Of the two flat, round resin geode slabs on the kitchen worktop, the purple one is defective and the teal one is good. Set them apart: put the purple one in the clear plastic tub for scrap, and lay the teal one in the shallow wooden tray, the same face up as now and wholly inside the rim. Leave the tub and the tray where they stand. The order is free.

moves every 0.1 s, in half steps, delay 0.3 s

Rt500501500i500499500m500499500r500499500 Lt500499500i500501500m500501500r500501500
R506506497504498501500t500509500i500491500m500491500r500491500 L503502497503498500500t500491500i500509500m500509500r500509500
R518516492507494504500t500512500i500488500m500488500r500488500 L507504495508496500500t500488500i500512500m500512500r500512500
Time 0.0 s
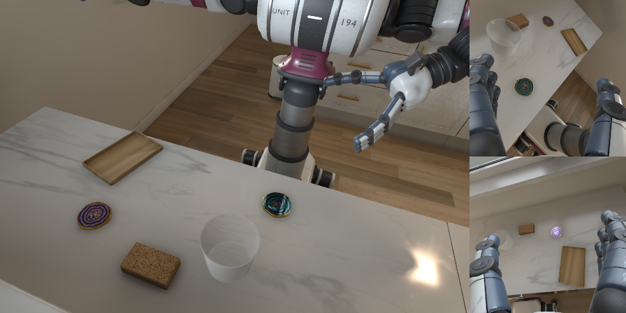C543 R432543417475553419409516538126t500425645i523574647m500574647r477574647e422566518 L556582371415553495472464589126t500576645i523426647m500426647r477426647e681540394

R533532485514490508500t500511499i500489499m500489499r500489499 L512508490517492499500t500489500i500511500m500511500r500511500
R549546477523486510500t500508499i500497499m500497499r500497499 L518512484524488498500t500492500i500511500m500511500r500511500
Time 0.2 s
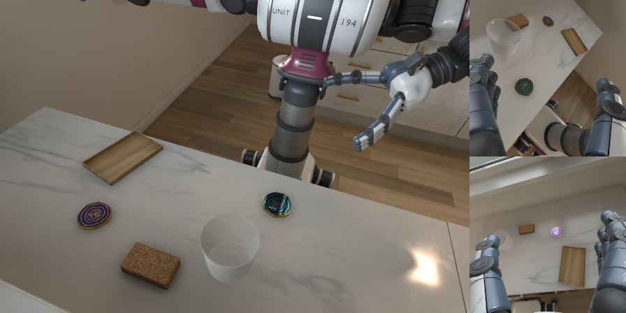C543 R432543417475553419409516538126t500426645i523573647m500573647r477573647e422566518 L556582371415553495472464589126t500575645i523427647m500427647r477427647e681540394

R558556469529482513500t500503500i500496500m500496500r500496500 L523514481530484497500t500493500i500511500m500511500r500511500
R562558468532480513500t500498501i500498501m500498501r500498501 L526516478532482497500t500494500i500511500m500511500r500511500
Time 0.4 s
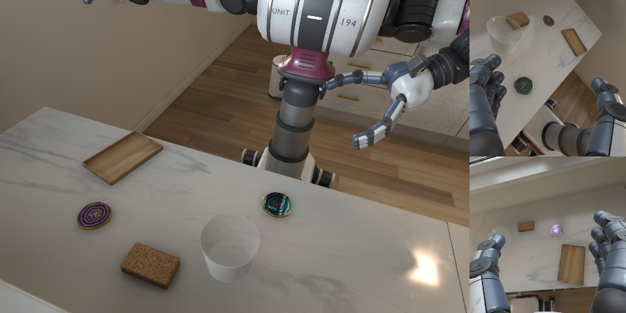C543 R435545416476555420408513536111t500434646i523563647m500563647r477563647e422565517 L557583370416553495470460587112t500566645i523436647m500436647r477436647e682540395

R565560468532478513500t500498500i500498500m500498500r500498500 L526516478534482496500t500494500i500511500m500511500r500511500
R567562469532478513500t500501500 L526516478532484494500t500493499i500511500m500511500r500511500
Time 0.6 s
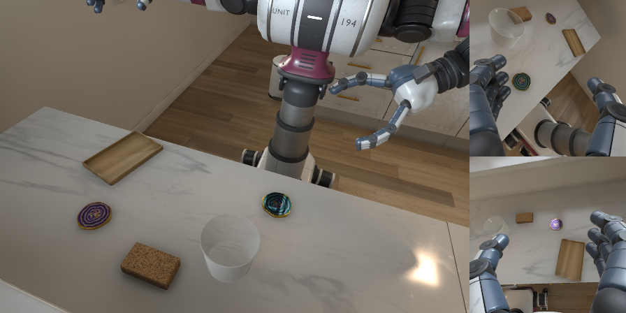C543 R439550414478560423406508533105t500438645i523560647m500560647r477560647e421561516 L558584369416554496467454582104t500563646i523441647m500441647r477441647e682542395

R565564468530478512500t500505500i500498500m500498500r500498500e499430431 L525518479532484497500t500492499i500511500m500511500r500511500
R568564468529478513500t500503499i500499500m500499500r500499500e504428419 L525518479532482497500t500491500i500511500m500511500r500511500
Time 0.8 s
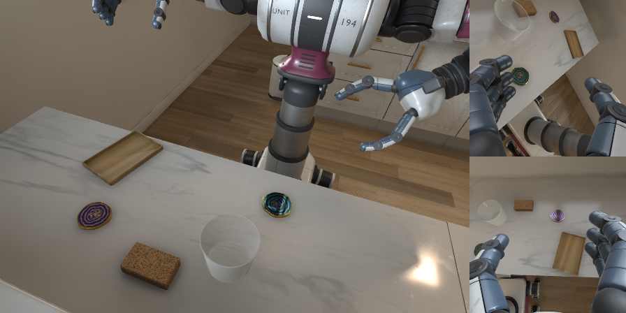C543 R447557410480569431403497525104t500437646i523559647m500559647r477559647e420554512 L562586366417555498460443572091t500558646i523449647m500449647r477449647e684543396

R574568465527476512500t500504500i500498500m500498500r500498500e511424412 L526516478534482496500t500490500i500512500m500512500r500512500
R575570463526474510500t500499500i500501500m500501500r500501500e519428403 L526514478534482496500t500490500i500512500m500512500r500512500
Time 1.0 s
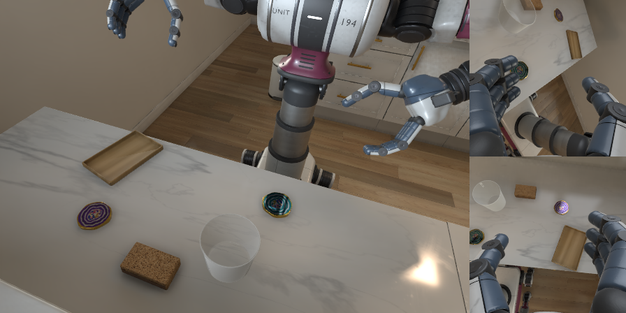C543 R454564407482576437402490517103t500438646i523558647m500558647r477558647e419546506 L565587364418557500455436562081t500555645i523456647m500456647r477456647e684544397

R576574464522472509500t500500499i500501500m500501500r500501500e520448399 L526516478532482497500t500490500i500512500m500512500r500512500
R578574463516472506500 L525518476532484497500t500490500i500506500m500506500r500506500
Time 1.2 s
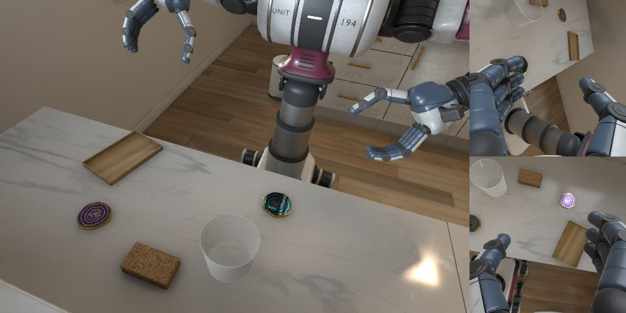C543 R461571403482581444402484507099t500440645i523558647m500558647r477558647e420538498 L567589362418558501451429550070t500550645i523463647m500463647r477463647e685546397

R578576463511472502500 L523518478531484496500t500488500i500504500m500504500r500504500
R576574462507470501500 L523516481531484496500t500488500
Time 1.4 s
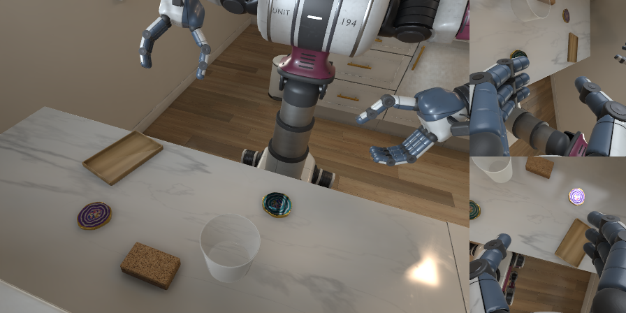C543 R469579400484585450402480496100t500440645i523558647m500558647r477558647e422530487 L570591360419558503447424538057t500544645i523470647m500470647r477470647e685546398

R575574463508470500500 L521512484525486496500
R578574463511470500500e537508398 L514508488518490498500t500497499i500503499m500503499r500503499
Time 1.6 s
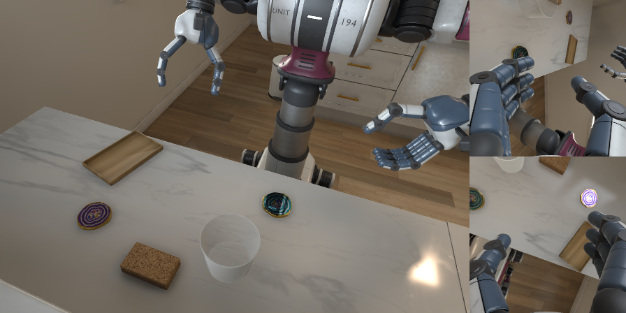C543 R478587396487588454404478485099t500441645i523558647m500558647r477558647e424526476 L573593357419559505444421525047t500539645i523474647m500474647r477474647e686547398

R578574463513472501500t500500501e543518395 L507504493511494500500t500496500i500501500m500501500r500501500
R578574460513474501500 L503502497t500496499i500502499m500502499r500502499
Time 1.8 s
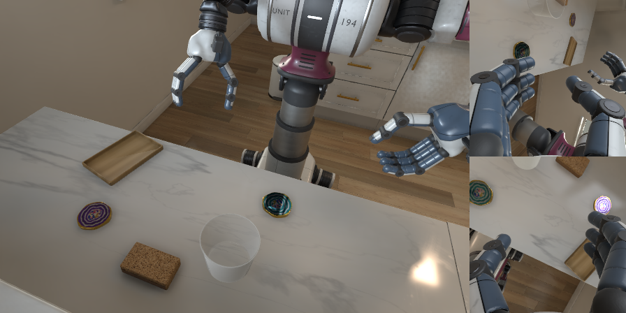C543 R486595392491589456406478474099t500441644i523558647m500558647r477558647e428524465 L575594356420559507442420513039t500532645i523475647m500475647r477475647e685547398

R578574460516474501500 Lt500492498i500503499m500503499r500503499
R578574460520474502500 Lt500498500i500499500m500499500r500499500
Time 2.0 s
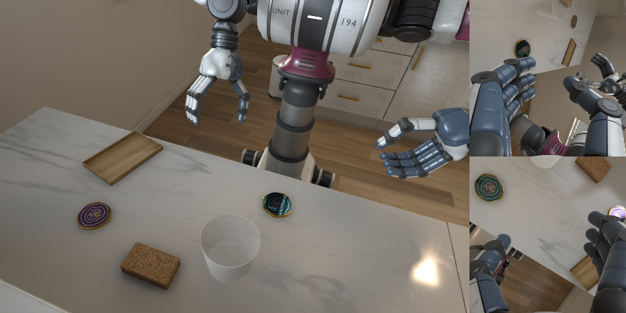C543 R494604388495591460409479463099t500441644i523558647m500558647r477558647e432524454 L576595354420559508441419507035t500530645i523476647m500476647r477476647e685548397

R578574460521474503500e570542407
R576574459521474503500e574552414 Lt500501501
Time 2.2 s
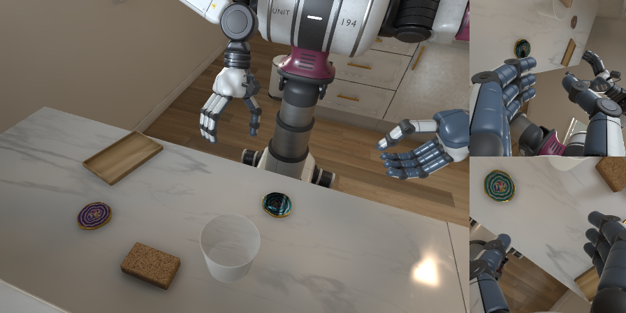C543 R503612384498593464413480454100t500440645i523558647m500558647r477558647e437526442 L577595354420559508441419505032t500527645i523477646m500477646r477477646e685548397

R576576459520476502500e578558422
R576574459520476502500e581562430
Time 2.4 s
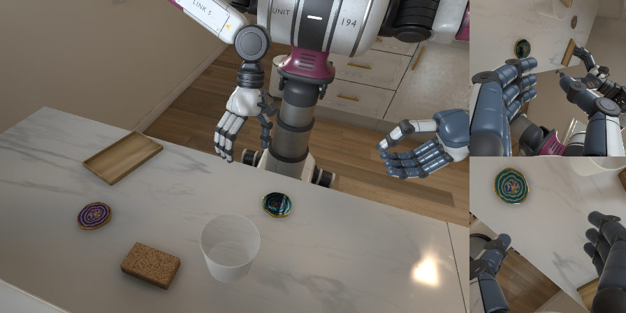C543 R511620381499596472419483444100t500441645i523558647m500558647r477558647e445529432 L577595354420559508441419506030t500525644i523477646m500477646r477477646e685548397

R567572466520476502500e574564443
R546568474517478502500e559560459
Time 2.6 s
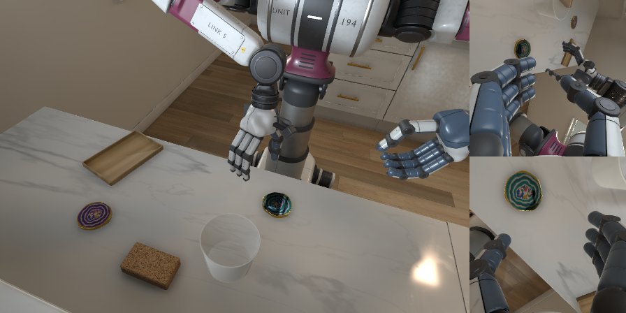C543 R519628377500598480424487436100t500441645i523558647m500558647r477558647e453534422 L577595354420559508441419506032t500526645i523476646m500476646r477476646e685547397

R523560483514484502500e540552474 L500500500
R508550491510486501500e526546483
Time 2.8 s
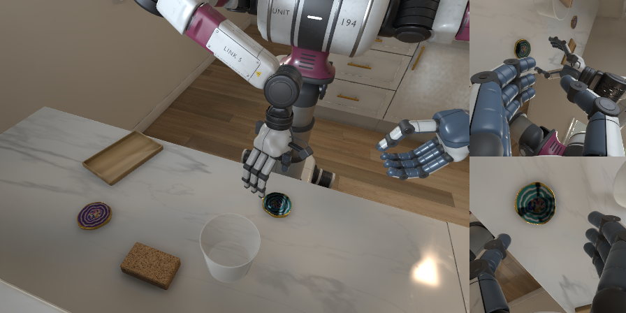C543 R527636373500599488431492429099t500441645i523558647m500558647r477558647e462541414 L577595354420559508441419506032t500526645i523476646m500476646r477476646e685548397

R504534496506490500500
R501516499
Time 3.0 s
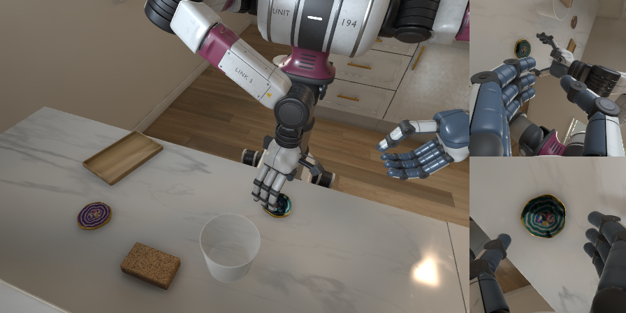C543 R532643371500600495436496423099t500441645i523558647m500558647r477558647e469547410 L577595354420559508441419506032t500526645i523476646m500476646r477476646e685548397

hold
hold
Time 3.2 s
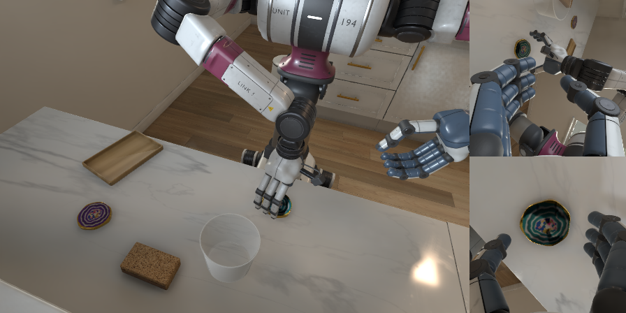C543 R532648371500600499440499420099t500441645i523558647m500558647r477558647e472552408 L577595354420559508441419506032t500526645i523476646m500476646r477476646e685548397

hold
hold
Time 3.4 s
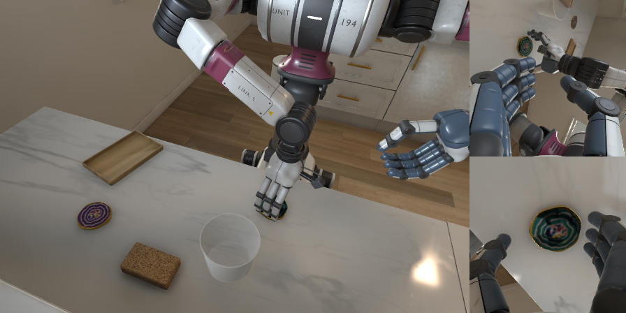C543 R533649370500600499441499420099t500441645i523558647m500558647r477558647e473554407 L577595354420559508441419506032t500526645i523476646m500476646r477476646e685548397

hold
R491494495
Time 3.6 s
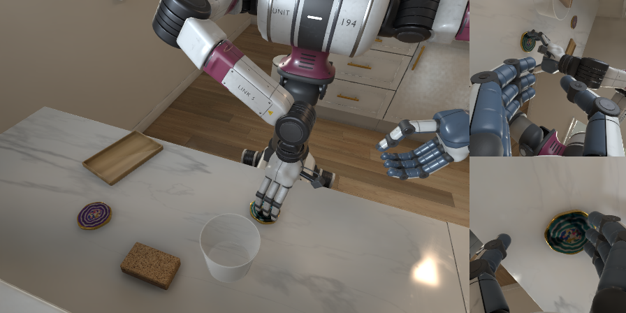C543 R533649371500600499441499420099t500441645i523558647m500558647r477558647e472554408 L577595354420559508441419506032t500526645i523476646m500476646r477476646e685548397

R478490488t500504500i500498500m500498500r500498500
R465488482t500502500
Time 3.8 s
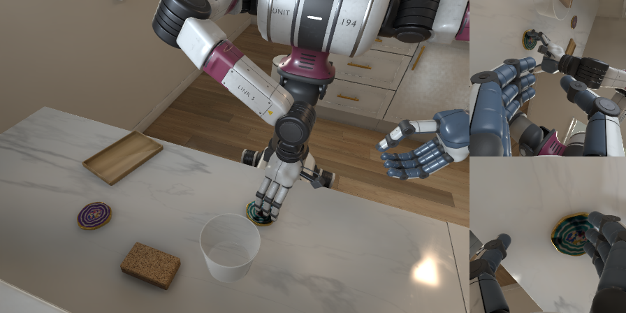C543 R532649370500600499441499420099t500441645i523558647m500558647r477558647e472554408 L577595354420559508441419506032t500526645i523476646m500476646r477476646e685548397

R460488479t500504500
R462492479t500499500i500501500m500501500r500501500
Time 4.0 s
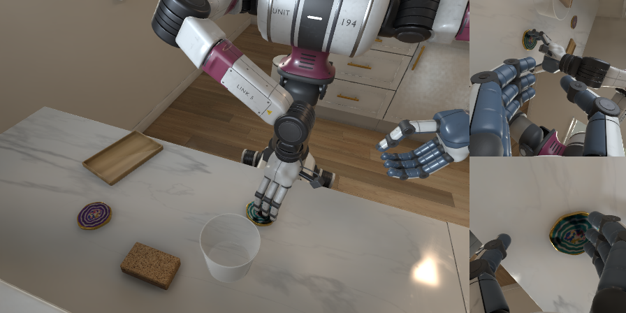C543 R531648370500600499440499420099t500441645i523558647m500558647r477558647e472554408 L577595354420559508441419506032t500526645i523476646m500476646r477476646e685548397

R471498484t500503500i500498500m500498500r500498500
R484502491t500498500i500501500m500501500r500501500
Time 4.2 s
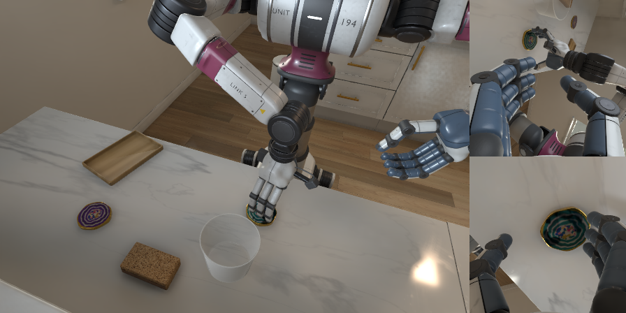C543 R528647368500600499440499420096t500442645i523557647m500557647r477557647e470553409 L577595354420559508441419506032t500526645i523476646m500476646r477476646e685548397

Rt500503500i500498500m500498500r500498500
Rt500499500i500499500m500499500r500499500
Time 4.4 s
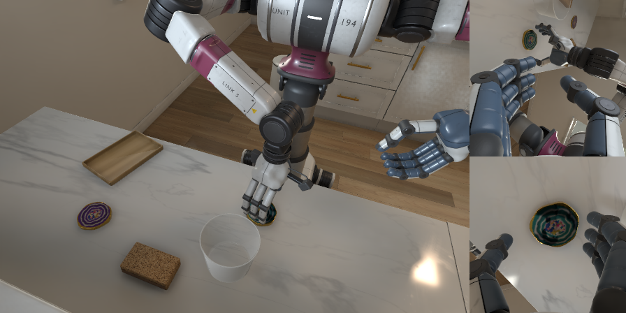C543 R524646365500600499441499420096t500443645i523557647m500557647r477557647e468552409 L577595354420559508441419506032t500526645i523476646m500476646r477476646e685548397

Ri500499500m500499500r500499500
hold
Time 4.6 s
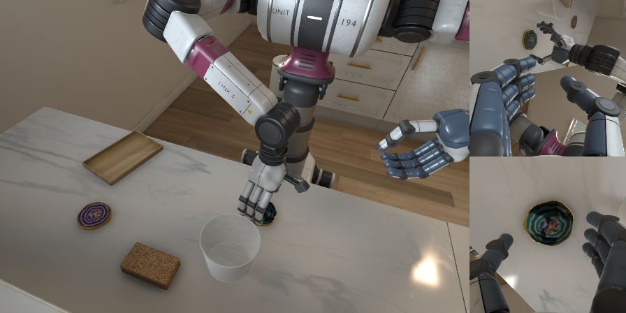C543 R522647365500600499440499420095t500443645i523556647m500556647r477556647e467552410 L577595354420559508441419506032t500526645i523476646m500476646r477476646e685548397

R500504500
R500508500
R499510499
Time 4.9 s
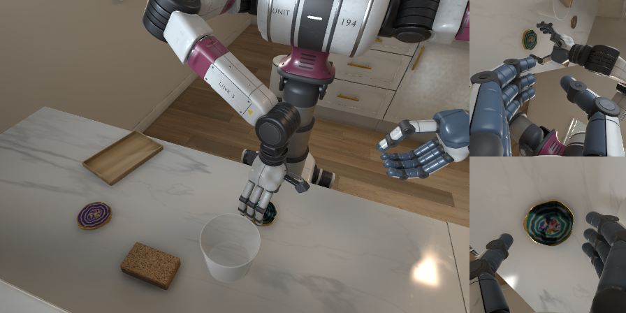C543 R522647365500600499440499420094t500443645i523556647m500556647r477556647e467552410 L577595354420559508441419506032t500526645i523476646m500476646r477476646e685548397

R497510497e497512500
R496510499
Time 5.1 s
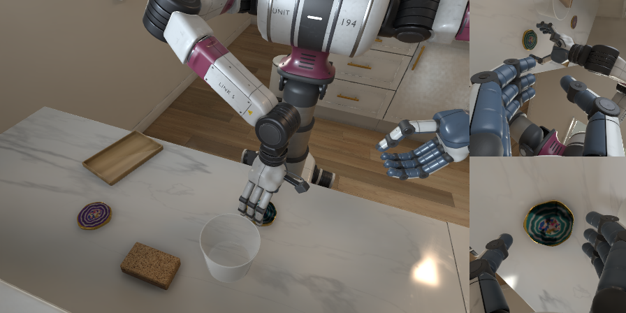C543 R522647365500600499440499420095t500443645i523556647m500556647r477556647e467552410 L577595354420559508441419506032t500526645i523476646m500476646r477476646e685548397

R497510500
R499512499
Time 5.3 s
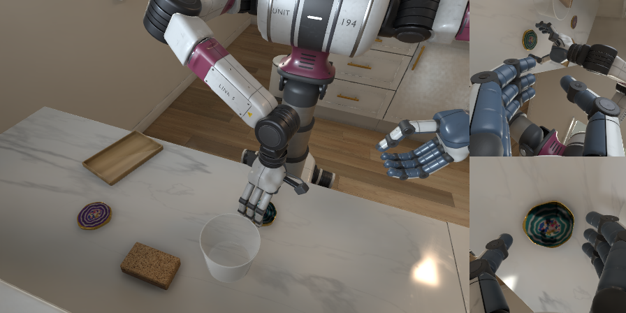C543 R522648365500600499441499420095t500443645i523556647m500556647r477556647e467553410 L577595354420559508441419506032t500526645i523476646m500476646r477476646e685548397

R499510499
R499510499
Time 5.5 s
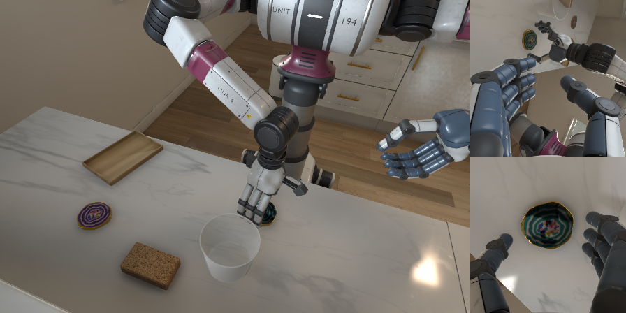C543 R522649365500600499440499420095t500443645i523556647m500556647r477556647e467554410 L577595354420559508441419506032t500526645i523476646m500476646r477476646e685547397

R500510500
R500510500
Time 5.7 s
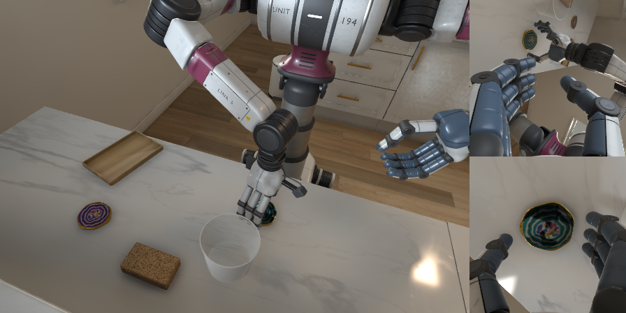C543 R522651364500600499440499420095t500443645i523556647m500556647r477556647e467555410 L577595354420559508441419506032t500526645i523476646m500476646r477476646e685547397

R500510500
R500510500
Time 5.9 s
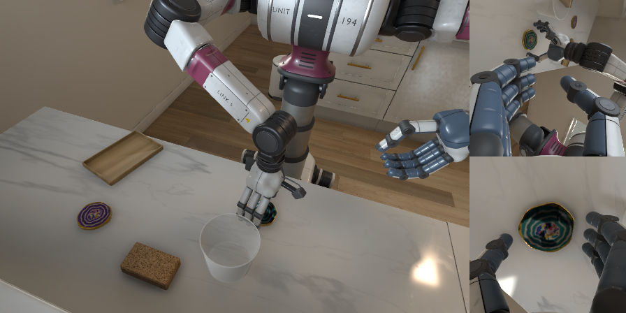C543 R521652364500600499441499420095t500443645i523556647m500556647r477556647e467556409 L577595354420559508441419506032t500526645i523476646m500476646r477476646e685547397

R500510500
R500510500
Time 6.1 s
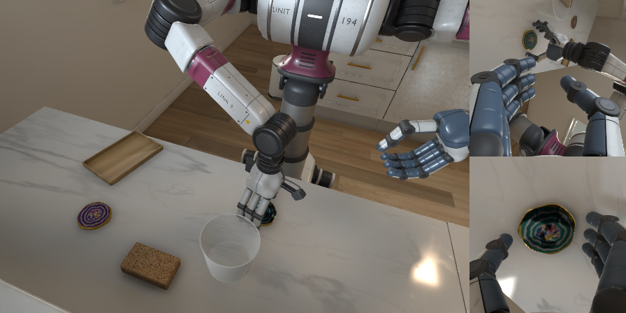C543 R522653364500600499440499420095t500443645i523556647m500556647r477556647e468556409 L577595354420559508441419506032t500526645i523476646m500476646r477476646e685547397

R500510500
R500510500
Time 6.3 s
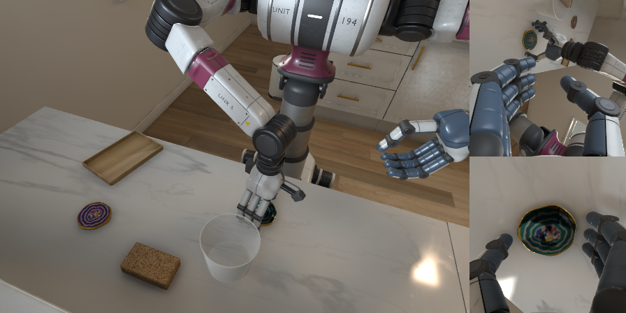C543 R522654364500600499440499420095t500443645i523556647m500556647r477556647e468557409 L577595354420559508441419506032t500526645i523476646m500476646r477476646e685547397

R500500500
Rr500501500
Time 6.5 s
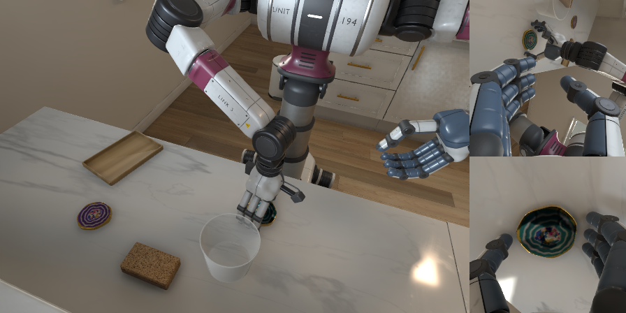C543 R522655364500600499440499420095t500443645i523556647m500556647r477556647e468557409 L577595354420559508441419506032t500526645i523476646m500476646r477476646e685547397

hold
hold
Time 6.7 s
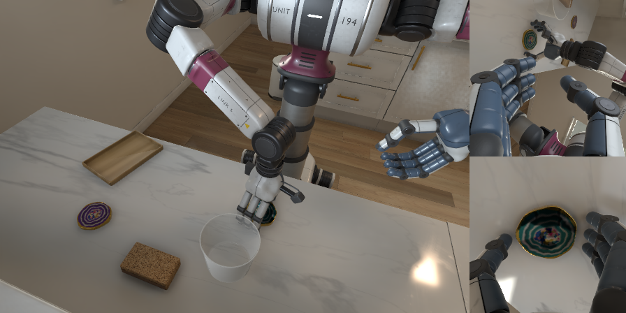C543 R522655364500600499441499420095t500443645i523556647m500556647r477556647e468558409 L577595354420559508441419506032t500526645i523476646m500476646r477476646e685547397

hold
hold
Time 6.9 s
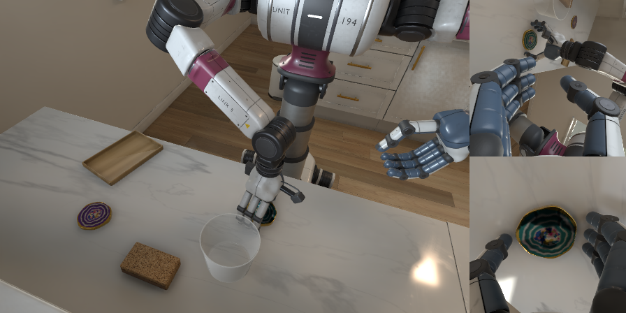C543 R522655364500600499441499420095t500442645i523556647m500556647r477556647e468557409 L577595354420559508441419506032t500526645i523476646m500476646r477476646e685547397

R500502500t500505500i500495500m500495500r500495500
R500506500t500509500i500491500m500491500r500491500
Rt500512500i500488500m500488500r500488500
Ri500488500m500488500r500488500
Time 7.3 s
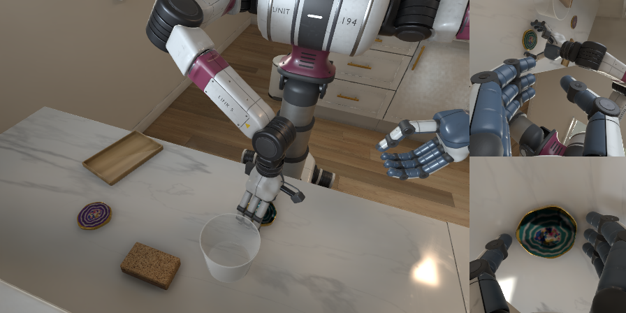C543 R522655364500600499440499420095t500442645i523555647m500555647r477556647e468557409 L577595354420559508441419506032t500526645i523476646m500476646r477476646e685547397

Rt500510500i500495500m500490500r500488500
Rt500508500i500495500m500495500r500495500
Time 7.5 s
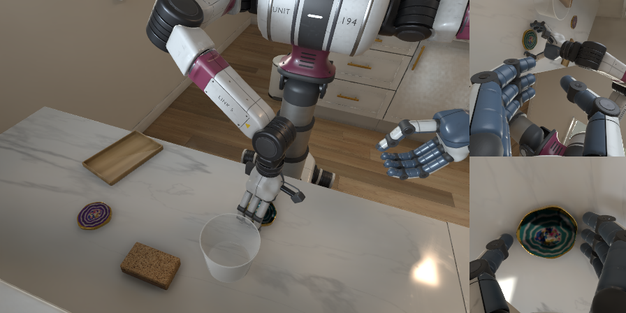C543 R522655364500600499441499420088t500445645i523549647m500550647r477551646e468558409 L577595354420559508441419506032t500526645i523476646m500476646r477476646e685547397

Rt500496500i500496500m500501500r500495500
Rt500501500i500498500m500498500r500499500
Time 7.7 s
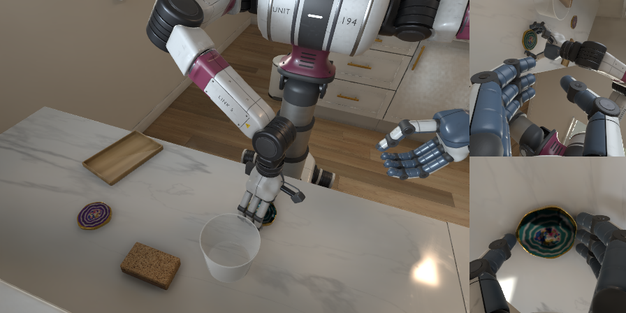C543 R522655364500600499441499420078t500449645i523543647m500544647r477545646e468557409 L577595354420559508441419506032t500526645i523476646m500476646r477476646e685547397

R500506503501500501500t500506500i500497500m500495500r500497500
R500506503t500512500i500495500m500493500r500496500
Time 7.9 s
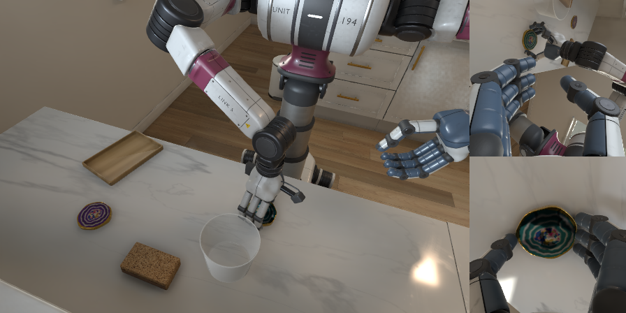C543 R522655364500600499440499420076t500450645i523542647m500544647r477542646e468557409 L577595354420559508441419506032t500526645i523476646m500476646r477476646e685547397

hold
Rt500513500i500492500m500490500r500493500
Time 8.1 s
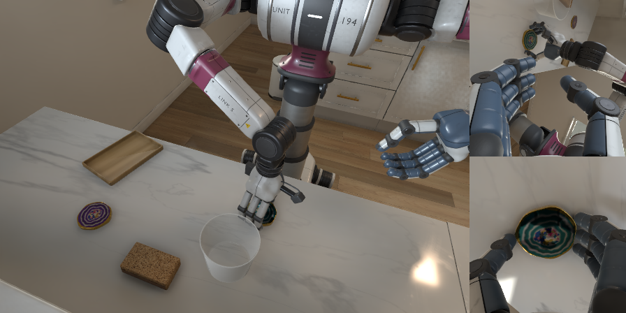C543 R522655364500600499440499420078t500449645i523541647m500544647r477542646e468557409 L577595354420559508441419506032t500526645i523476646m500476646r477476646e685547397

Ri500491500
hold
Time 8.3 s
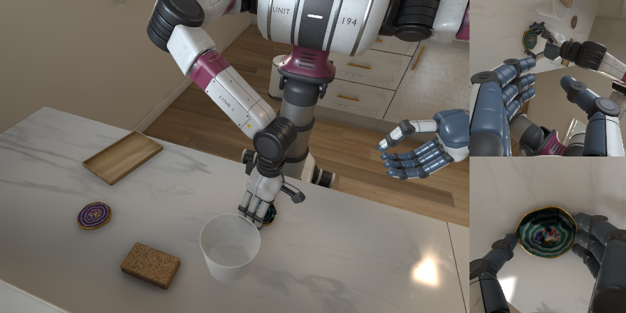C543 R522655364499600499440499420075t500451645i523541647m500544647r477540646e469557409 L577595354420559508441419506032t500526645i523476646m500476646r477476646e685547397

hold
R500488503
R497472503500500500500
R489456506494502500500
R475452512490502502500e465460520
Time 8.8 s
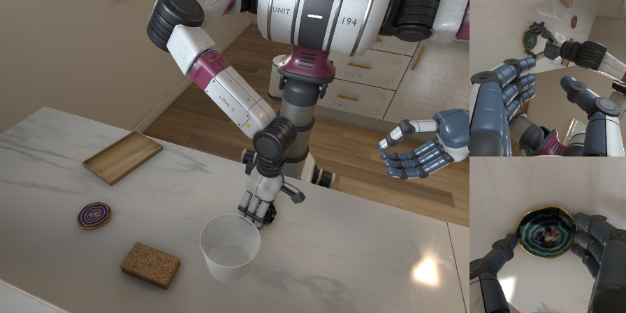C543 R522655364499600499440498420075t500451645i523541647m500543647r477539647e469557409 L577595354420559508441419506032t500526645i523476646m500476646r477476646e685547397

R449462526482502502500e438456538
R425474537472502504500e421454553
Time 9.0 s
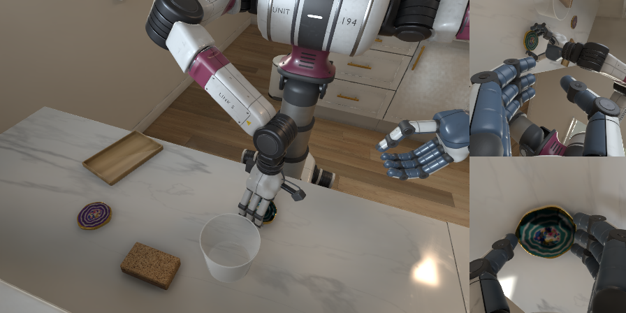C543 R521652364499600499440498420075t500451645i523540647m500543647r477539647e468555409 L577595354420559508441419506032t500526645i523476646m500476646r477476646e685547397

R411480546465504503500e411458567
R407484550465504503500e411472576
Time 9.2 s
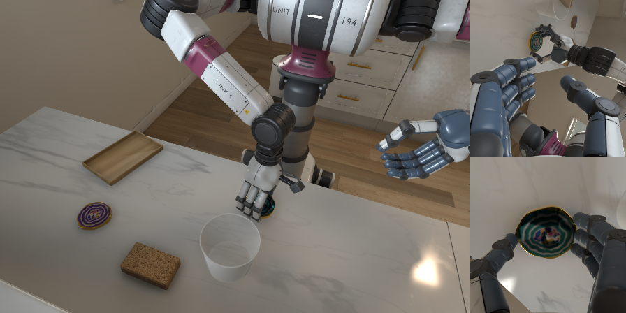C543 R520648365499600496440496420075t500450645i523540647m500543647r477539647e465551411 L577595354420559508441419506032t500526645i523476646m500476646r477476646e685547397

R404486553466504504500e411488584
R403488552470504505500e417500590
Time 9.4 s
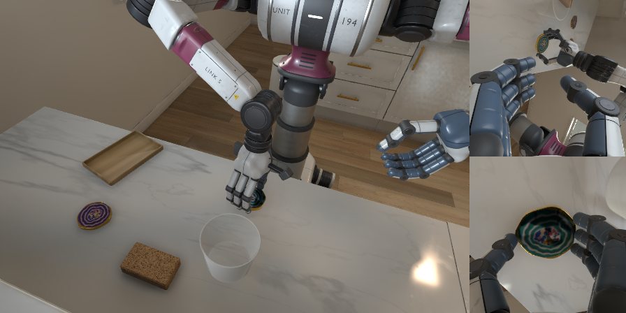C543 R511644369497599485439486422075t500450645i523540647m500543647r477539647e456546416 L577595354420559508441419506032t500526645i523476646m500476646r477476646e685547397

R402490551479506508500e423504592
R400494549486506509500
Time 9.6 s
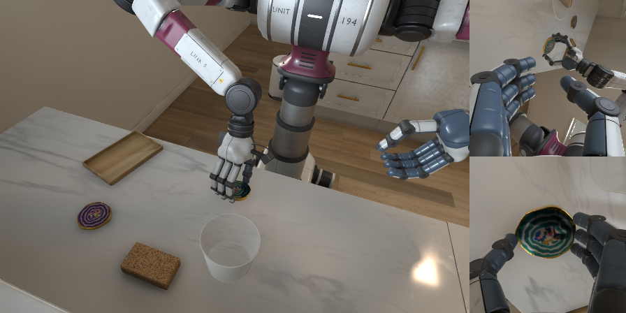C543 R504643373497597475438478424075t500450645i523540647m500543647r477539647e447542424 L577595354420559508441419506032t500526645i523476646m500476646r477476646e685547397

R400496549493506510500
R400498549500508511500
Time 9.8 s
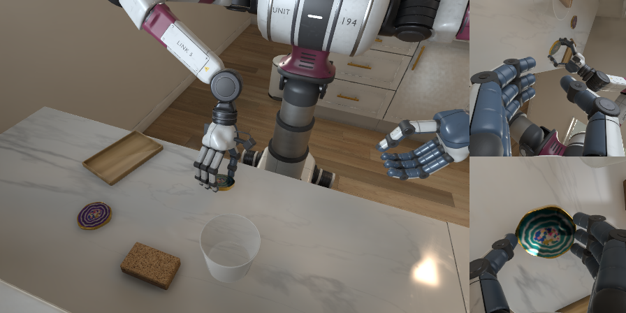C543 R491641379494592461438466430075t500450645i523540647m500543647r477539647e437542434 L577595354420559508441419506032t500526645i523476646m500476646r477476646e685547397

R399500548507508510500
R397502547513508507500
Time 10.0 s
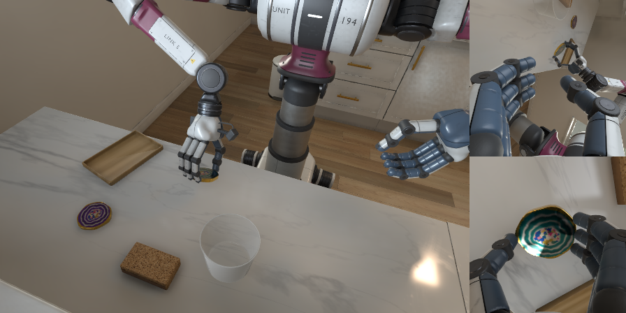C543 R481640384491589456437460433075t500450645i523540647m500543647r477539647e430543444 L577595354420559508441419506032t500526645i523476646m500476646r477476646e685547397

R397504547520506499500
R398506545525506493500
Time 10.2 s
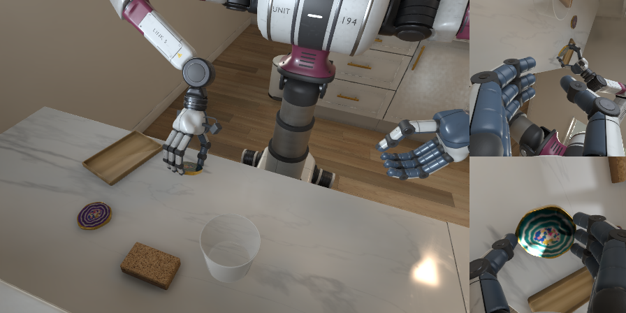C543 R470640390486589456437458435075t500450645i523540647m500543647r477539647e425543454 L577595354420559508441419506032t500526645i523476646m500476646r477476646e685547397

R400508544529506489500
R400510544533506487500e495494544
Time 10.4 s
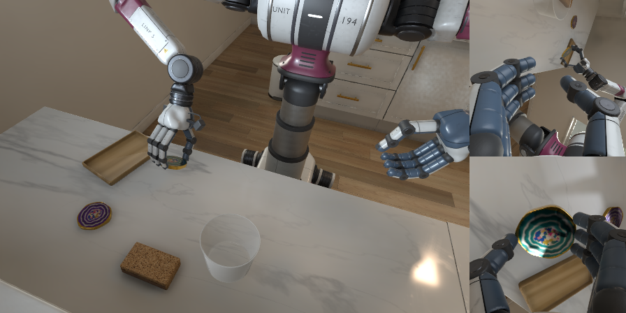C543 R459640395483590460436459435075t500450645i523540647m500543647r477539647e422542463 L577595354420559508441419506032t500526645i523476646m500476646r477476646e685547397

R403510541535504483500e497500527
R411512538532504483500e498506511
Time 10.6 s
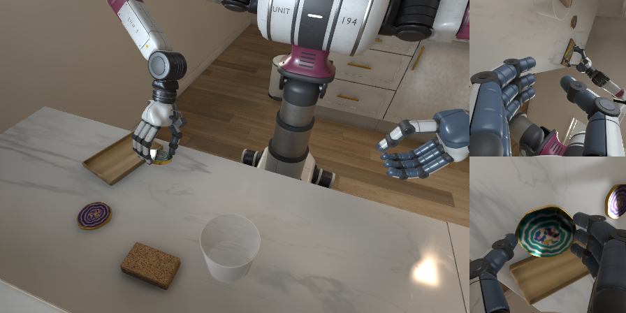C543 R448641400485593468434466433075t500450645i523540647m500543647r477539647e420540472 L577595354420559508441419506032t500526645i523476646m500476646r477476646e685547397

R430518528525504488500e498510496
R454528520518502492500
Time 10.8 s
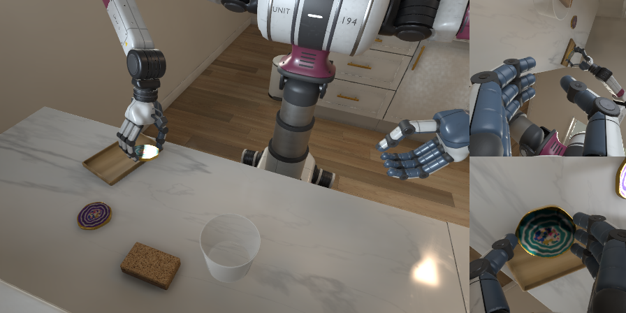C543 R438642405489597479431477431075t500450645i523540647m500543647r477539647e419540477 L577595354420559508441419506032t500526645i523476646m500476646r477476646e685547397

R476538511511502497500
R492542503
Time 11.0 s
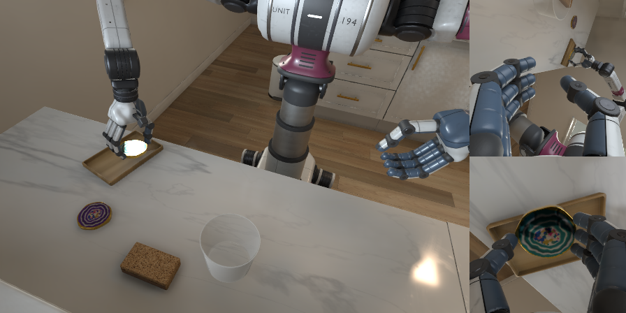C543 R428643409496599490430490430075t500450645i523540647m500543647r477539647e419540479 L577595354420559508441419506032t500526645i523476646m500476646r477476646e685547397

R497534500
R500522500t500510500i500495499m500493499r500497499
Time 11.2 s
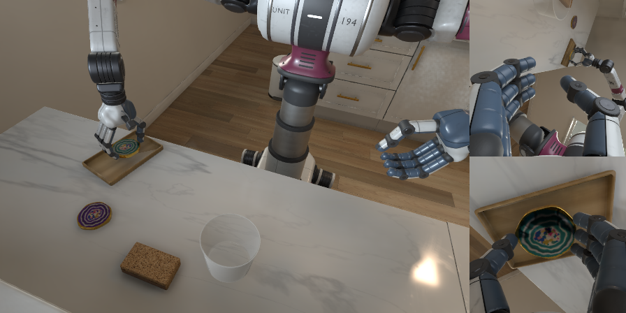C543 R423646412499600497429497430075t500450645i523540647m500543647r477539647e419542478 L577595354420559508441419506032t500526645i523476646m500476646r477476646e685547397

Rt500503500i500498500m500498500r500499500
Rt500499500i500501500m500501500r500501500
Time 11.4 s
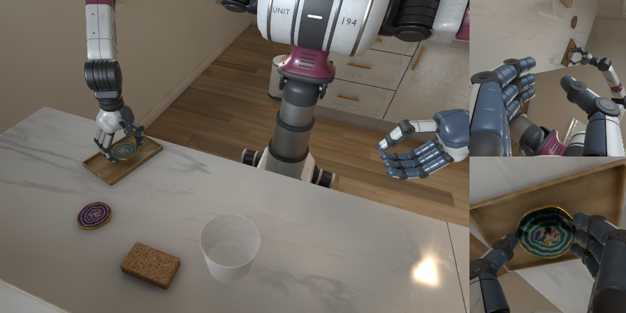C543 R422651412499600500428499430075t500450645i523540647m500543647r477539647e419543475 L577595354420559508441419506032t500526645i523476646m500476646r477476646e685547397

Rt500498500i500502500m500502500r500502500
Rt500497500i500504500m500503500r500503500
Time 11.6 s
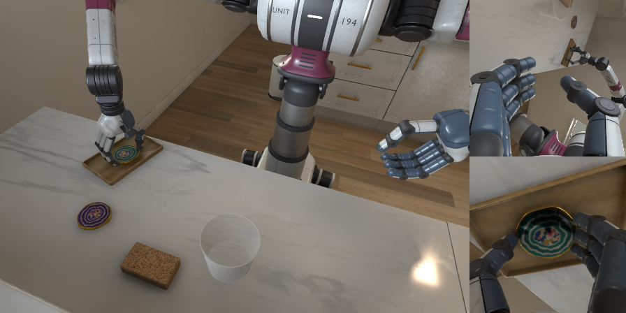C543 R422653412499600500428499430075t500450645i523540647m500543647r477539647e419544473 L577595354420559508441419506032t500526645i523476646m500476646r477476646e685547397

Rt500496500i500505500m500504500r500505500
Rt500496500i500509500m500505500r500510500
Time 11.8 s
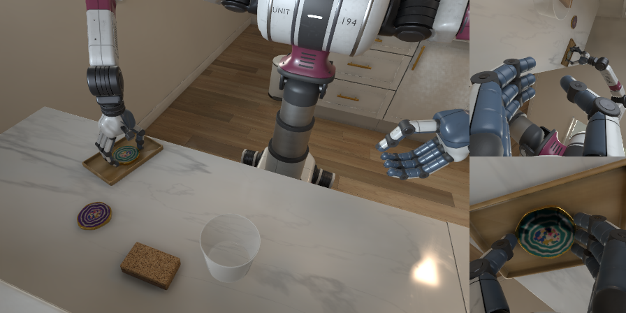C543 R422653412499600499428499430077t500449645i523541647m500544647r477539647e419544473 L577595354420559508441419506032t500526645i523476646m500476646r477476646e685547397

Rt500499500m500504500
Rt500502500
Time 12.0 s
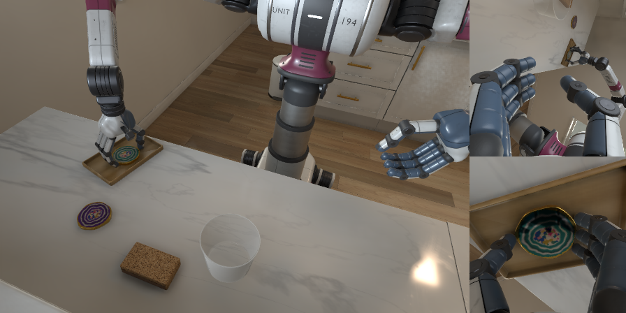C543 R422653412499600499428499430079t500448645i523542647m500545647r477541647e419544473 L577595354420559508441419506032t500526645i523476646m500476646r477476646e685547397

R500496500t500501500i500504500m500504500r500504500
R500482500t500497500i500506500m500506500r500506500
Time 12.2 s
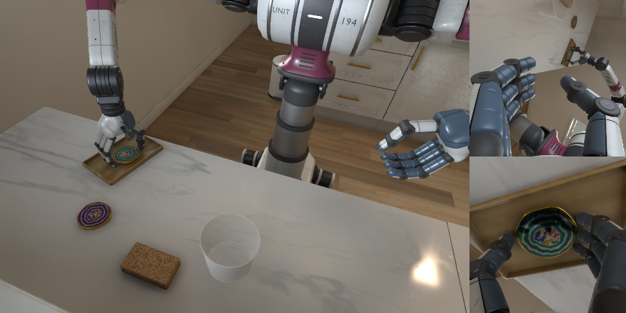C543 R422653412499600499428499430084t500446645i523546647m500548647r477545647e419544473 L577595354420559508441419506032t500526645i523476646m500476646r477476646e685547397

R500466497t500496500
R500454492496498504500
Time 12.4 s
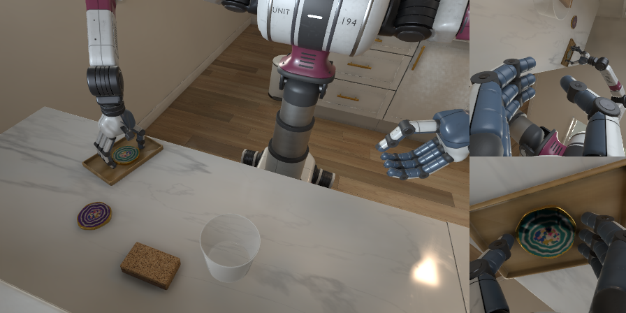C543 R422653412499600499428499430086t500446645i523550647m500550647r477550647e419544473 L577595354420559508441419506032t500526645i523476646m500476646r477476646e685547397

R499452480490496507500e501486517
R498462460485494513500e502488504
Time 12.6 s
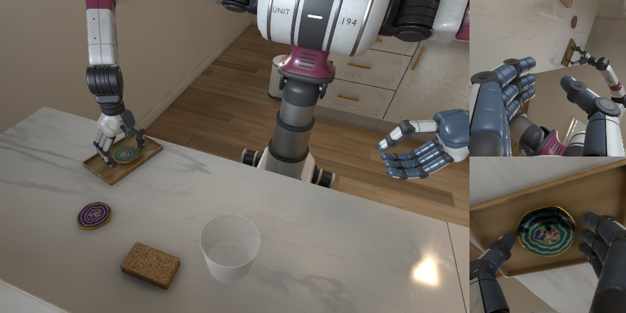C543 R422652412499600499428499430089t500446645i523553647m500552647r477552647e419543474 L577595354420559508441419506032t500526645i523476646m500476646r477476646e685547397

R498478443480494519500e504490487
R496490434475492524500
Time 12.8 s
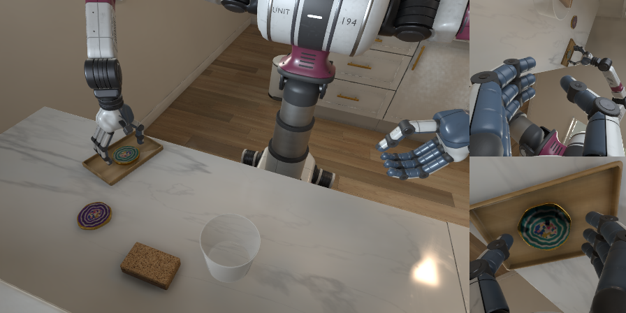C543 R422647411498600498429497430094t500443645i523555647m500555647r477555647e419541476 L577595354420559508441419506032t500526645i523476646m500476646r477476646e685547397

R497494429474492525500
R495494420474490522500
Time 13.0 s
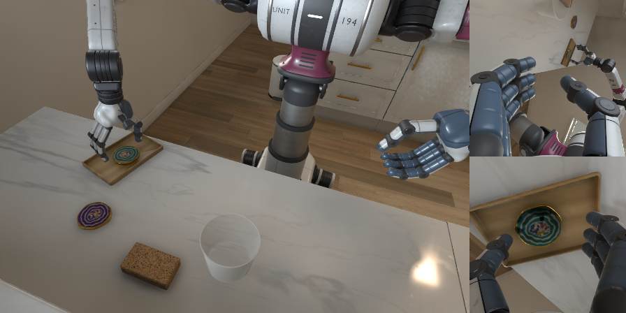C543 R422643408494600493430490429094t500443645i523556647m500555647r477555647e419540477 L577595354420559508441419506032t500526645i523476646m500476646r477476646e685547397

R495494408479488516500
R489494400496488504500
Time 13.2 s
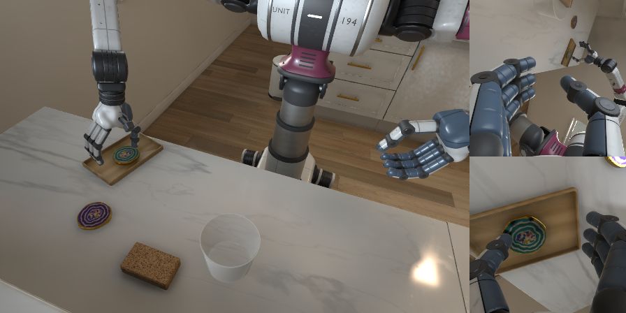C543 R421642401486598484433478429095t500443645i523556647m500555647r477555647e420539474 L577595354420559508441419506032t500526645i523476646m500476646r477476646e685547397

R487494396512490492500e533508402
R487492399523490483500e534532401
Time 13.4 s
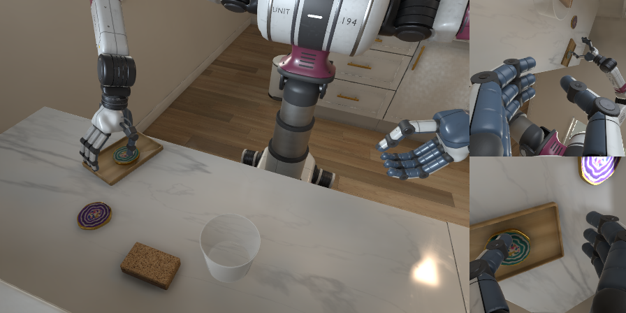C543 R420641392478594475438467429095t500443645i523556647m500555647r477555647e421538469 L577595354420559508441419506032t500526645i523476646m500476646r477476646e685547397

R491496407527490479500e540548401
R493510420527490479500e548566398
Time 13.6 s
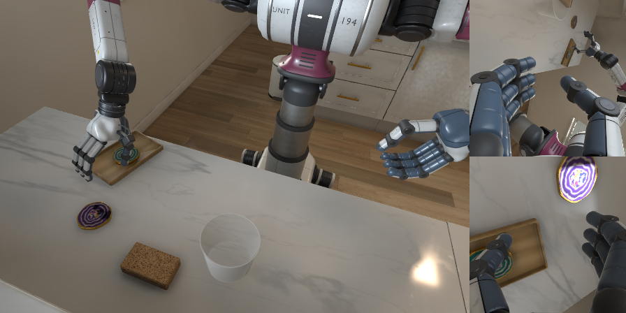C543 R419640382477593471442463427095t500443645i523556647m500555647r477555647e424537461 L577595354420559508441419506032t500526645i523476646m500476646r477476646e685547397

R496524434525492482500e554582406
R498536460518494487500e547576429
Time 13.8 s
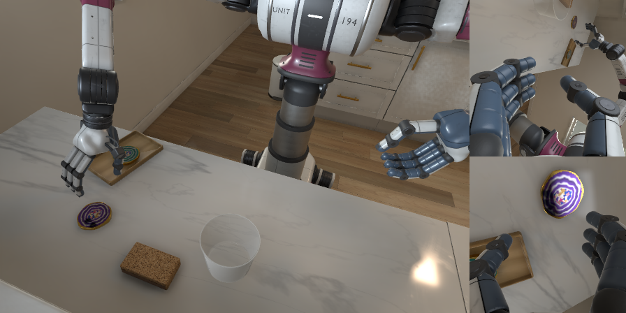C543 R418640371483596479443473422095t500443645i523556647m500555647r477555647e427540450 L577595354420559508441419506032t500526645i523476646m500476646r477476646e685547397

R496538483511496491500
R496524496
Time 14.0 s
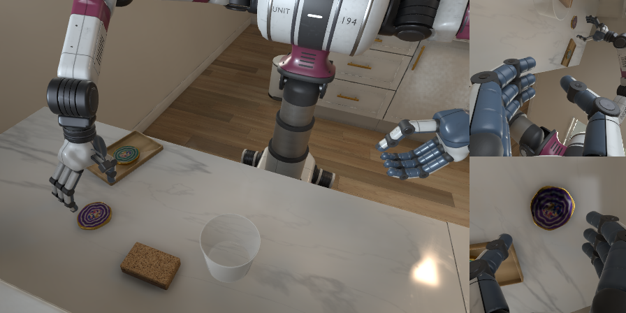C543 R417640363492599489444486418095t500443645i523556647m500555647r477555647e433547439 L577595354420559508441419506032t500526645i523476646m500476646r477476646e685547397

hold
hold
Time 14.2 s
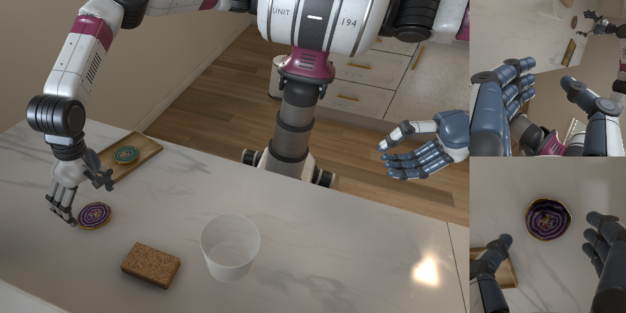C543 R418644358498600497445496416095t500443645i523556647m500555647r477555647e438556431 L577596354420559508441419506032t500526645i523476646m500476646r477476646e685548397

hold
hold
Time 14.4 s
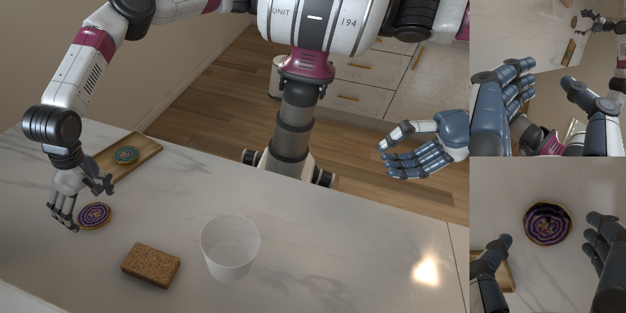C543 R418647358500600499446499416095t500443645i523556647m500555647r477555647e440559428 L577595354420559508441419506032t500526645i523476646m500476646r477476646e685548397

hold
hold
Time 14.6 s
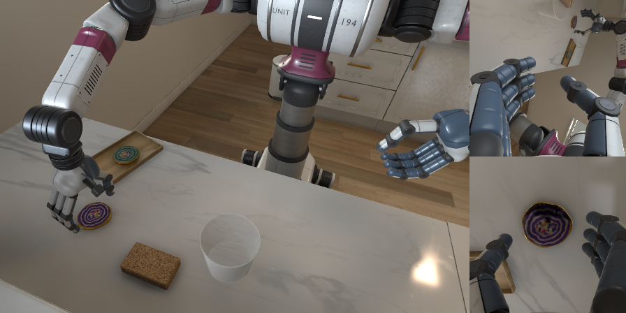C543 R418647357499600499446499416095t500443645i523556647m500555647r477555647e440559428 L577595354420559508441419506032t500526645i523476646m500476646r477476646e685548397

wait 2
R496514502
R496528502
R497534500
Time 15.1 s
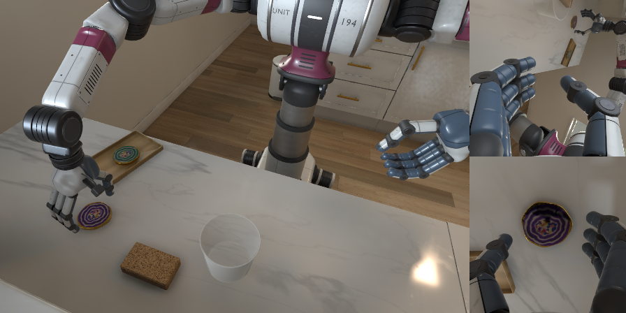C543 R417647357499600499446498416095t500443645i523556647m500555647r477555647e440559429 L577595354420559508441419506032t500526645i523476646m500476646r477476646e685548397

R499528499
R500522500
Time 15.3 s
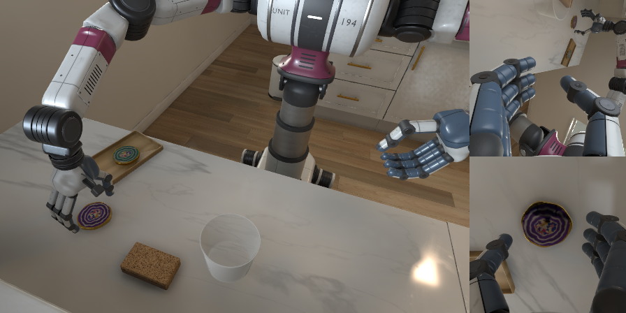C543 R417648358499600499446498416095t500443645i523556647m500555647r477555647e440560428 L577595354420559508441419506032t500526645i523476646m500476646r477476646e685548397

R500516500
R500510500
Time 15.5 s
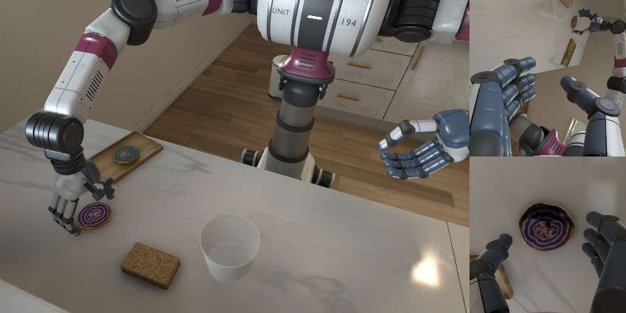C543 R417652358499600499446499416095t500443645i523556647m500555647r477555647e441563428 L577595354420559508441419506032t500526645i523476646m500476646r477476646e685548397

hold
Rm500501500
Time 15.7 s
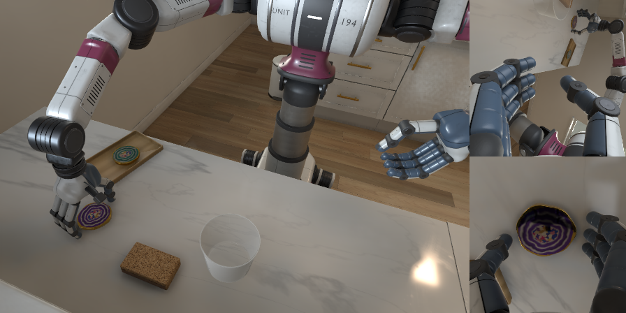C543 R417654358499600499446499416095t500443645i523556647m500555647r477555647e442564427 L577595354420559508441419506032t500526645i523476646m500476646r477476646e685548397

Rt500507500i500497500m500497500r500496500
Rt500514500i500489500m500489500r500488500
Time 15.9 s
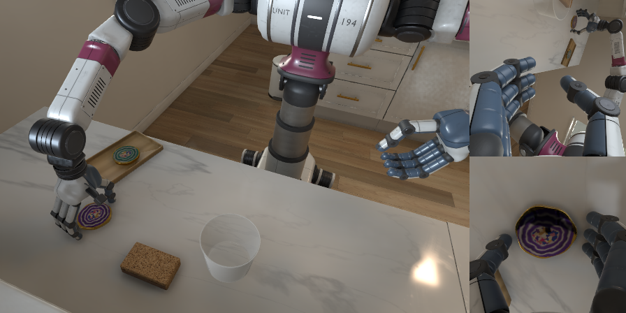C543 R417655358499600499446499416095t500442645i523556647m500555647r477555647e442565427 L577595354420559508441419506032t500526645i523476646m500476646r477476646e685547397

R500506500t500513500r500488500
Ri500489500m500489500r500488500
Rt500508500i500490500m500490500r500495500
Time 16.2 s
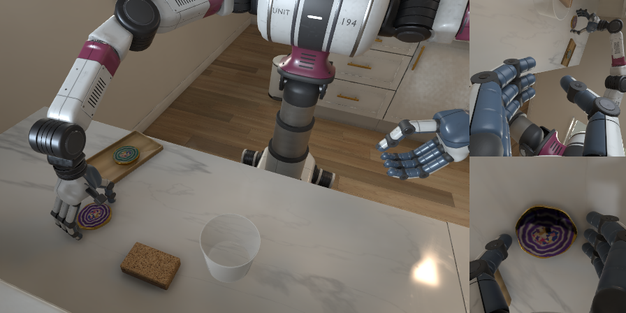C543 R417655358499600499446499416095t500443645i523556647m500556647r477555647e442565427 L577595354420559508441419506032t500526645i523476646m500476646r477476646e685547397

Ri500495500m500495500r500495500
Rt500496500i500495500m500501500r500496500
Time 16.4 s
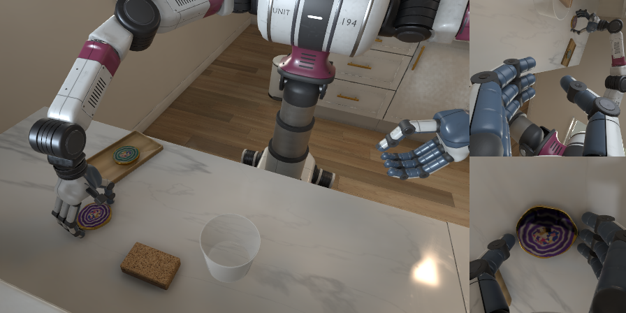C543 R417655358499600499446499416082t500448645i523548647m500548647r477547647e442565427 L577595354420559508441419506032t500526645i523476646m500476646r477476646e685547397

Rt500501501i500499500m500499500r500499500
Rt500505501i500497500m500496500r500498500
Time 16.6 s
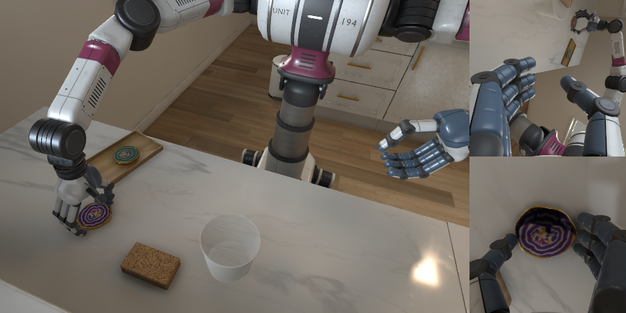C543 R417655358499600499446499416077t500450645i523544647m500545647r477542647e442565427 L577595354420559508441419506032t500526645i523476646m500476646r477476646e685548397

Rt500511500i500496500m500493500r500497500
Rt500512500r500496500
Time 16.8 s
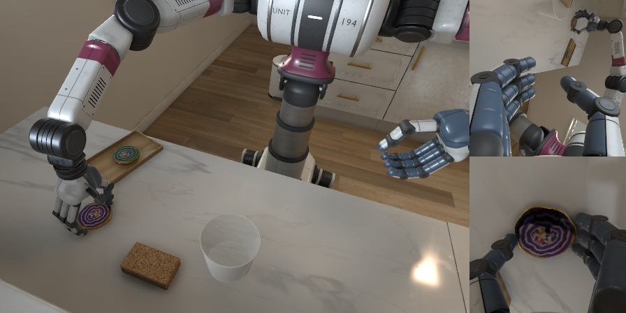C543 R417655357499600498446498416078t500450645i523542647m500545647r477541647e442565427 L577595354420559508441419506032t500526645i523476646m500476646r477476646e685548397

Rt500513499i500494499m500490499r500494499
hold
Rt500512500i500496500m500488500r500495500
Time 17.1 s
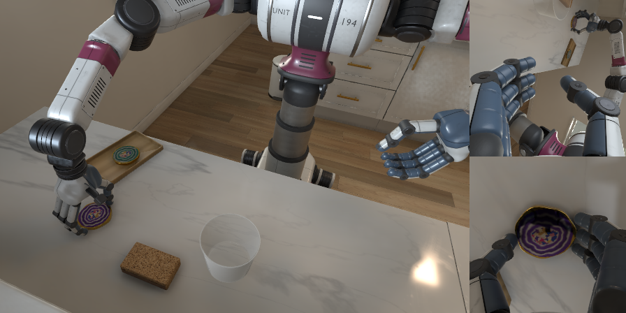C543 R417655358499600499446498416076t500451645i523541647m500545647r477540647e442565427 L577595354420559508441419506032t500526645i523476646m500476646r477476646e685548397

Rt500513499m500487499
R500504500 L497502500
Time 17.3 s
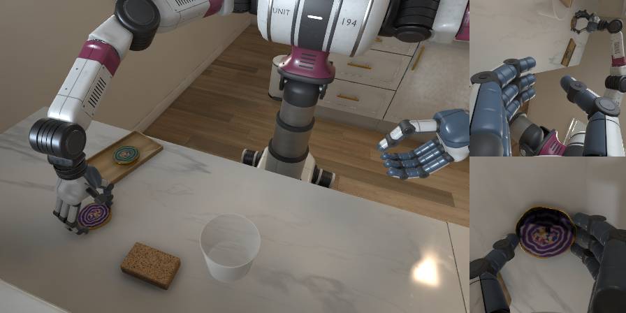C543 R417655358499600499446499416075t500452645i523539646m500545647r477538646e442565427 L577595354420559508441419506032t500526645i523476646m500476646r477476646e685548397

R501490501 L482508505
R504474501500500497500 L462516509
R517460505498496493500 L437528515
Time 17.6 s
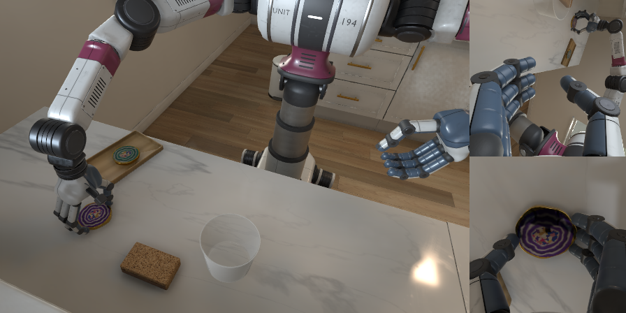C543 R417655358499600499446498416075t500452645i523538646m500545647r477536646e442565427 L577595354420559508441419506032t500526645i523476646m500476646r477476646e685548397

R537458513497492489500 L417536522
R563468520495486482500e465460544 L405542526
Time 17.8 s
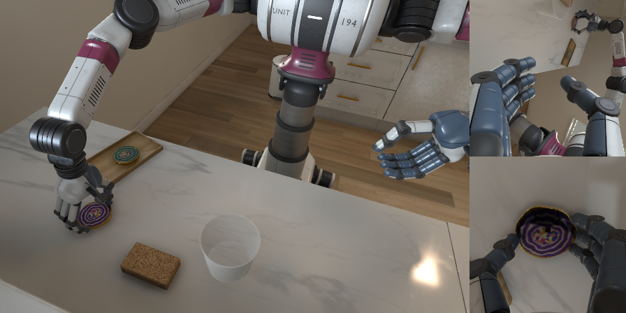C543 R417654358499600499446499416074t500453645i523538647m500545647r477536646e442564427 L575596355420559508441419506032t500526645i523476646m500476646r477476646e685547397

R586480525493482475500e464474545 L399544529
R599486529490478472500e465482547 L398546531
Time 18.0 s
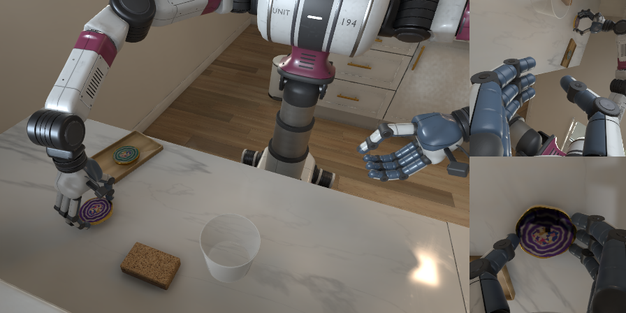C543 R420649358502600498448499415074t500453644i523538647m500545647r477536647e440560429 L567600357420559509441419506032t500526645i523476646m500476646r477476646e681545392

R603486530490478469500e468494547 L398548528
R606486530492478468500 L399546527
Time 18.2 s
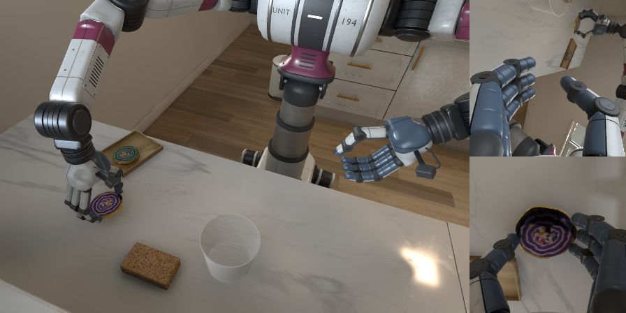C543 R425647360507600497451500413074t500453644i523538647m500545647r477536647e436556433 L559603359420559509441419506032t500526645i523476646m500476646r477476646e674542385

R603486530492478468500 L396544527
R603486530490478469500 L398546528
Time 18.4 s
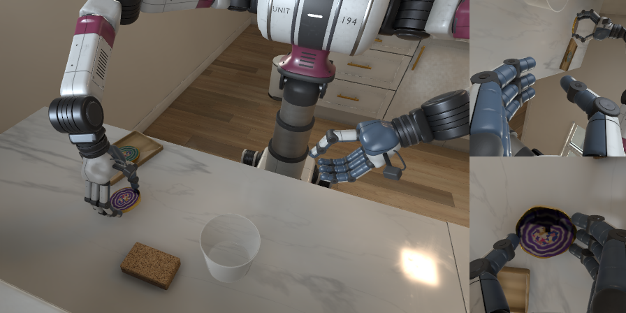C543 R438645364519598493460502408074t500453644i523538647m500545647r477536647e433553438 L546609363420559509441419506032t500526645i523476646m500476646r477476646e664539378

R603486530490478469500 L398546528
R602488529492478471500 L398546528
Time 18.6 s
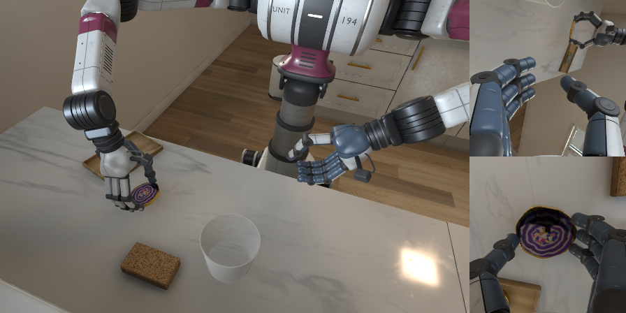C543 R449643367530595493468503405074t500453644i523538647m500545647r477536647e430553442 L535614365420559509441419506032t500526645i523476646m500476646r477476646e652539371

R593490526493480472500e492524512 L398546528
R573492521493484478500e492524512 L402544527
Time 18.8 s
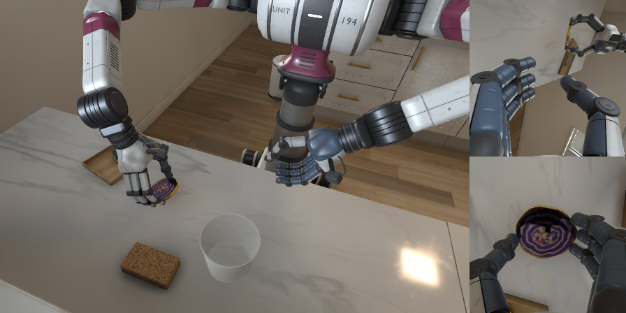C543 R460642370541591492475502403074t500453644i523538647m500545647r477536647e428554445 L524619368420559509441419506032t500526645i523476646m500476646r477476646e639539366

R550494514494488483500 L409542522t500495500i500504500m500504500r500504500e387518502
R529496507498494490500 L426538516i500505500m500505500r500505500
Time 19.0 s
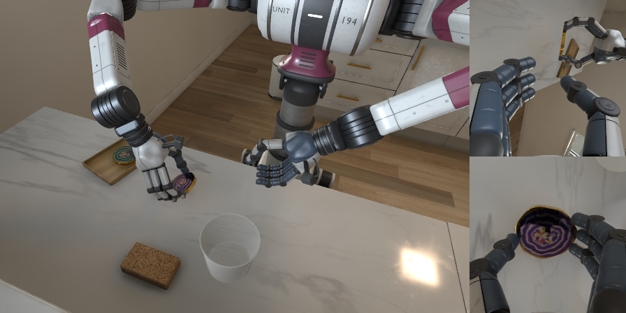C543 R471640373550586493483501401074t500453644i523538647m500545647r477536647e427555447 L514624371420559509441419506032t500526645i523476646m500476646r477476646e626540363

L441534511t500499500i500501500m500501500r500501500
L454528506t500495499i500502500m500502500r500502500
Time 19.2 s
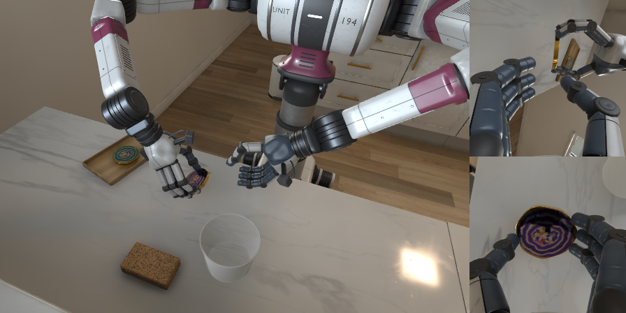C543 R478640375556583494488500401074t500453644i523538647m500545647r477536647e426557448 L503629374420559509441419506032t500526645i523476646m500476646r477476646e613542362

L463524504t500499500i500499500m500499500r500499500
L479514502t500495499i500502500m500502500r500502500
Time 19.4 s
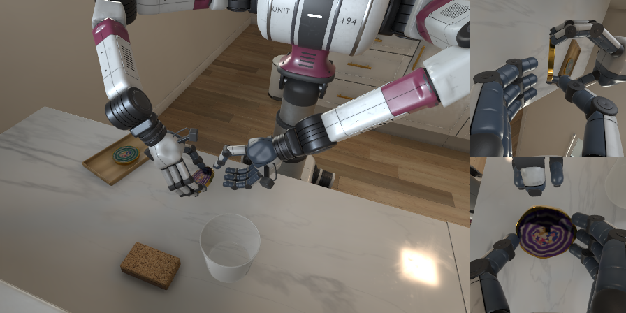C543 R480639376558581494490500400074t500453644i523538647m500545647r477536647e426558448 L496632375420559509441419506025t500522645i523479646m500479646r477479646e603544363

L493506502t500492498i500504499m500504499r500504499
Lt500491497i500506499m500506499r500506499
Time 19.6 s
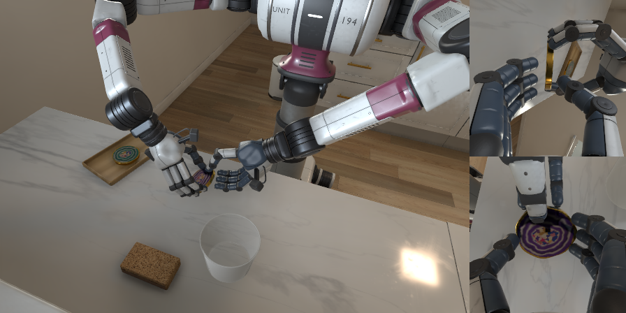C543 R480639376559581494490500400074t500453644i523538647m500545647r477536647e426558448 L491635376420559509441419506024t500521645i523479646m500479646r477479646e597547363

Lt500498500i500503500m500503500r500503500
Lt500499502i500503501m500503501r500503501
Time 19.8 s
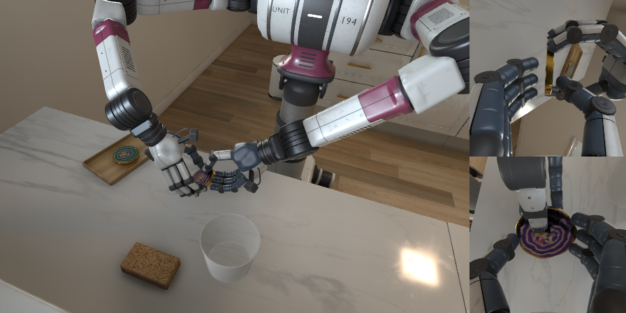C543 R480639376559581494490500400074t500453644i523538647m500545647r477536647e426558448 L490637376420559508441419506021t500519645i523480646m500480646r477480646e595549364

Lt500504502i500503501m500503501r500503501
Li500504500m500504500r500504500
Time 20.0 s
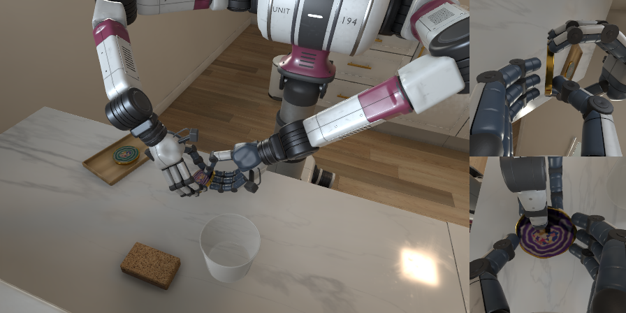C543 R480639376559581494490500400074t500453644i523538647m500545647r477536647e426558448 L490637376420559508441419506013t500514643i523484646m500484646r477484646e594548364

Li500505500m500505500r500505500
Li500505500m500505500r500505500
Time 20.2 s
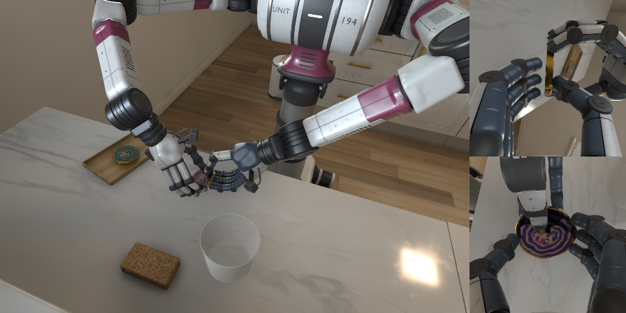C543 R480639376559581494490500400074t500453644i523538647m500545647r477536647e426558448 L490637376420559508441419506013t500515644i523484647m500484647r477484647e594548364

Li500505500m500505500r500505500
Li500505500m500505500r500505500
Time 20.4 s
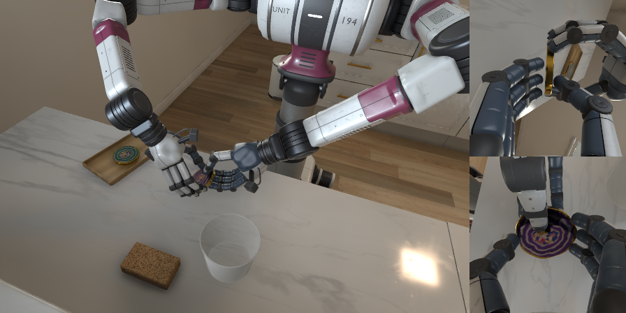C543 R480639376559581494490500400074t500453644i523538647m500545647r477536647e426558448 L490637376420559508441419506012t500517645i523487647m500487647r477487647e594548364

Li500500499m500506500r500505500
R500500500 Lt500497499i500501499m500501499r500501499
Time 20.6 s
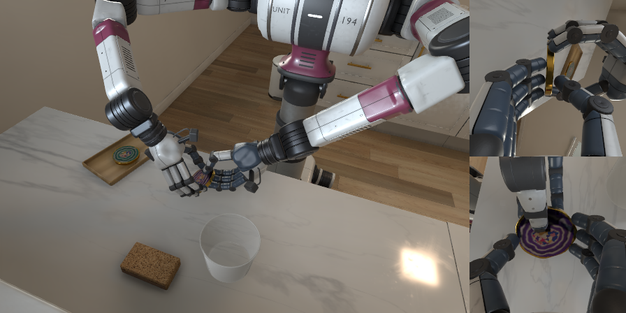C543 R480639376559581494490500400074t500453644i523538647m500545647r477536647e426558448 L490637376420559508441419506010t500518645i523489647m500490647r477490647e594548364

Lt500493497i500503498m500502498r500502498
Lt500489496i500505498m500504497r500503497
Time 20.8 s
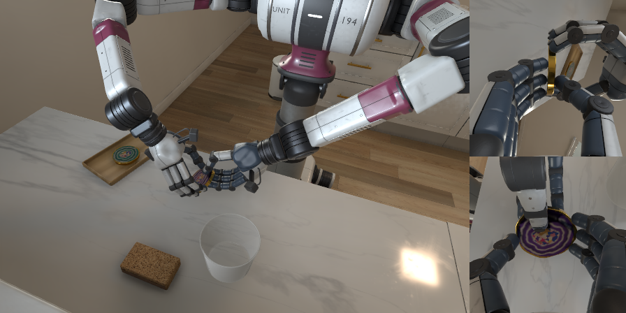C543 R480639376559581494490500400074t500453644i523538647m500545647r477536647e426558448 L490637376420559508441419506008t500518645i523492647m500492647r477492647e594548364

Lr500505497
Li500505498m500505498r500505498
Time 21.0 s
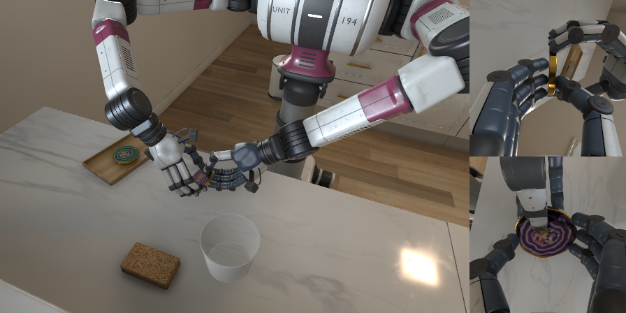C543 R480639376559581494490500400074t500453644i523538647m500545647r477536647e426558448 L490637376420559508441419506007t500517645i523491646m500492647r477493647e594548364

hold
hold
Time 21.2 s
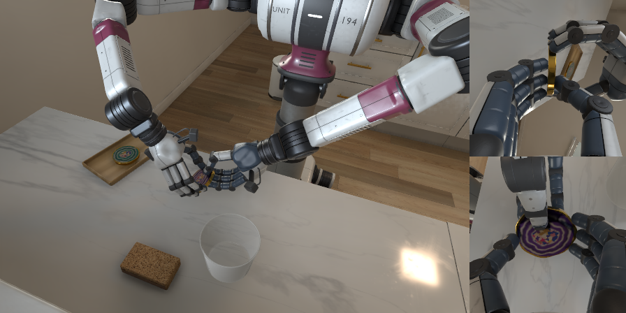C543 R480639376559581494490500400074t500453644i523538647m500545647r477536647e426558448 L490637376420559508441419506005t500515644i523492646m500492646r477493646e594548364

hold
hold
R501502499
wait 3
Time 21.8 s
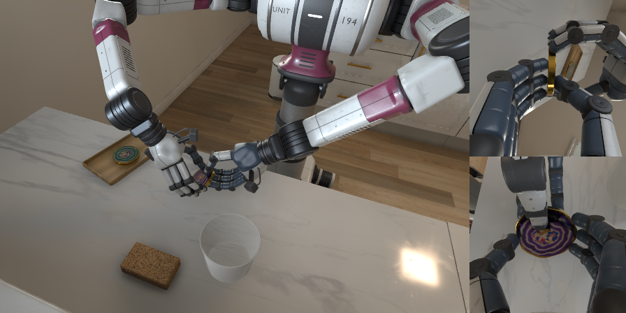C543 R480639376559581494490500400074t500453644i523538647m500545647r477536647e426558448 L490637376420559508441419506005t500515644i523492646m500492646r477493646e594548364

Rt500506500i500498500m500494500r500498500
Rt500501500i500500501m500500501r500499500
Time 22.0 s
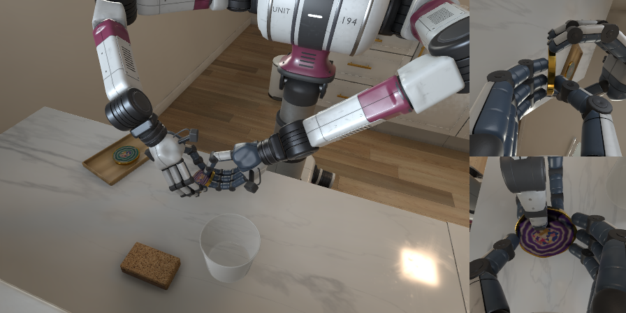C543 R480639375559581494490500400074t500453644i523538647m500545647r477536647e426558448 L490637376420559508441419506005t500515644i523492646m500492646r477493646e594548364

Rt500499500i500502500m500502500r500502500
Rt500497500i500503500m500503500r500503500
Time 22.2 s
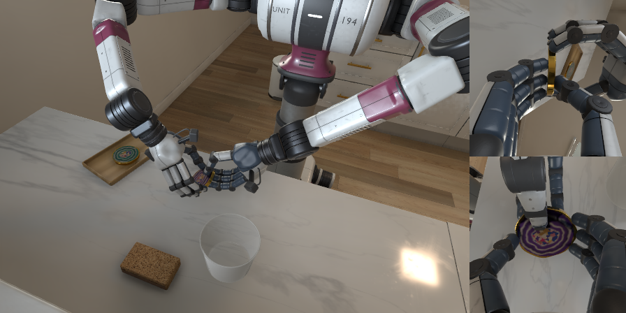C543 R480639375559581494490500400074t500453644i523538647m500545647r477536647e426558448 L490637376420559508441419506005t500515644i523492646m500492646r477493646e594548364

Rt500496500i500504500m500504500r500504500
Rt500495500i500509500m500504500r500510500
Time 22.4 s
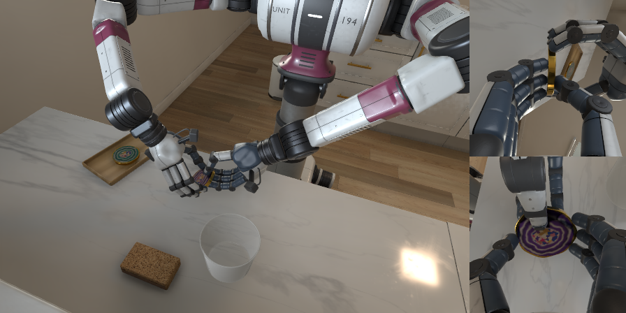C543 R480639375559581494490500400077t500452644i523539647m500546647r477537647e426558448 L490637376420559508441419506005t500515644i523492646m500492646r477493646e594548364

Rm500501500r500510500
Rt500500501
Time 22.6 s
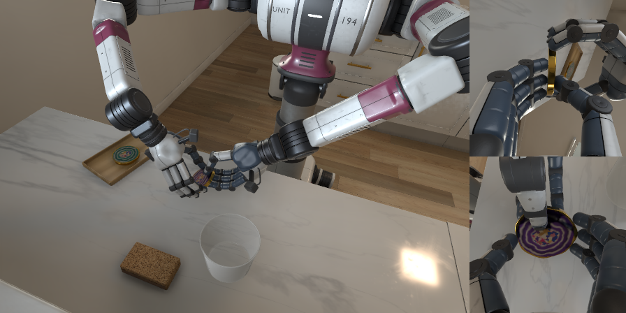C543 R480639375559581494490500400080t500450644i523540647m500548647r477538647e426558448 L490637376420559508441419506005t500515644i523492646m500492646r477493646e594548364

Rt500502501 Li500506498
hold
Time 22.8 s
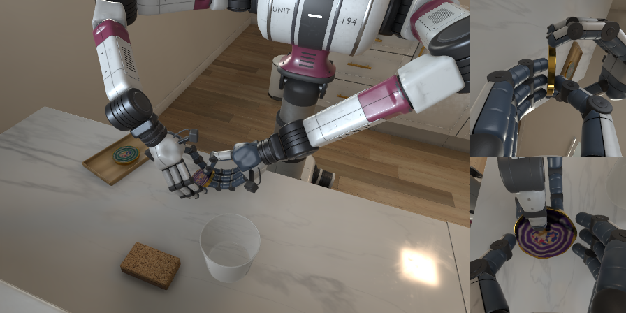C543 R480639375559581494490500400085t500448644i523545647m500550647r477544647e426558448 L490637376420559508441419506005t500515644i523492646m500492646r477493646e594548364

R496494502t500495500i500508500m500506500r500508500 L507492498
R487482502 L518478498
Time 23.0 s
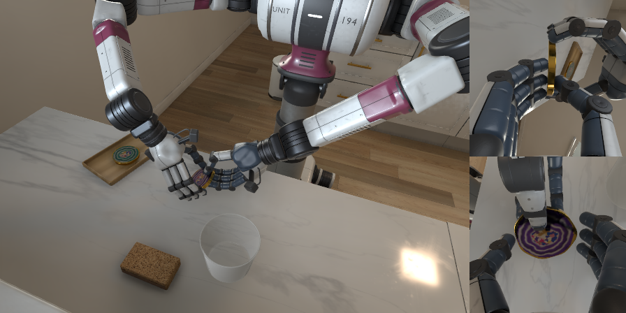C543 R480639375559581494490500400084t500448645i523548647m500550647r477548647e426558448 L490637376420559508441419506005t500515644i523492646m500492646r477493646e594548364

R473468505 L528464490496506499500
R459456509 L533456482488516495500
R443452515 L529456475483524489500
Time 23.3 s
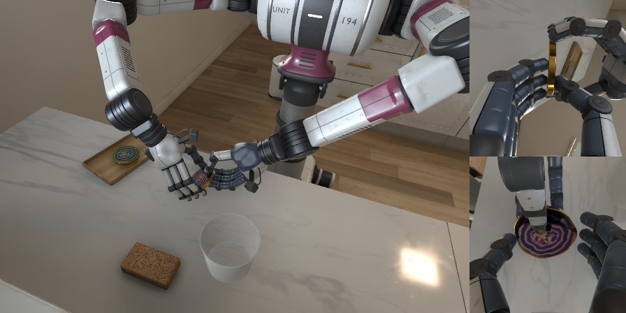C543 R480639375559581494490500400085t500448645i523550647m500551647r477550647e426558448 L490636376420559508441419506005t500515644i523492646m500492646r477493646e595548364

R430454523 L516466471480528487500
R425458528e482494546 L506476470477528487500
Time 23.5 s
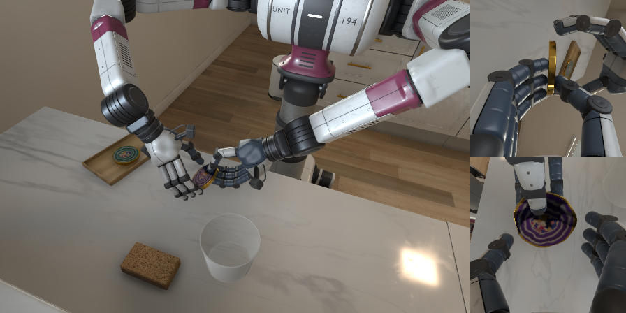C543 R478636376559581494490500401093t500444645i523555647m500555647r477555647e425557450 L493633375420559509441420507005t500515644i523492646m500492646r477493646e598545364

R428462528 L503480470477528487500
R442472525 L502480472478530488500
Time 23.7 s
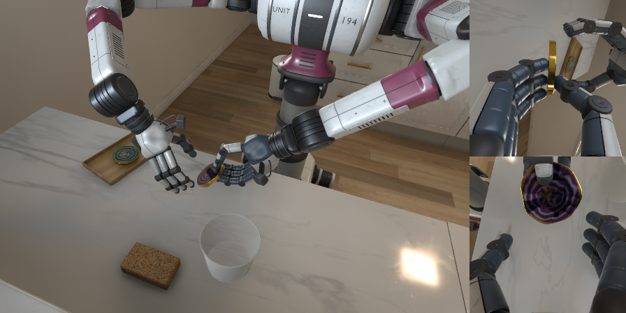C543 R472631377559581494490500401094t500443645i523556647m500555647r477556647e424554453 L496628373423563511439422517005t500515644i523492646m500492646r477493646e603541363

R458480516 L502480472478530488500e497500500
R475488509 L502482472478528488500
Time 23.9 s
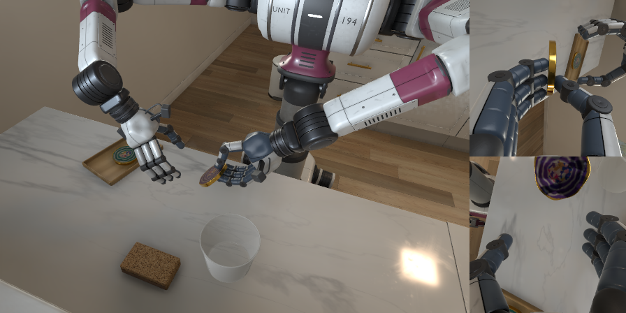C543 R464626380559581494490500401095t500443645i523556647m500555647r477556647e422553459 L497625370427567514438427530005t500515644i523493646m500492646r477493646e605540363

L500480473477528487500
L500480473477530487500
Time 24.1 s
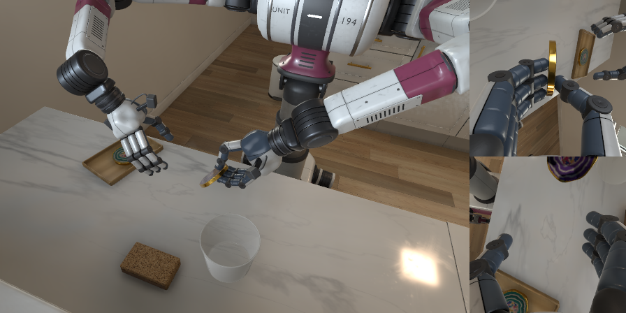C543 R457623383559581494490500401095t500443645i523556647m500555647r477556647e420553463 L498623367432572516439433542005t500515644i523493646m500492646r477493646e605541363

R500500500 L502480472477530487500
L502482472478528488500i500507497r500504499
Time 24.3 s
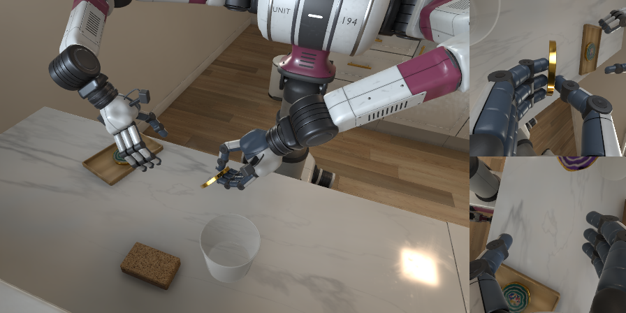C543 R454621384559581494490500401095t500443645i523556647m500555647r477556647e420552464 L498621364437576517441440554005t500515644i523493646m500493646r477493646e604540363

L500482473478528488500
L500482473477528487500
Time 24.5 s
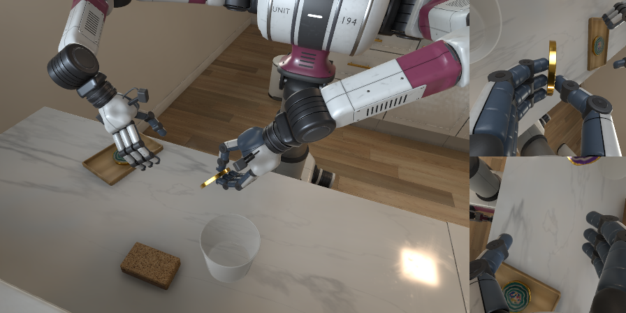C543 R454621384559581494490500401095t500443645i523556647m500555647r477556647e420552464 L498619361443580516445448565005t500515644i523493646m500493646r477493646e603540364

L500486473477528487500
L500488473477528487500
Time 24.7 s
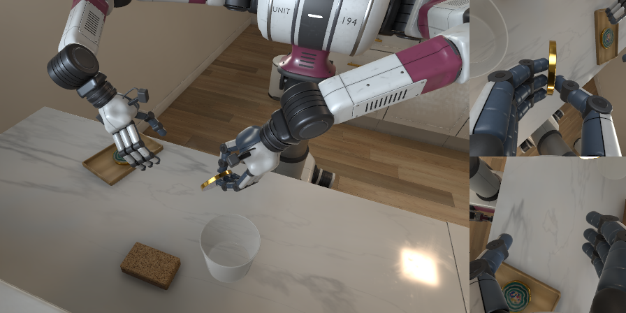C543 R454621384559581494490500400095t500443645i523556647m500555647r477556647e420552464 L499618358448584516450456574005t500515644i523493646m500493646r477493646e601539364

L502490472477530487500
L500492473478530488500
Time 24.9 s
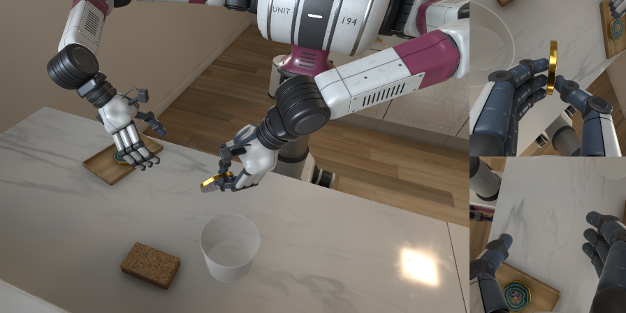C543 R454621384559581494490500400095t500443645i523556647m500555647r477556647e420552464 L499616355454588514457464583005t500515644i523493646m500493646r477492646e598538365

L500494473478528488500
L502496474477528487500
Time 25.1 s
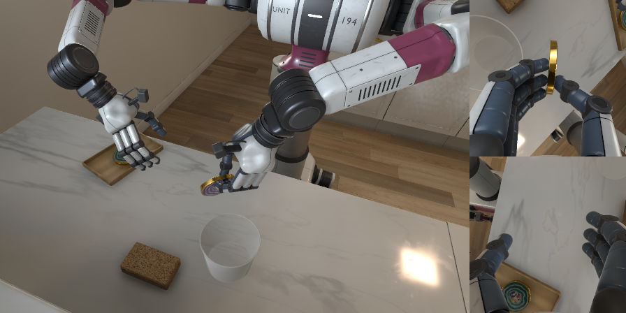C543 R454621384559581494490500400095t500443645i523556647m500555647r477556647e420552464 L499615352460591511464473589005t500515644i523493646m500493646r477492647e596537366

L502496474475528488500
L500498473475530488500
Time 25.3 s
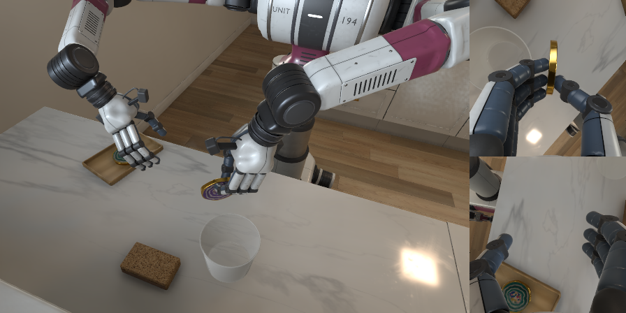C543 R454621384559581494490500400095t500443645i523556647m500555647r477556647e420552464 L499614349465593508474482595005t500515644i523493646m500493646r477492647e593537366

L500498473477528487500
L502498474477528487500e475490512
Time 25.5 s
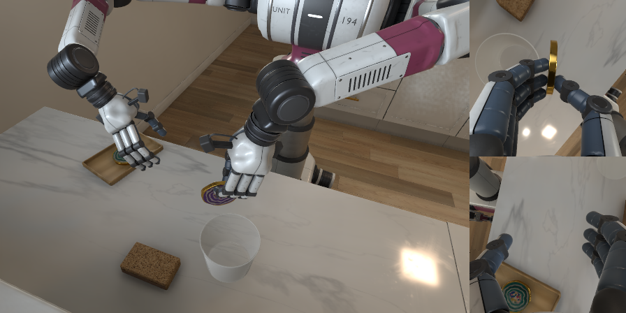C543 R454621384559581494490500400095t500443645i523556647m500555647r477556647e420552464 L500613346470595503483491598005t500515644i523493646m500493646r477492647e590536367

L502498474478528488500e478490512
L502500474478530488500
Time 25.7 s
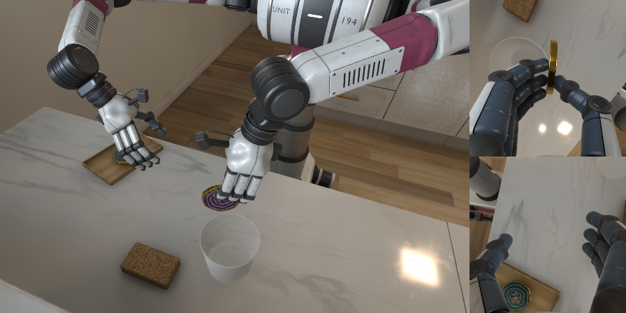C543 R454621384559581494490500400095t500443645i523556647m500555647r477556647e420552464 L500613343474596498494500600005t500515644i523493646m500493646r477492647e588536368

L502500474477530487500
L502498474477528487500
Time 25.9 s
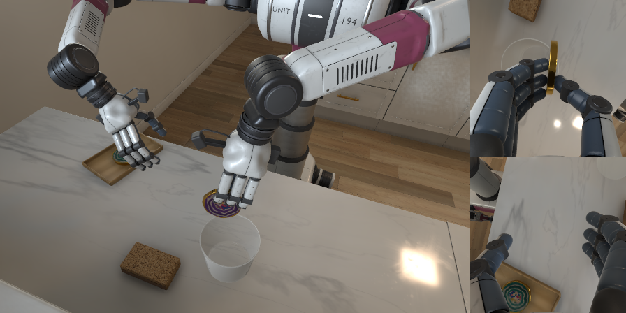C543 R454621384559581494490500400095t500443645i523556647m500555647r477556647e420552464 L500613340478597493504508600005t500515644i523493646m500493646r477492647e585535370

L502498474478526488500
L502500480481522491500
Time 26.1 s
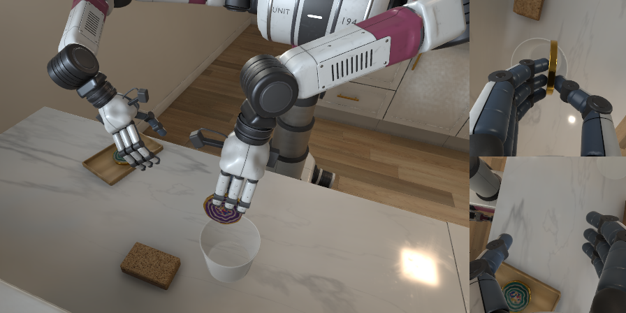C543 R454621384559581494490500400095t500443645i523556647m500555647r477556647e420552464 L500613338481597487516516598005t500515644i523493646m500493646r477492647e583535371

L502500486486518492500
L501500490491510495500
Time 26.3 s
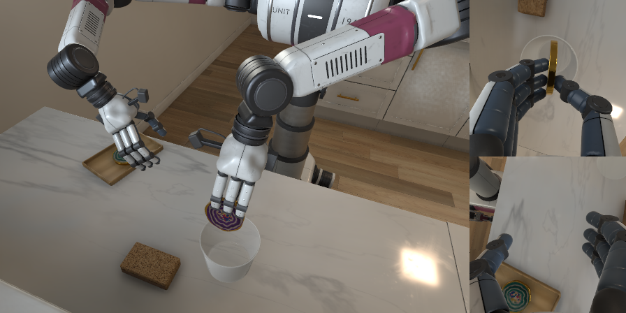C543 R454621384559581494490500400095t500443645i523556647m500555647r477556647e420552464 L501613335484597481527523594005t500515644i523493646m500493646r477492647e582534372

L500500494496504499500m500504499r500506498
L500500500
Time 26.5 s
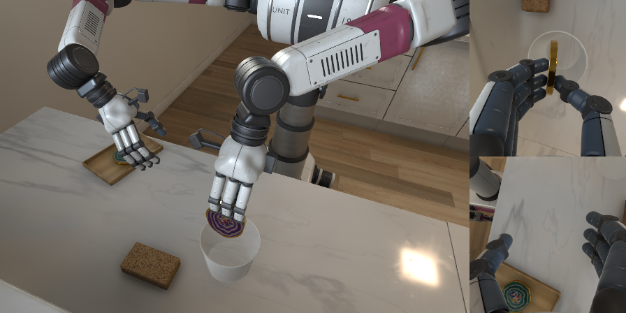C543 R454621384559581494490500400095t500443645i523556647m500555647r477556647e420552464 L501613332486596476536528589005t500515644i523493646m500493646r477492647e581534372

hold
hold
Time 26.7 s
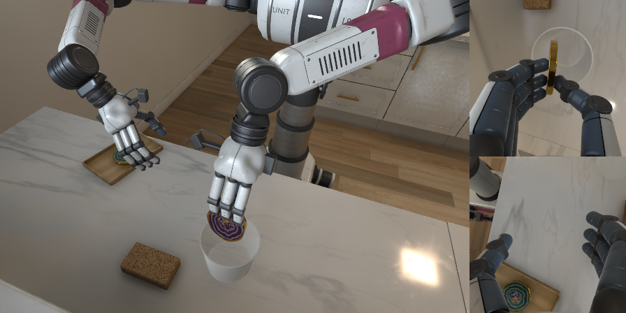C543 R454621384559581494490500400095t500443645i523556647m500555647r477556647e420552464 L501613331487595473540530586005t500515644i523493646m500493646r477492647e580534373

L499518499
L496540496
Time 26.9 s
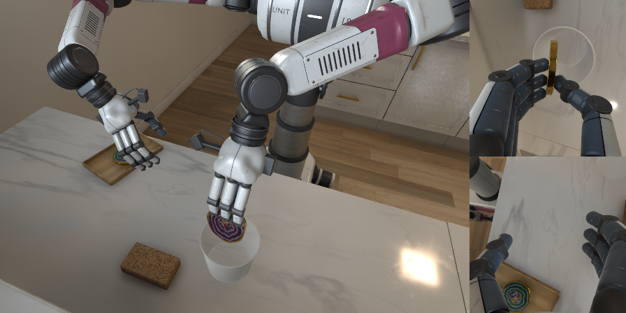C543 R454621384559581494490500400095t500443645i523556647m500555647r477556647e420552464 L501613331487595472541531586005t500515644i523493646m500493647r477492647e580533372

L495558493
L495566493
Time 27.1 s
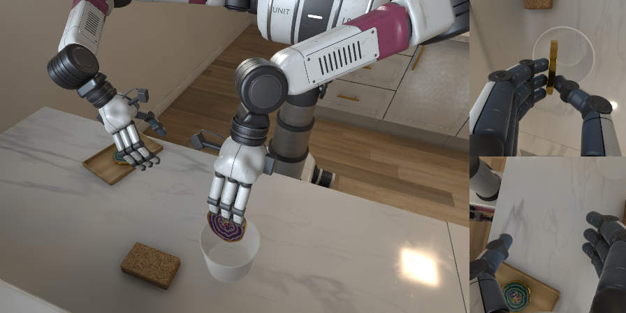C543 R454621384559581494490500400095t500443645i523556647m500555647r477556647e420552464 L501613331487595472541531586005t500515644i523493646m500493647r477493647e580533372

L494570495
L497568494
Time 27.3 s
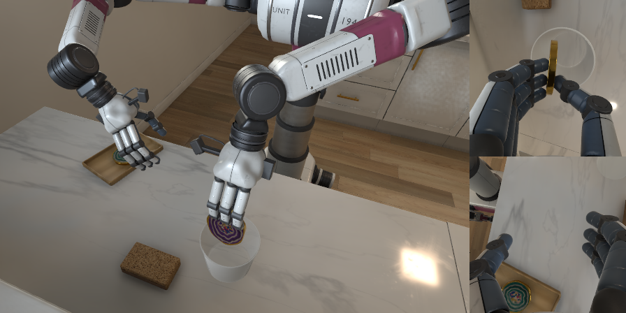C543 R454621384559581494490500400095t500443645i523556647m500555647r477556647e420552464 L501617331487595472540531586005t500515644i523493646m500493647r477493647e579536372

L498558496
L499544499
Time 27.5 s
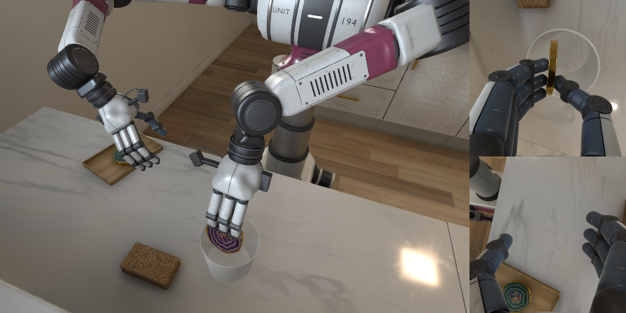C543 R454621384559581494490500400095t500443645i523556647m500555647r477556647e420552464 L500624330487595473541530586005t500515644i523493646m500493647r477493647e578540372

L499534499
L498526496t500495498i500505498m500503499r500504498
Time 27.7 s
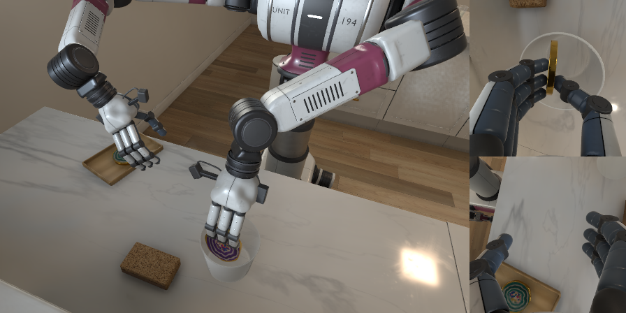C543 R454621384559581494490500400095t500443645i523556647m500555647r477556647e420552464 L500631329487595472540530586005t500515644i523493646m500493647r477493647e576545371

L500518497t500498499i500502499m500501499r500501499
Lt500501500i500499500m500499500r500499500
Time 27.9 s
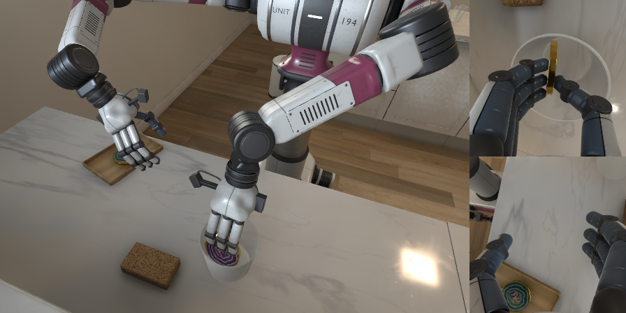C543 R454621384559581494490500400095t500443645i523556647m500555647r477556647e420552464 L500636329487595473540530586005t500515644i523493646m500493647r477493647e575549371

Lt500502500i500498500m500498500r500498500
Lt500503500i500497500m500497500r500498500
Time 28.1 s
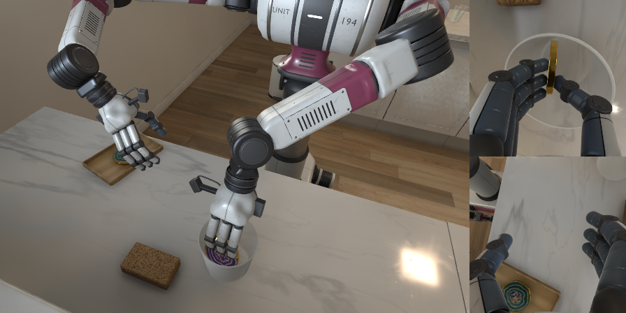C543 R454621384559581494490500400095t500443645i523556647m500555647r477556647e420552464 L499639329487595472541531586005t500515644i523493646m500493647r477493647e574551371

Lt500502500r500498500
hold
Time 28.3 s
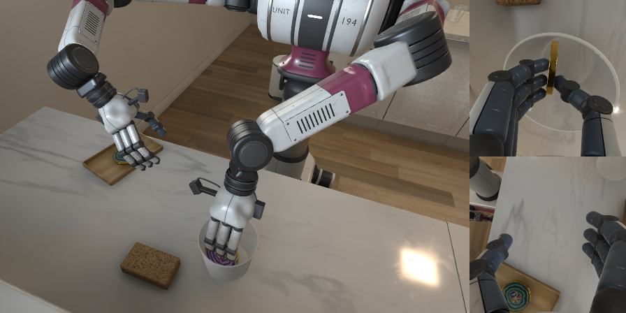C543 R454621384559581494490500400095t500443645i523556647m500555647r477556647e420552464 L499640328487595472540531586006t500516644i523493646m500492647r477492647e574551372

Lt500501500
hold
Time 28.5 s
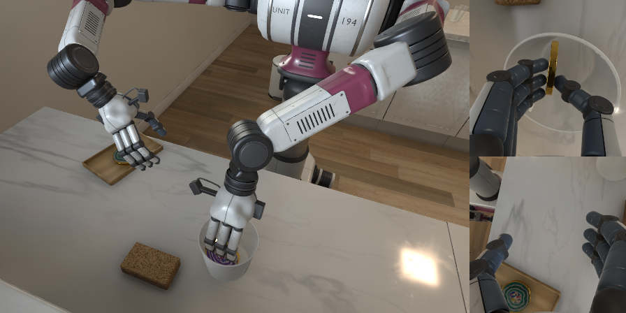C543 R454621384559581494490500400095t500443645i523556647m500555647r477556647e420552464 L499640328487595472540531586009t500517644i523491646m500491647r477490647e574552372

hold
hold
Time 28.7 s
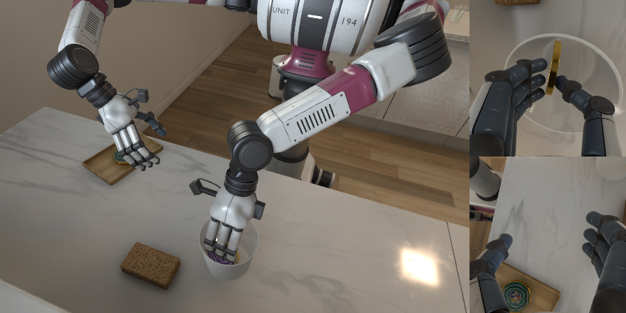C543 R454621384559581494490500400095t500443645i523556647m500555647r477556647e420552464 L499640328487595472540531586011t500518644i523490646m500489647r477489647e574552372

L503484506
L506468514
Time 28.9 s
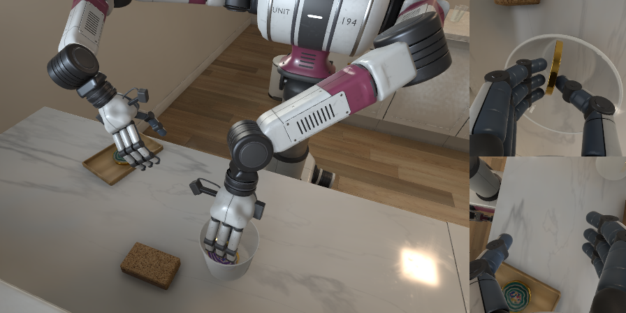C543 R454621384559581494490500400095t500443645i523556647m500555647r477556647e420552464 L499640328487595472540531586011t500518644i523490646m500489647r477489647e574552372

L508456518i500499500m500499500r500499500e513452501
L511454521t500499500i500496500m500496500r500496500
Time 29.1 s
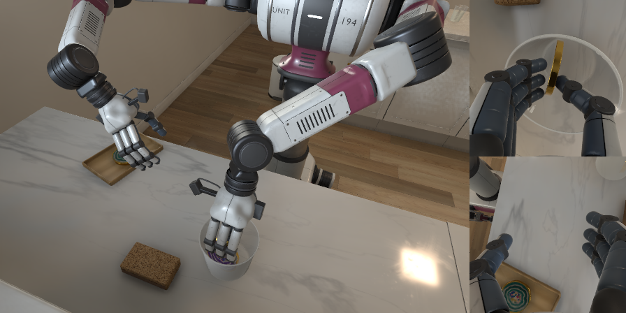C543 R454621384559581494490500400095t500443645i523556647m500555647r477556647e420552464 L499640328487595472540531586012t500519644i523490646m500489647r477489647e574552372

L514446529t500497501
L518440536500500503500t500502501i500492501m500493500r500493500
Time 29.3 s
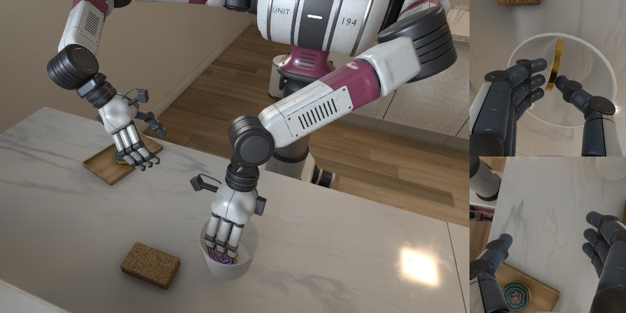C543 R454621384559581494490500400095t500443645i523556647m500555647r477556647e420552464 L500637330487595472540531586012t500519644i523490646m500489647r477489647e576548371

L524436544494502516500t500511501i500485501m500486500r500486500
L527440550488504527500t500520500i500479501m500479500r500479500
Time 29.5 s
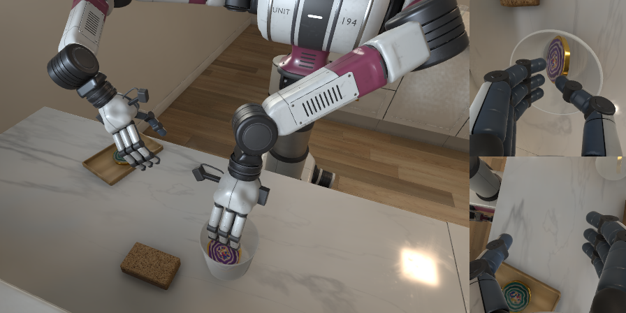C543 R454621384559581494490500400095t500443645i523556647m500555647r477556647e420552464 L501632332486595472540531586013t500519644i523489646m500488647r477488647e577543371

L527448550487504532500t500526500i500476500m500476500r500476500
L524458544488504530500t500528500i500473500m500473500r500473500
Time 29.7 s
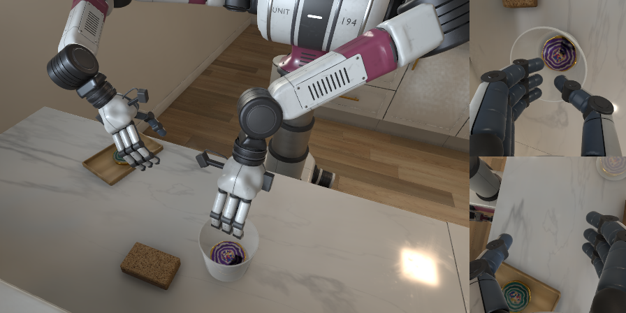C543 R454621384559581494490500400095t500443645i523556647m500555647r477556647e420552464 L503626336486595472540532586015t500518645i523485646m500485647r477485647e580536371

L518470536491504524500t500526499i500475499m500475499r500475499
L512480525494502519500m500483499
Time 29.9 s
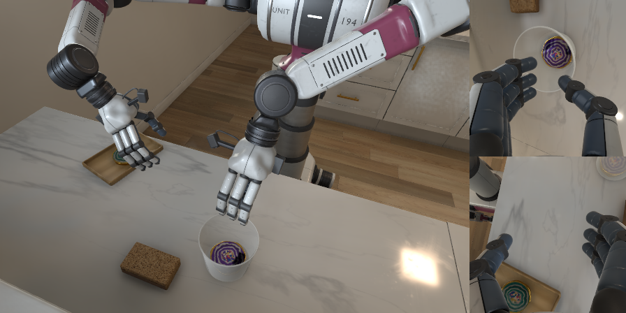C543 R454621384559581494490500400095t500443645i523556647m500555647r477556647e420552464 L505619341476591467538540584034t500526645i523474647m500474647r477474647e587526372

L505490513t500510499i500492499r500492499
L502496504500500503500m500497500
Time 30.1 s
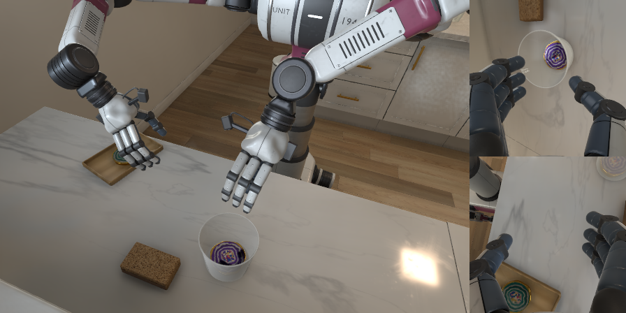C543 R454621384559581494490500400095t500443645i523556647m500555647r477556647e420552464 L508614345465586463534548581066t500542646i523459647m500459647r477458647e593519374

hold
hold
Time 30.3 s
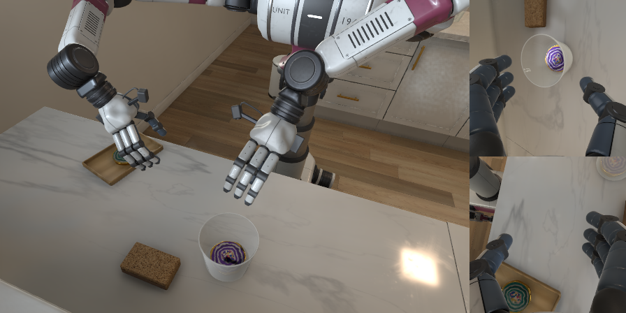C543 R454621384559581494490500400095t500443645i523556647m500555647r477556647e420552464 L509612348459582461531553579093t500555645i523445647m500445647r477445647e597516374

hold
hold
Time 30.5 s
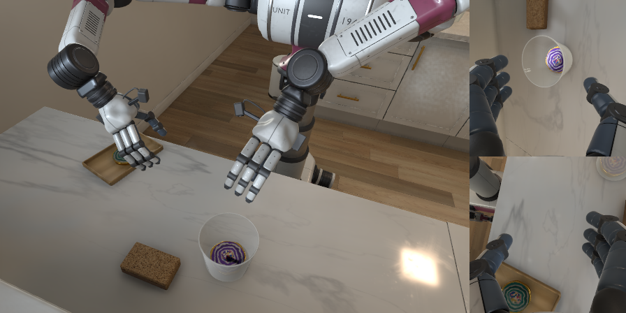C543 R454621384559581494490500400095t500443645i523556647m500555647r477556647e420552464 L509611349458582461530553579098t500558645i523443646m500442646r477443646e598516374

hold
hold
hold
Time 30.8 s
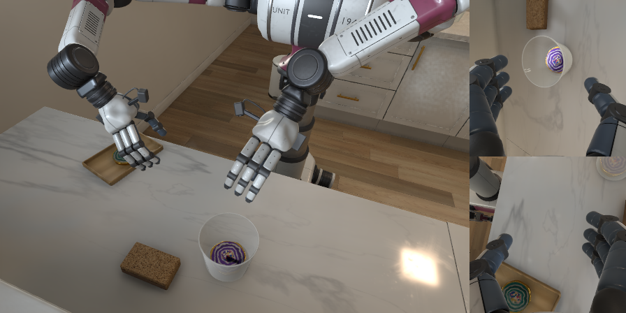C543 R454621384559581494490500400095t500443645i523556647m500555647r477556647e420552464 L509611349458582461530553579100t500559645i523443646m500442647r477443646e598516374

hold
hold
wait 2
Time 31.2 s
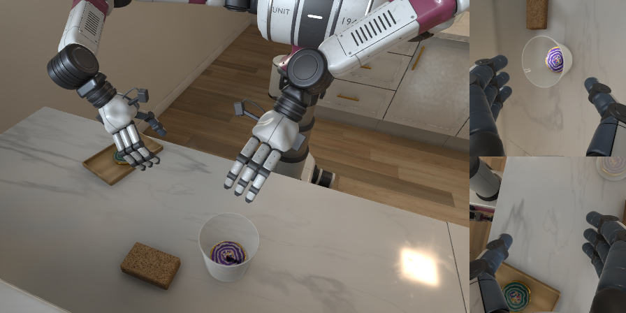C543 R454621384559581494490500400095t500443645i523556647m500555647r477556647e420552464 L509611349458582461530553579100t500559645i523443646m500442647r477443646e598516374

hold
hold
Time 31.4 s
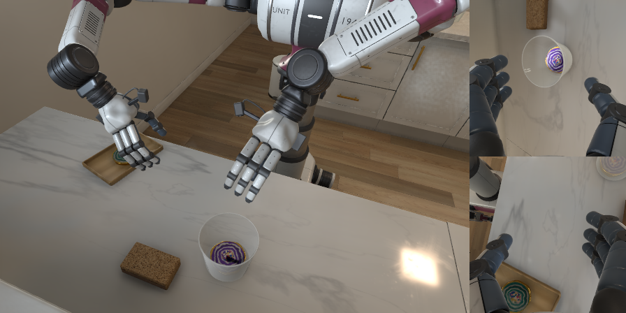C543 R454621384559581494490500400095t500443645i523556647m500555647r477556647e420552464 L509611349458582461530553579100t500559645i523443646m500442647r477443646e598516374

hold
hold
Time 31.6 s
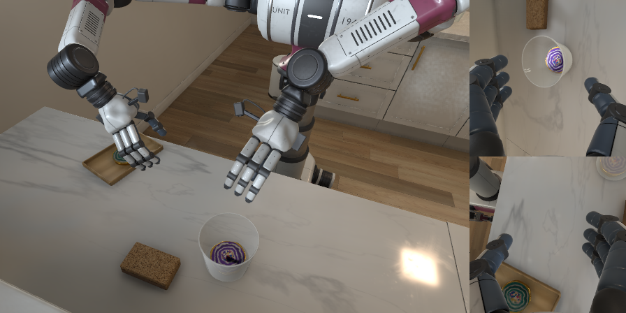C543 R454621384559581494490500400095t500443645i523556647m500555647r477556647e420552464 L509611349458582461530553579100t500559645i523443646m500442647r477443646e598516374

hold
hold
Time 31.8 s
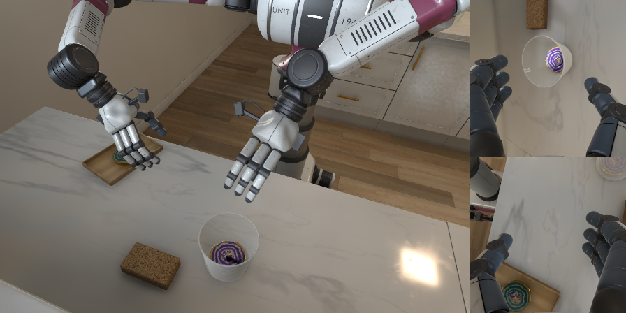C543 R454621384559581494490500400095t500443645i523556647m500555647r477556647e420552464 L509611349458582461530553579100t500559645i523443646m500442647r477443646e598516374

done
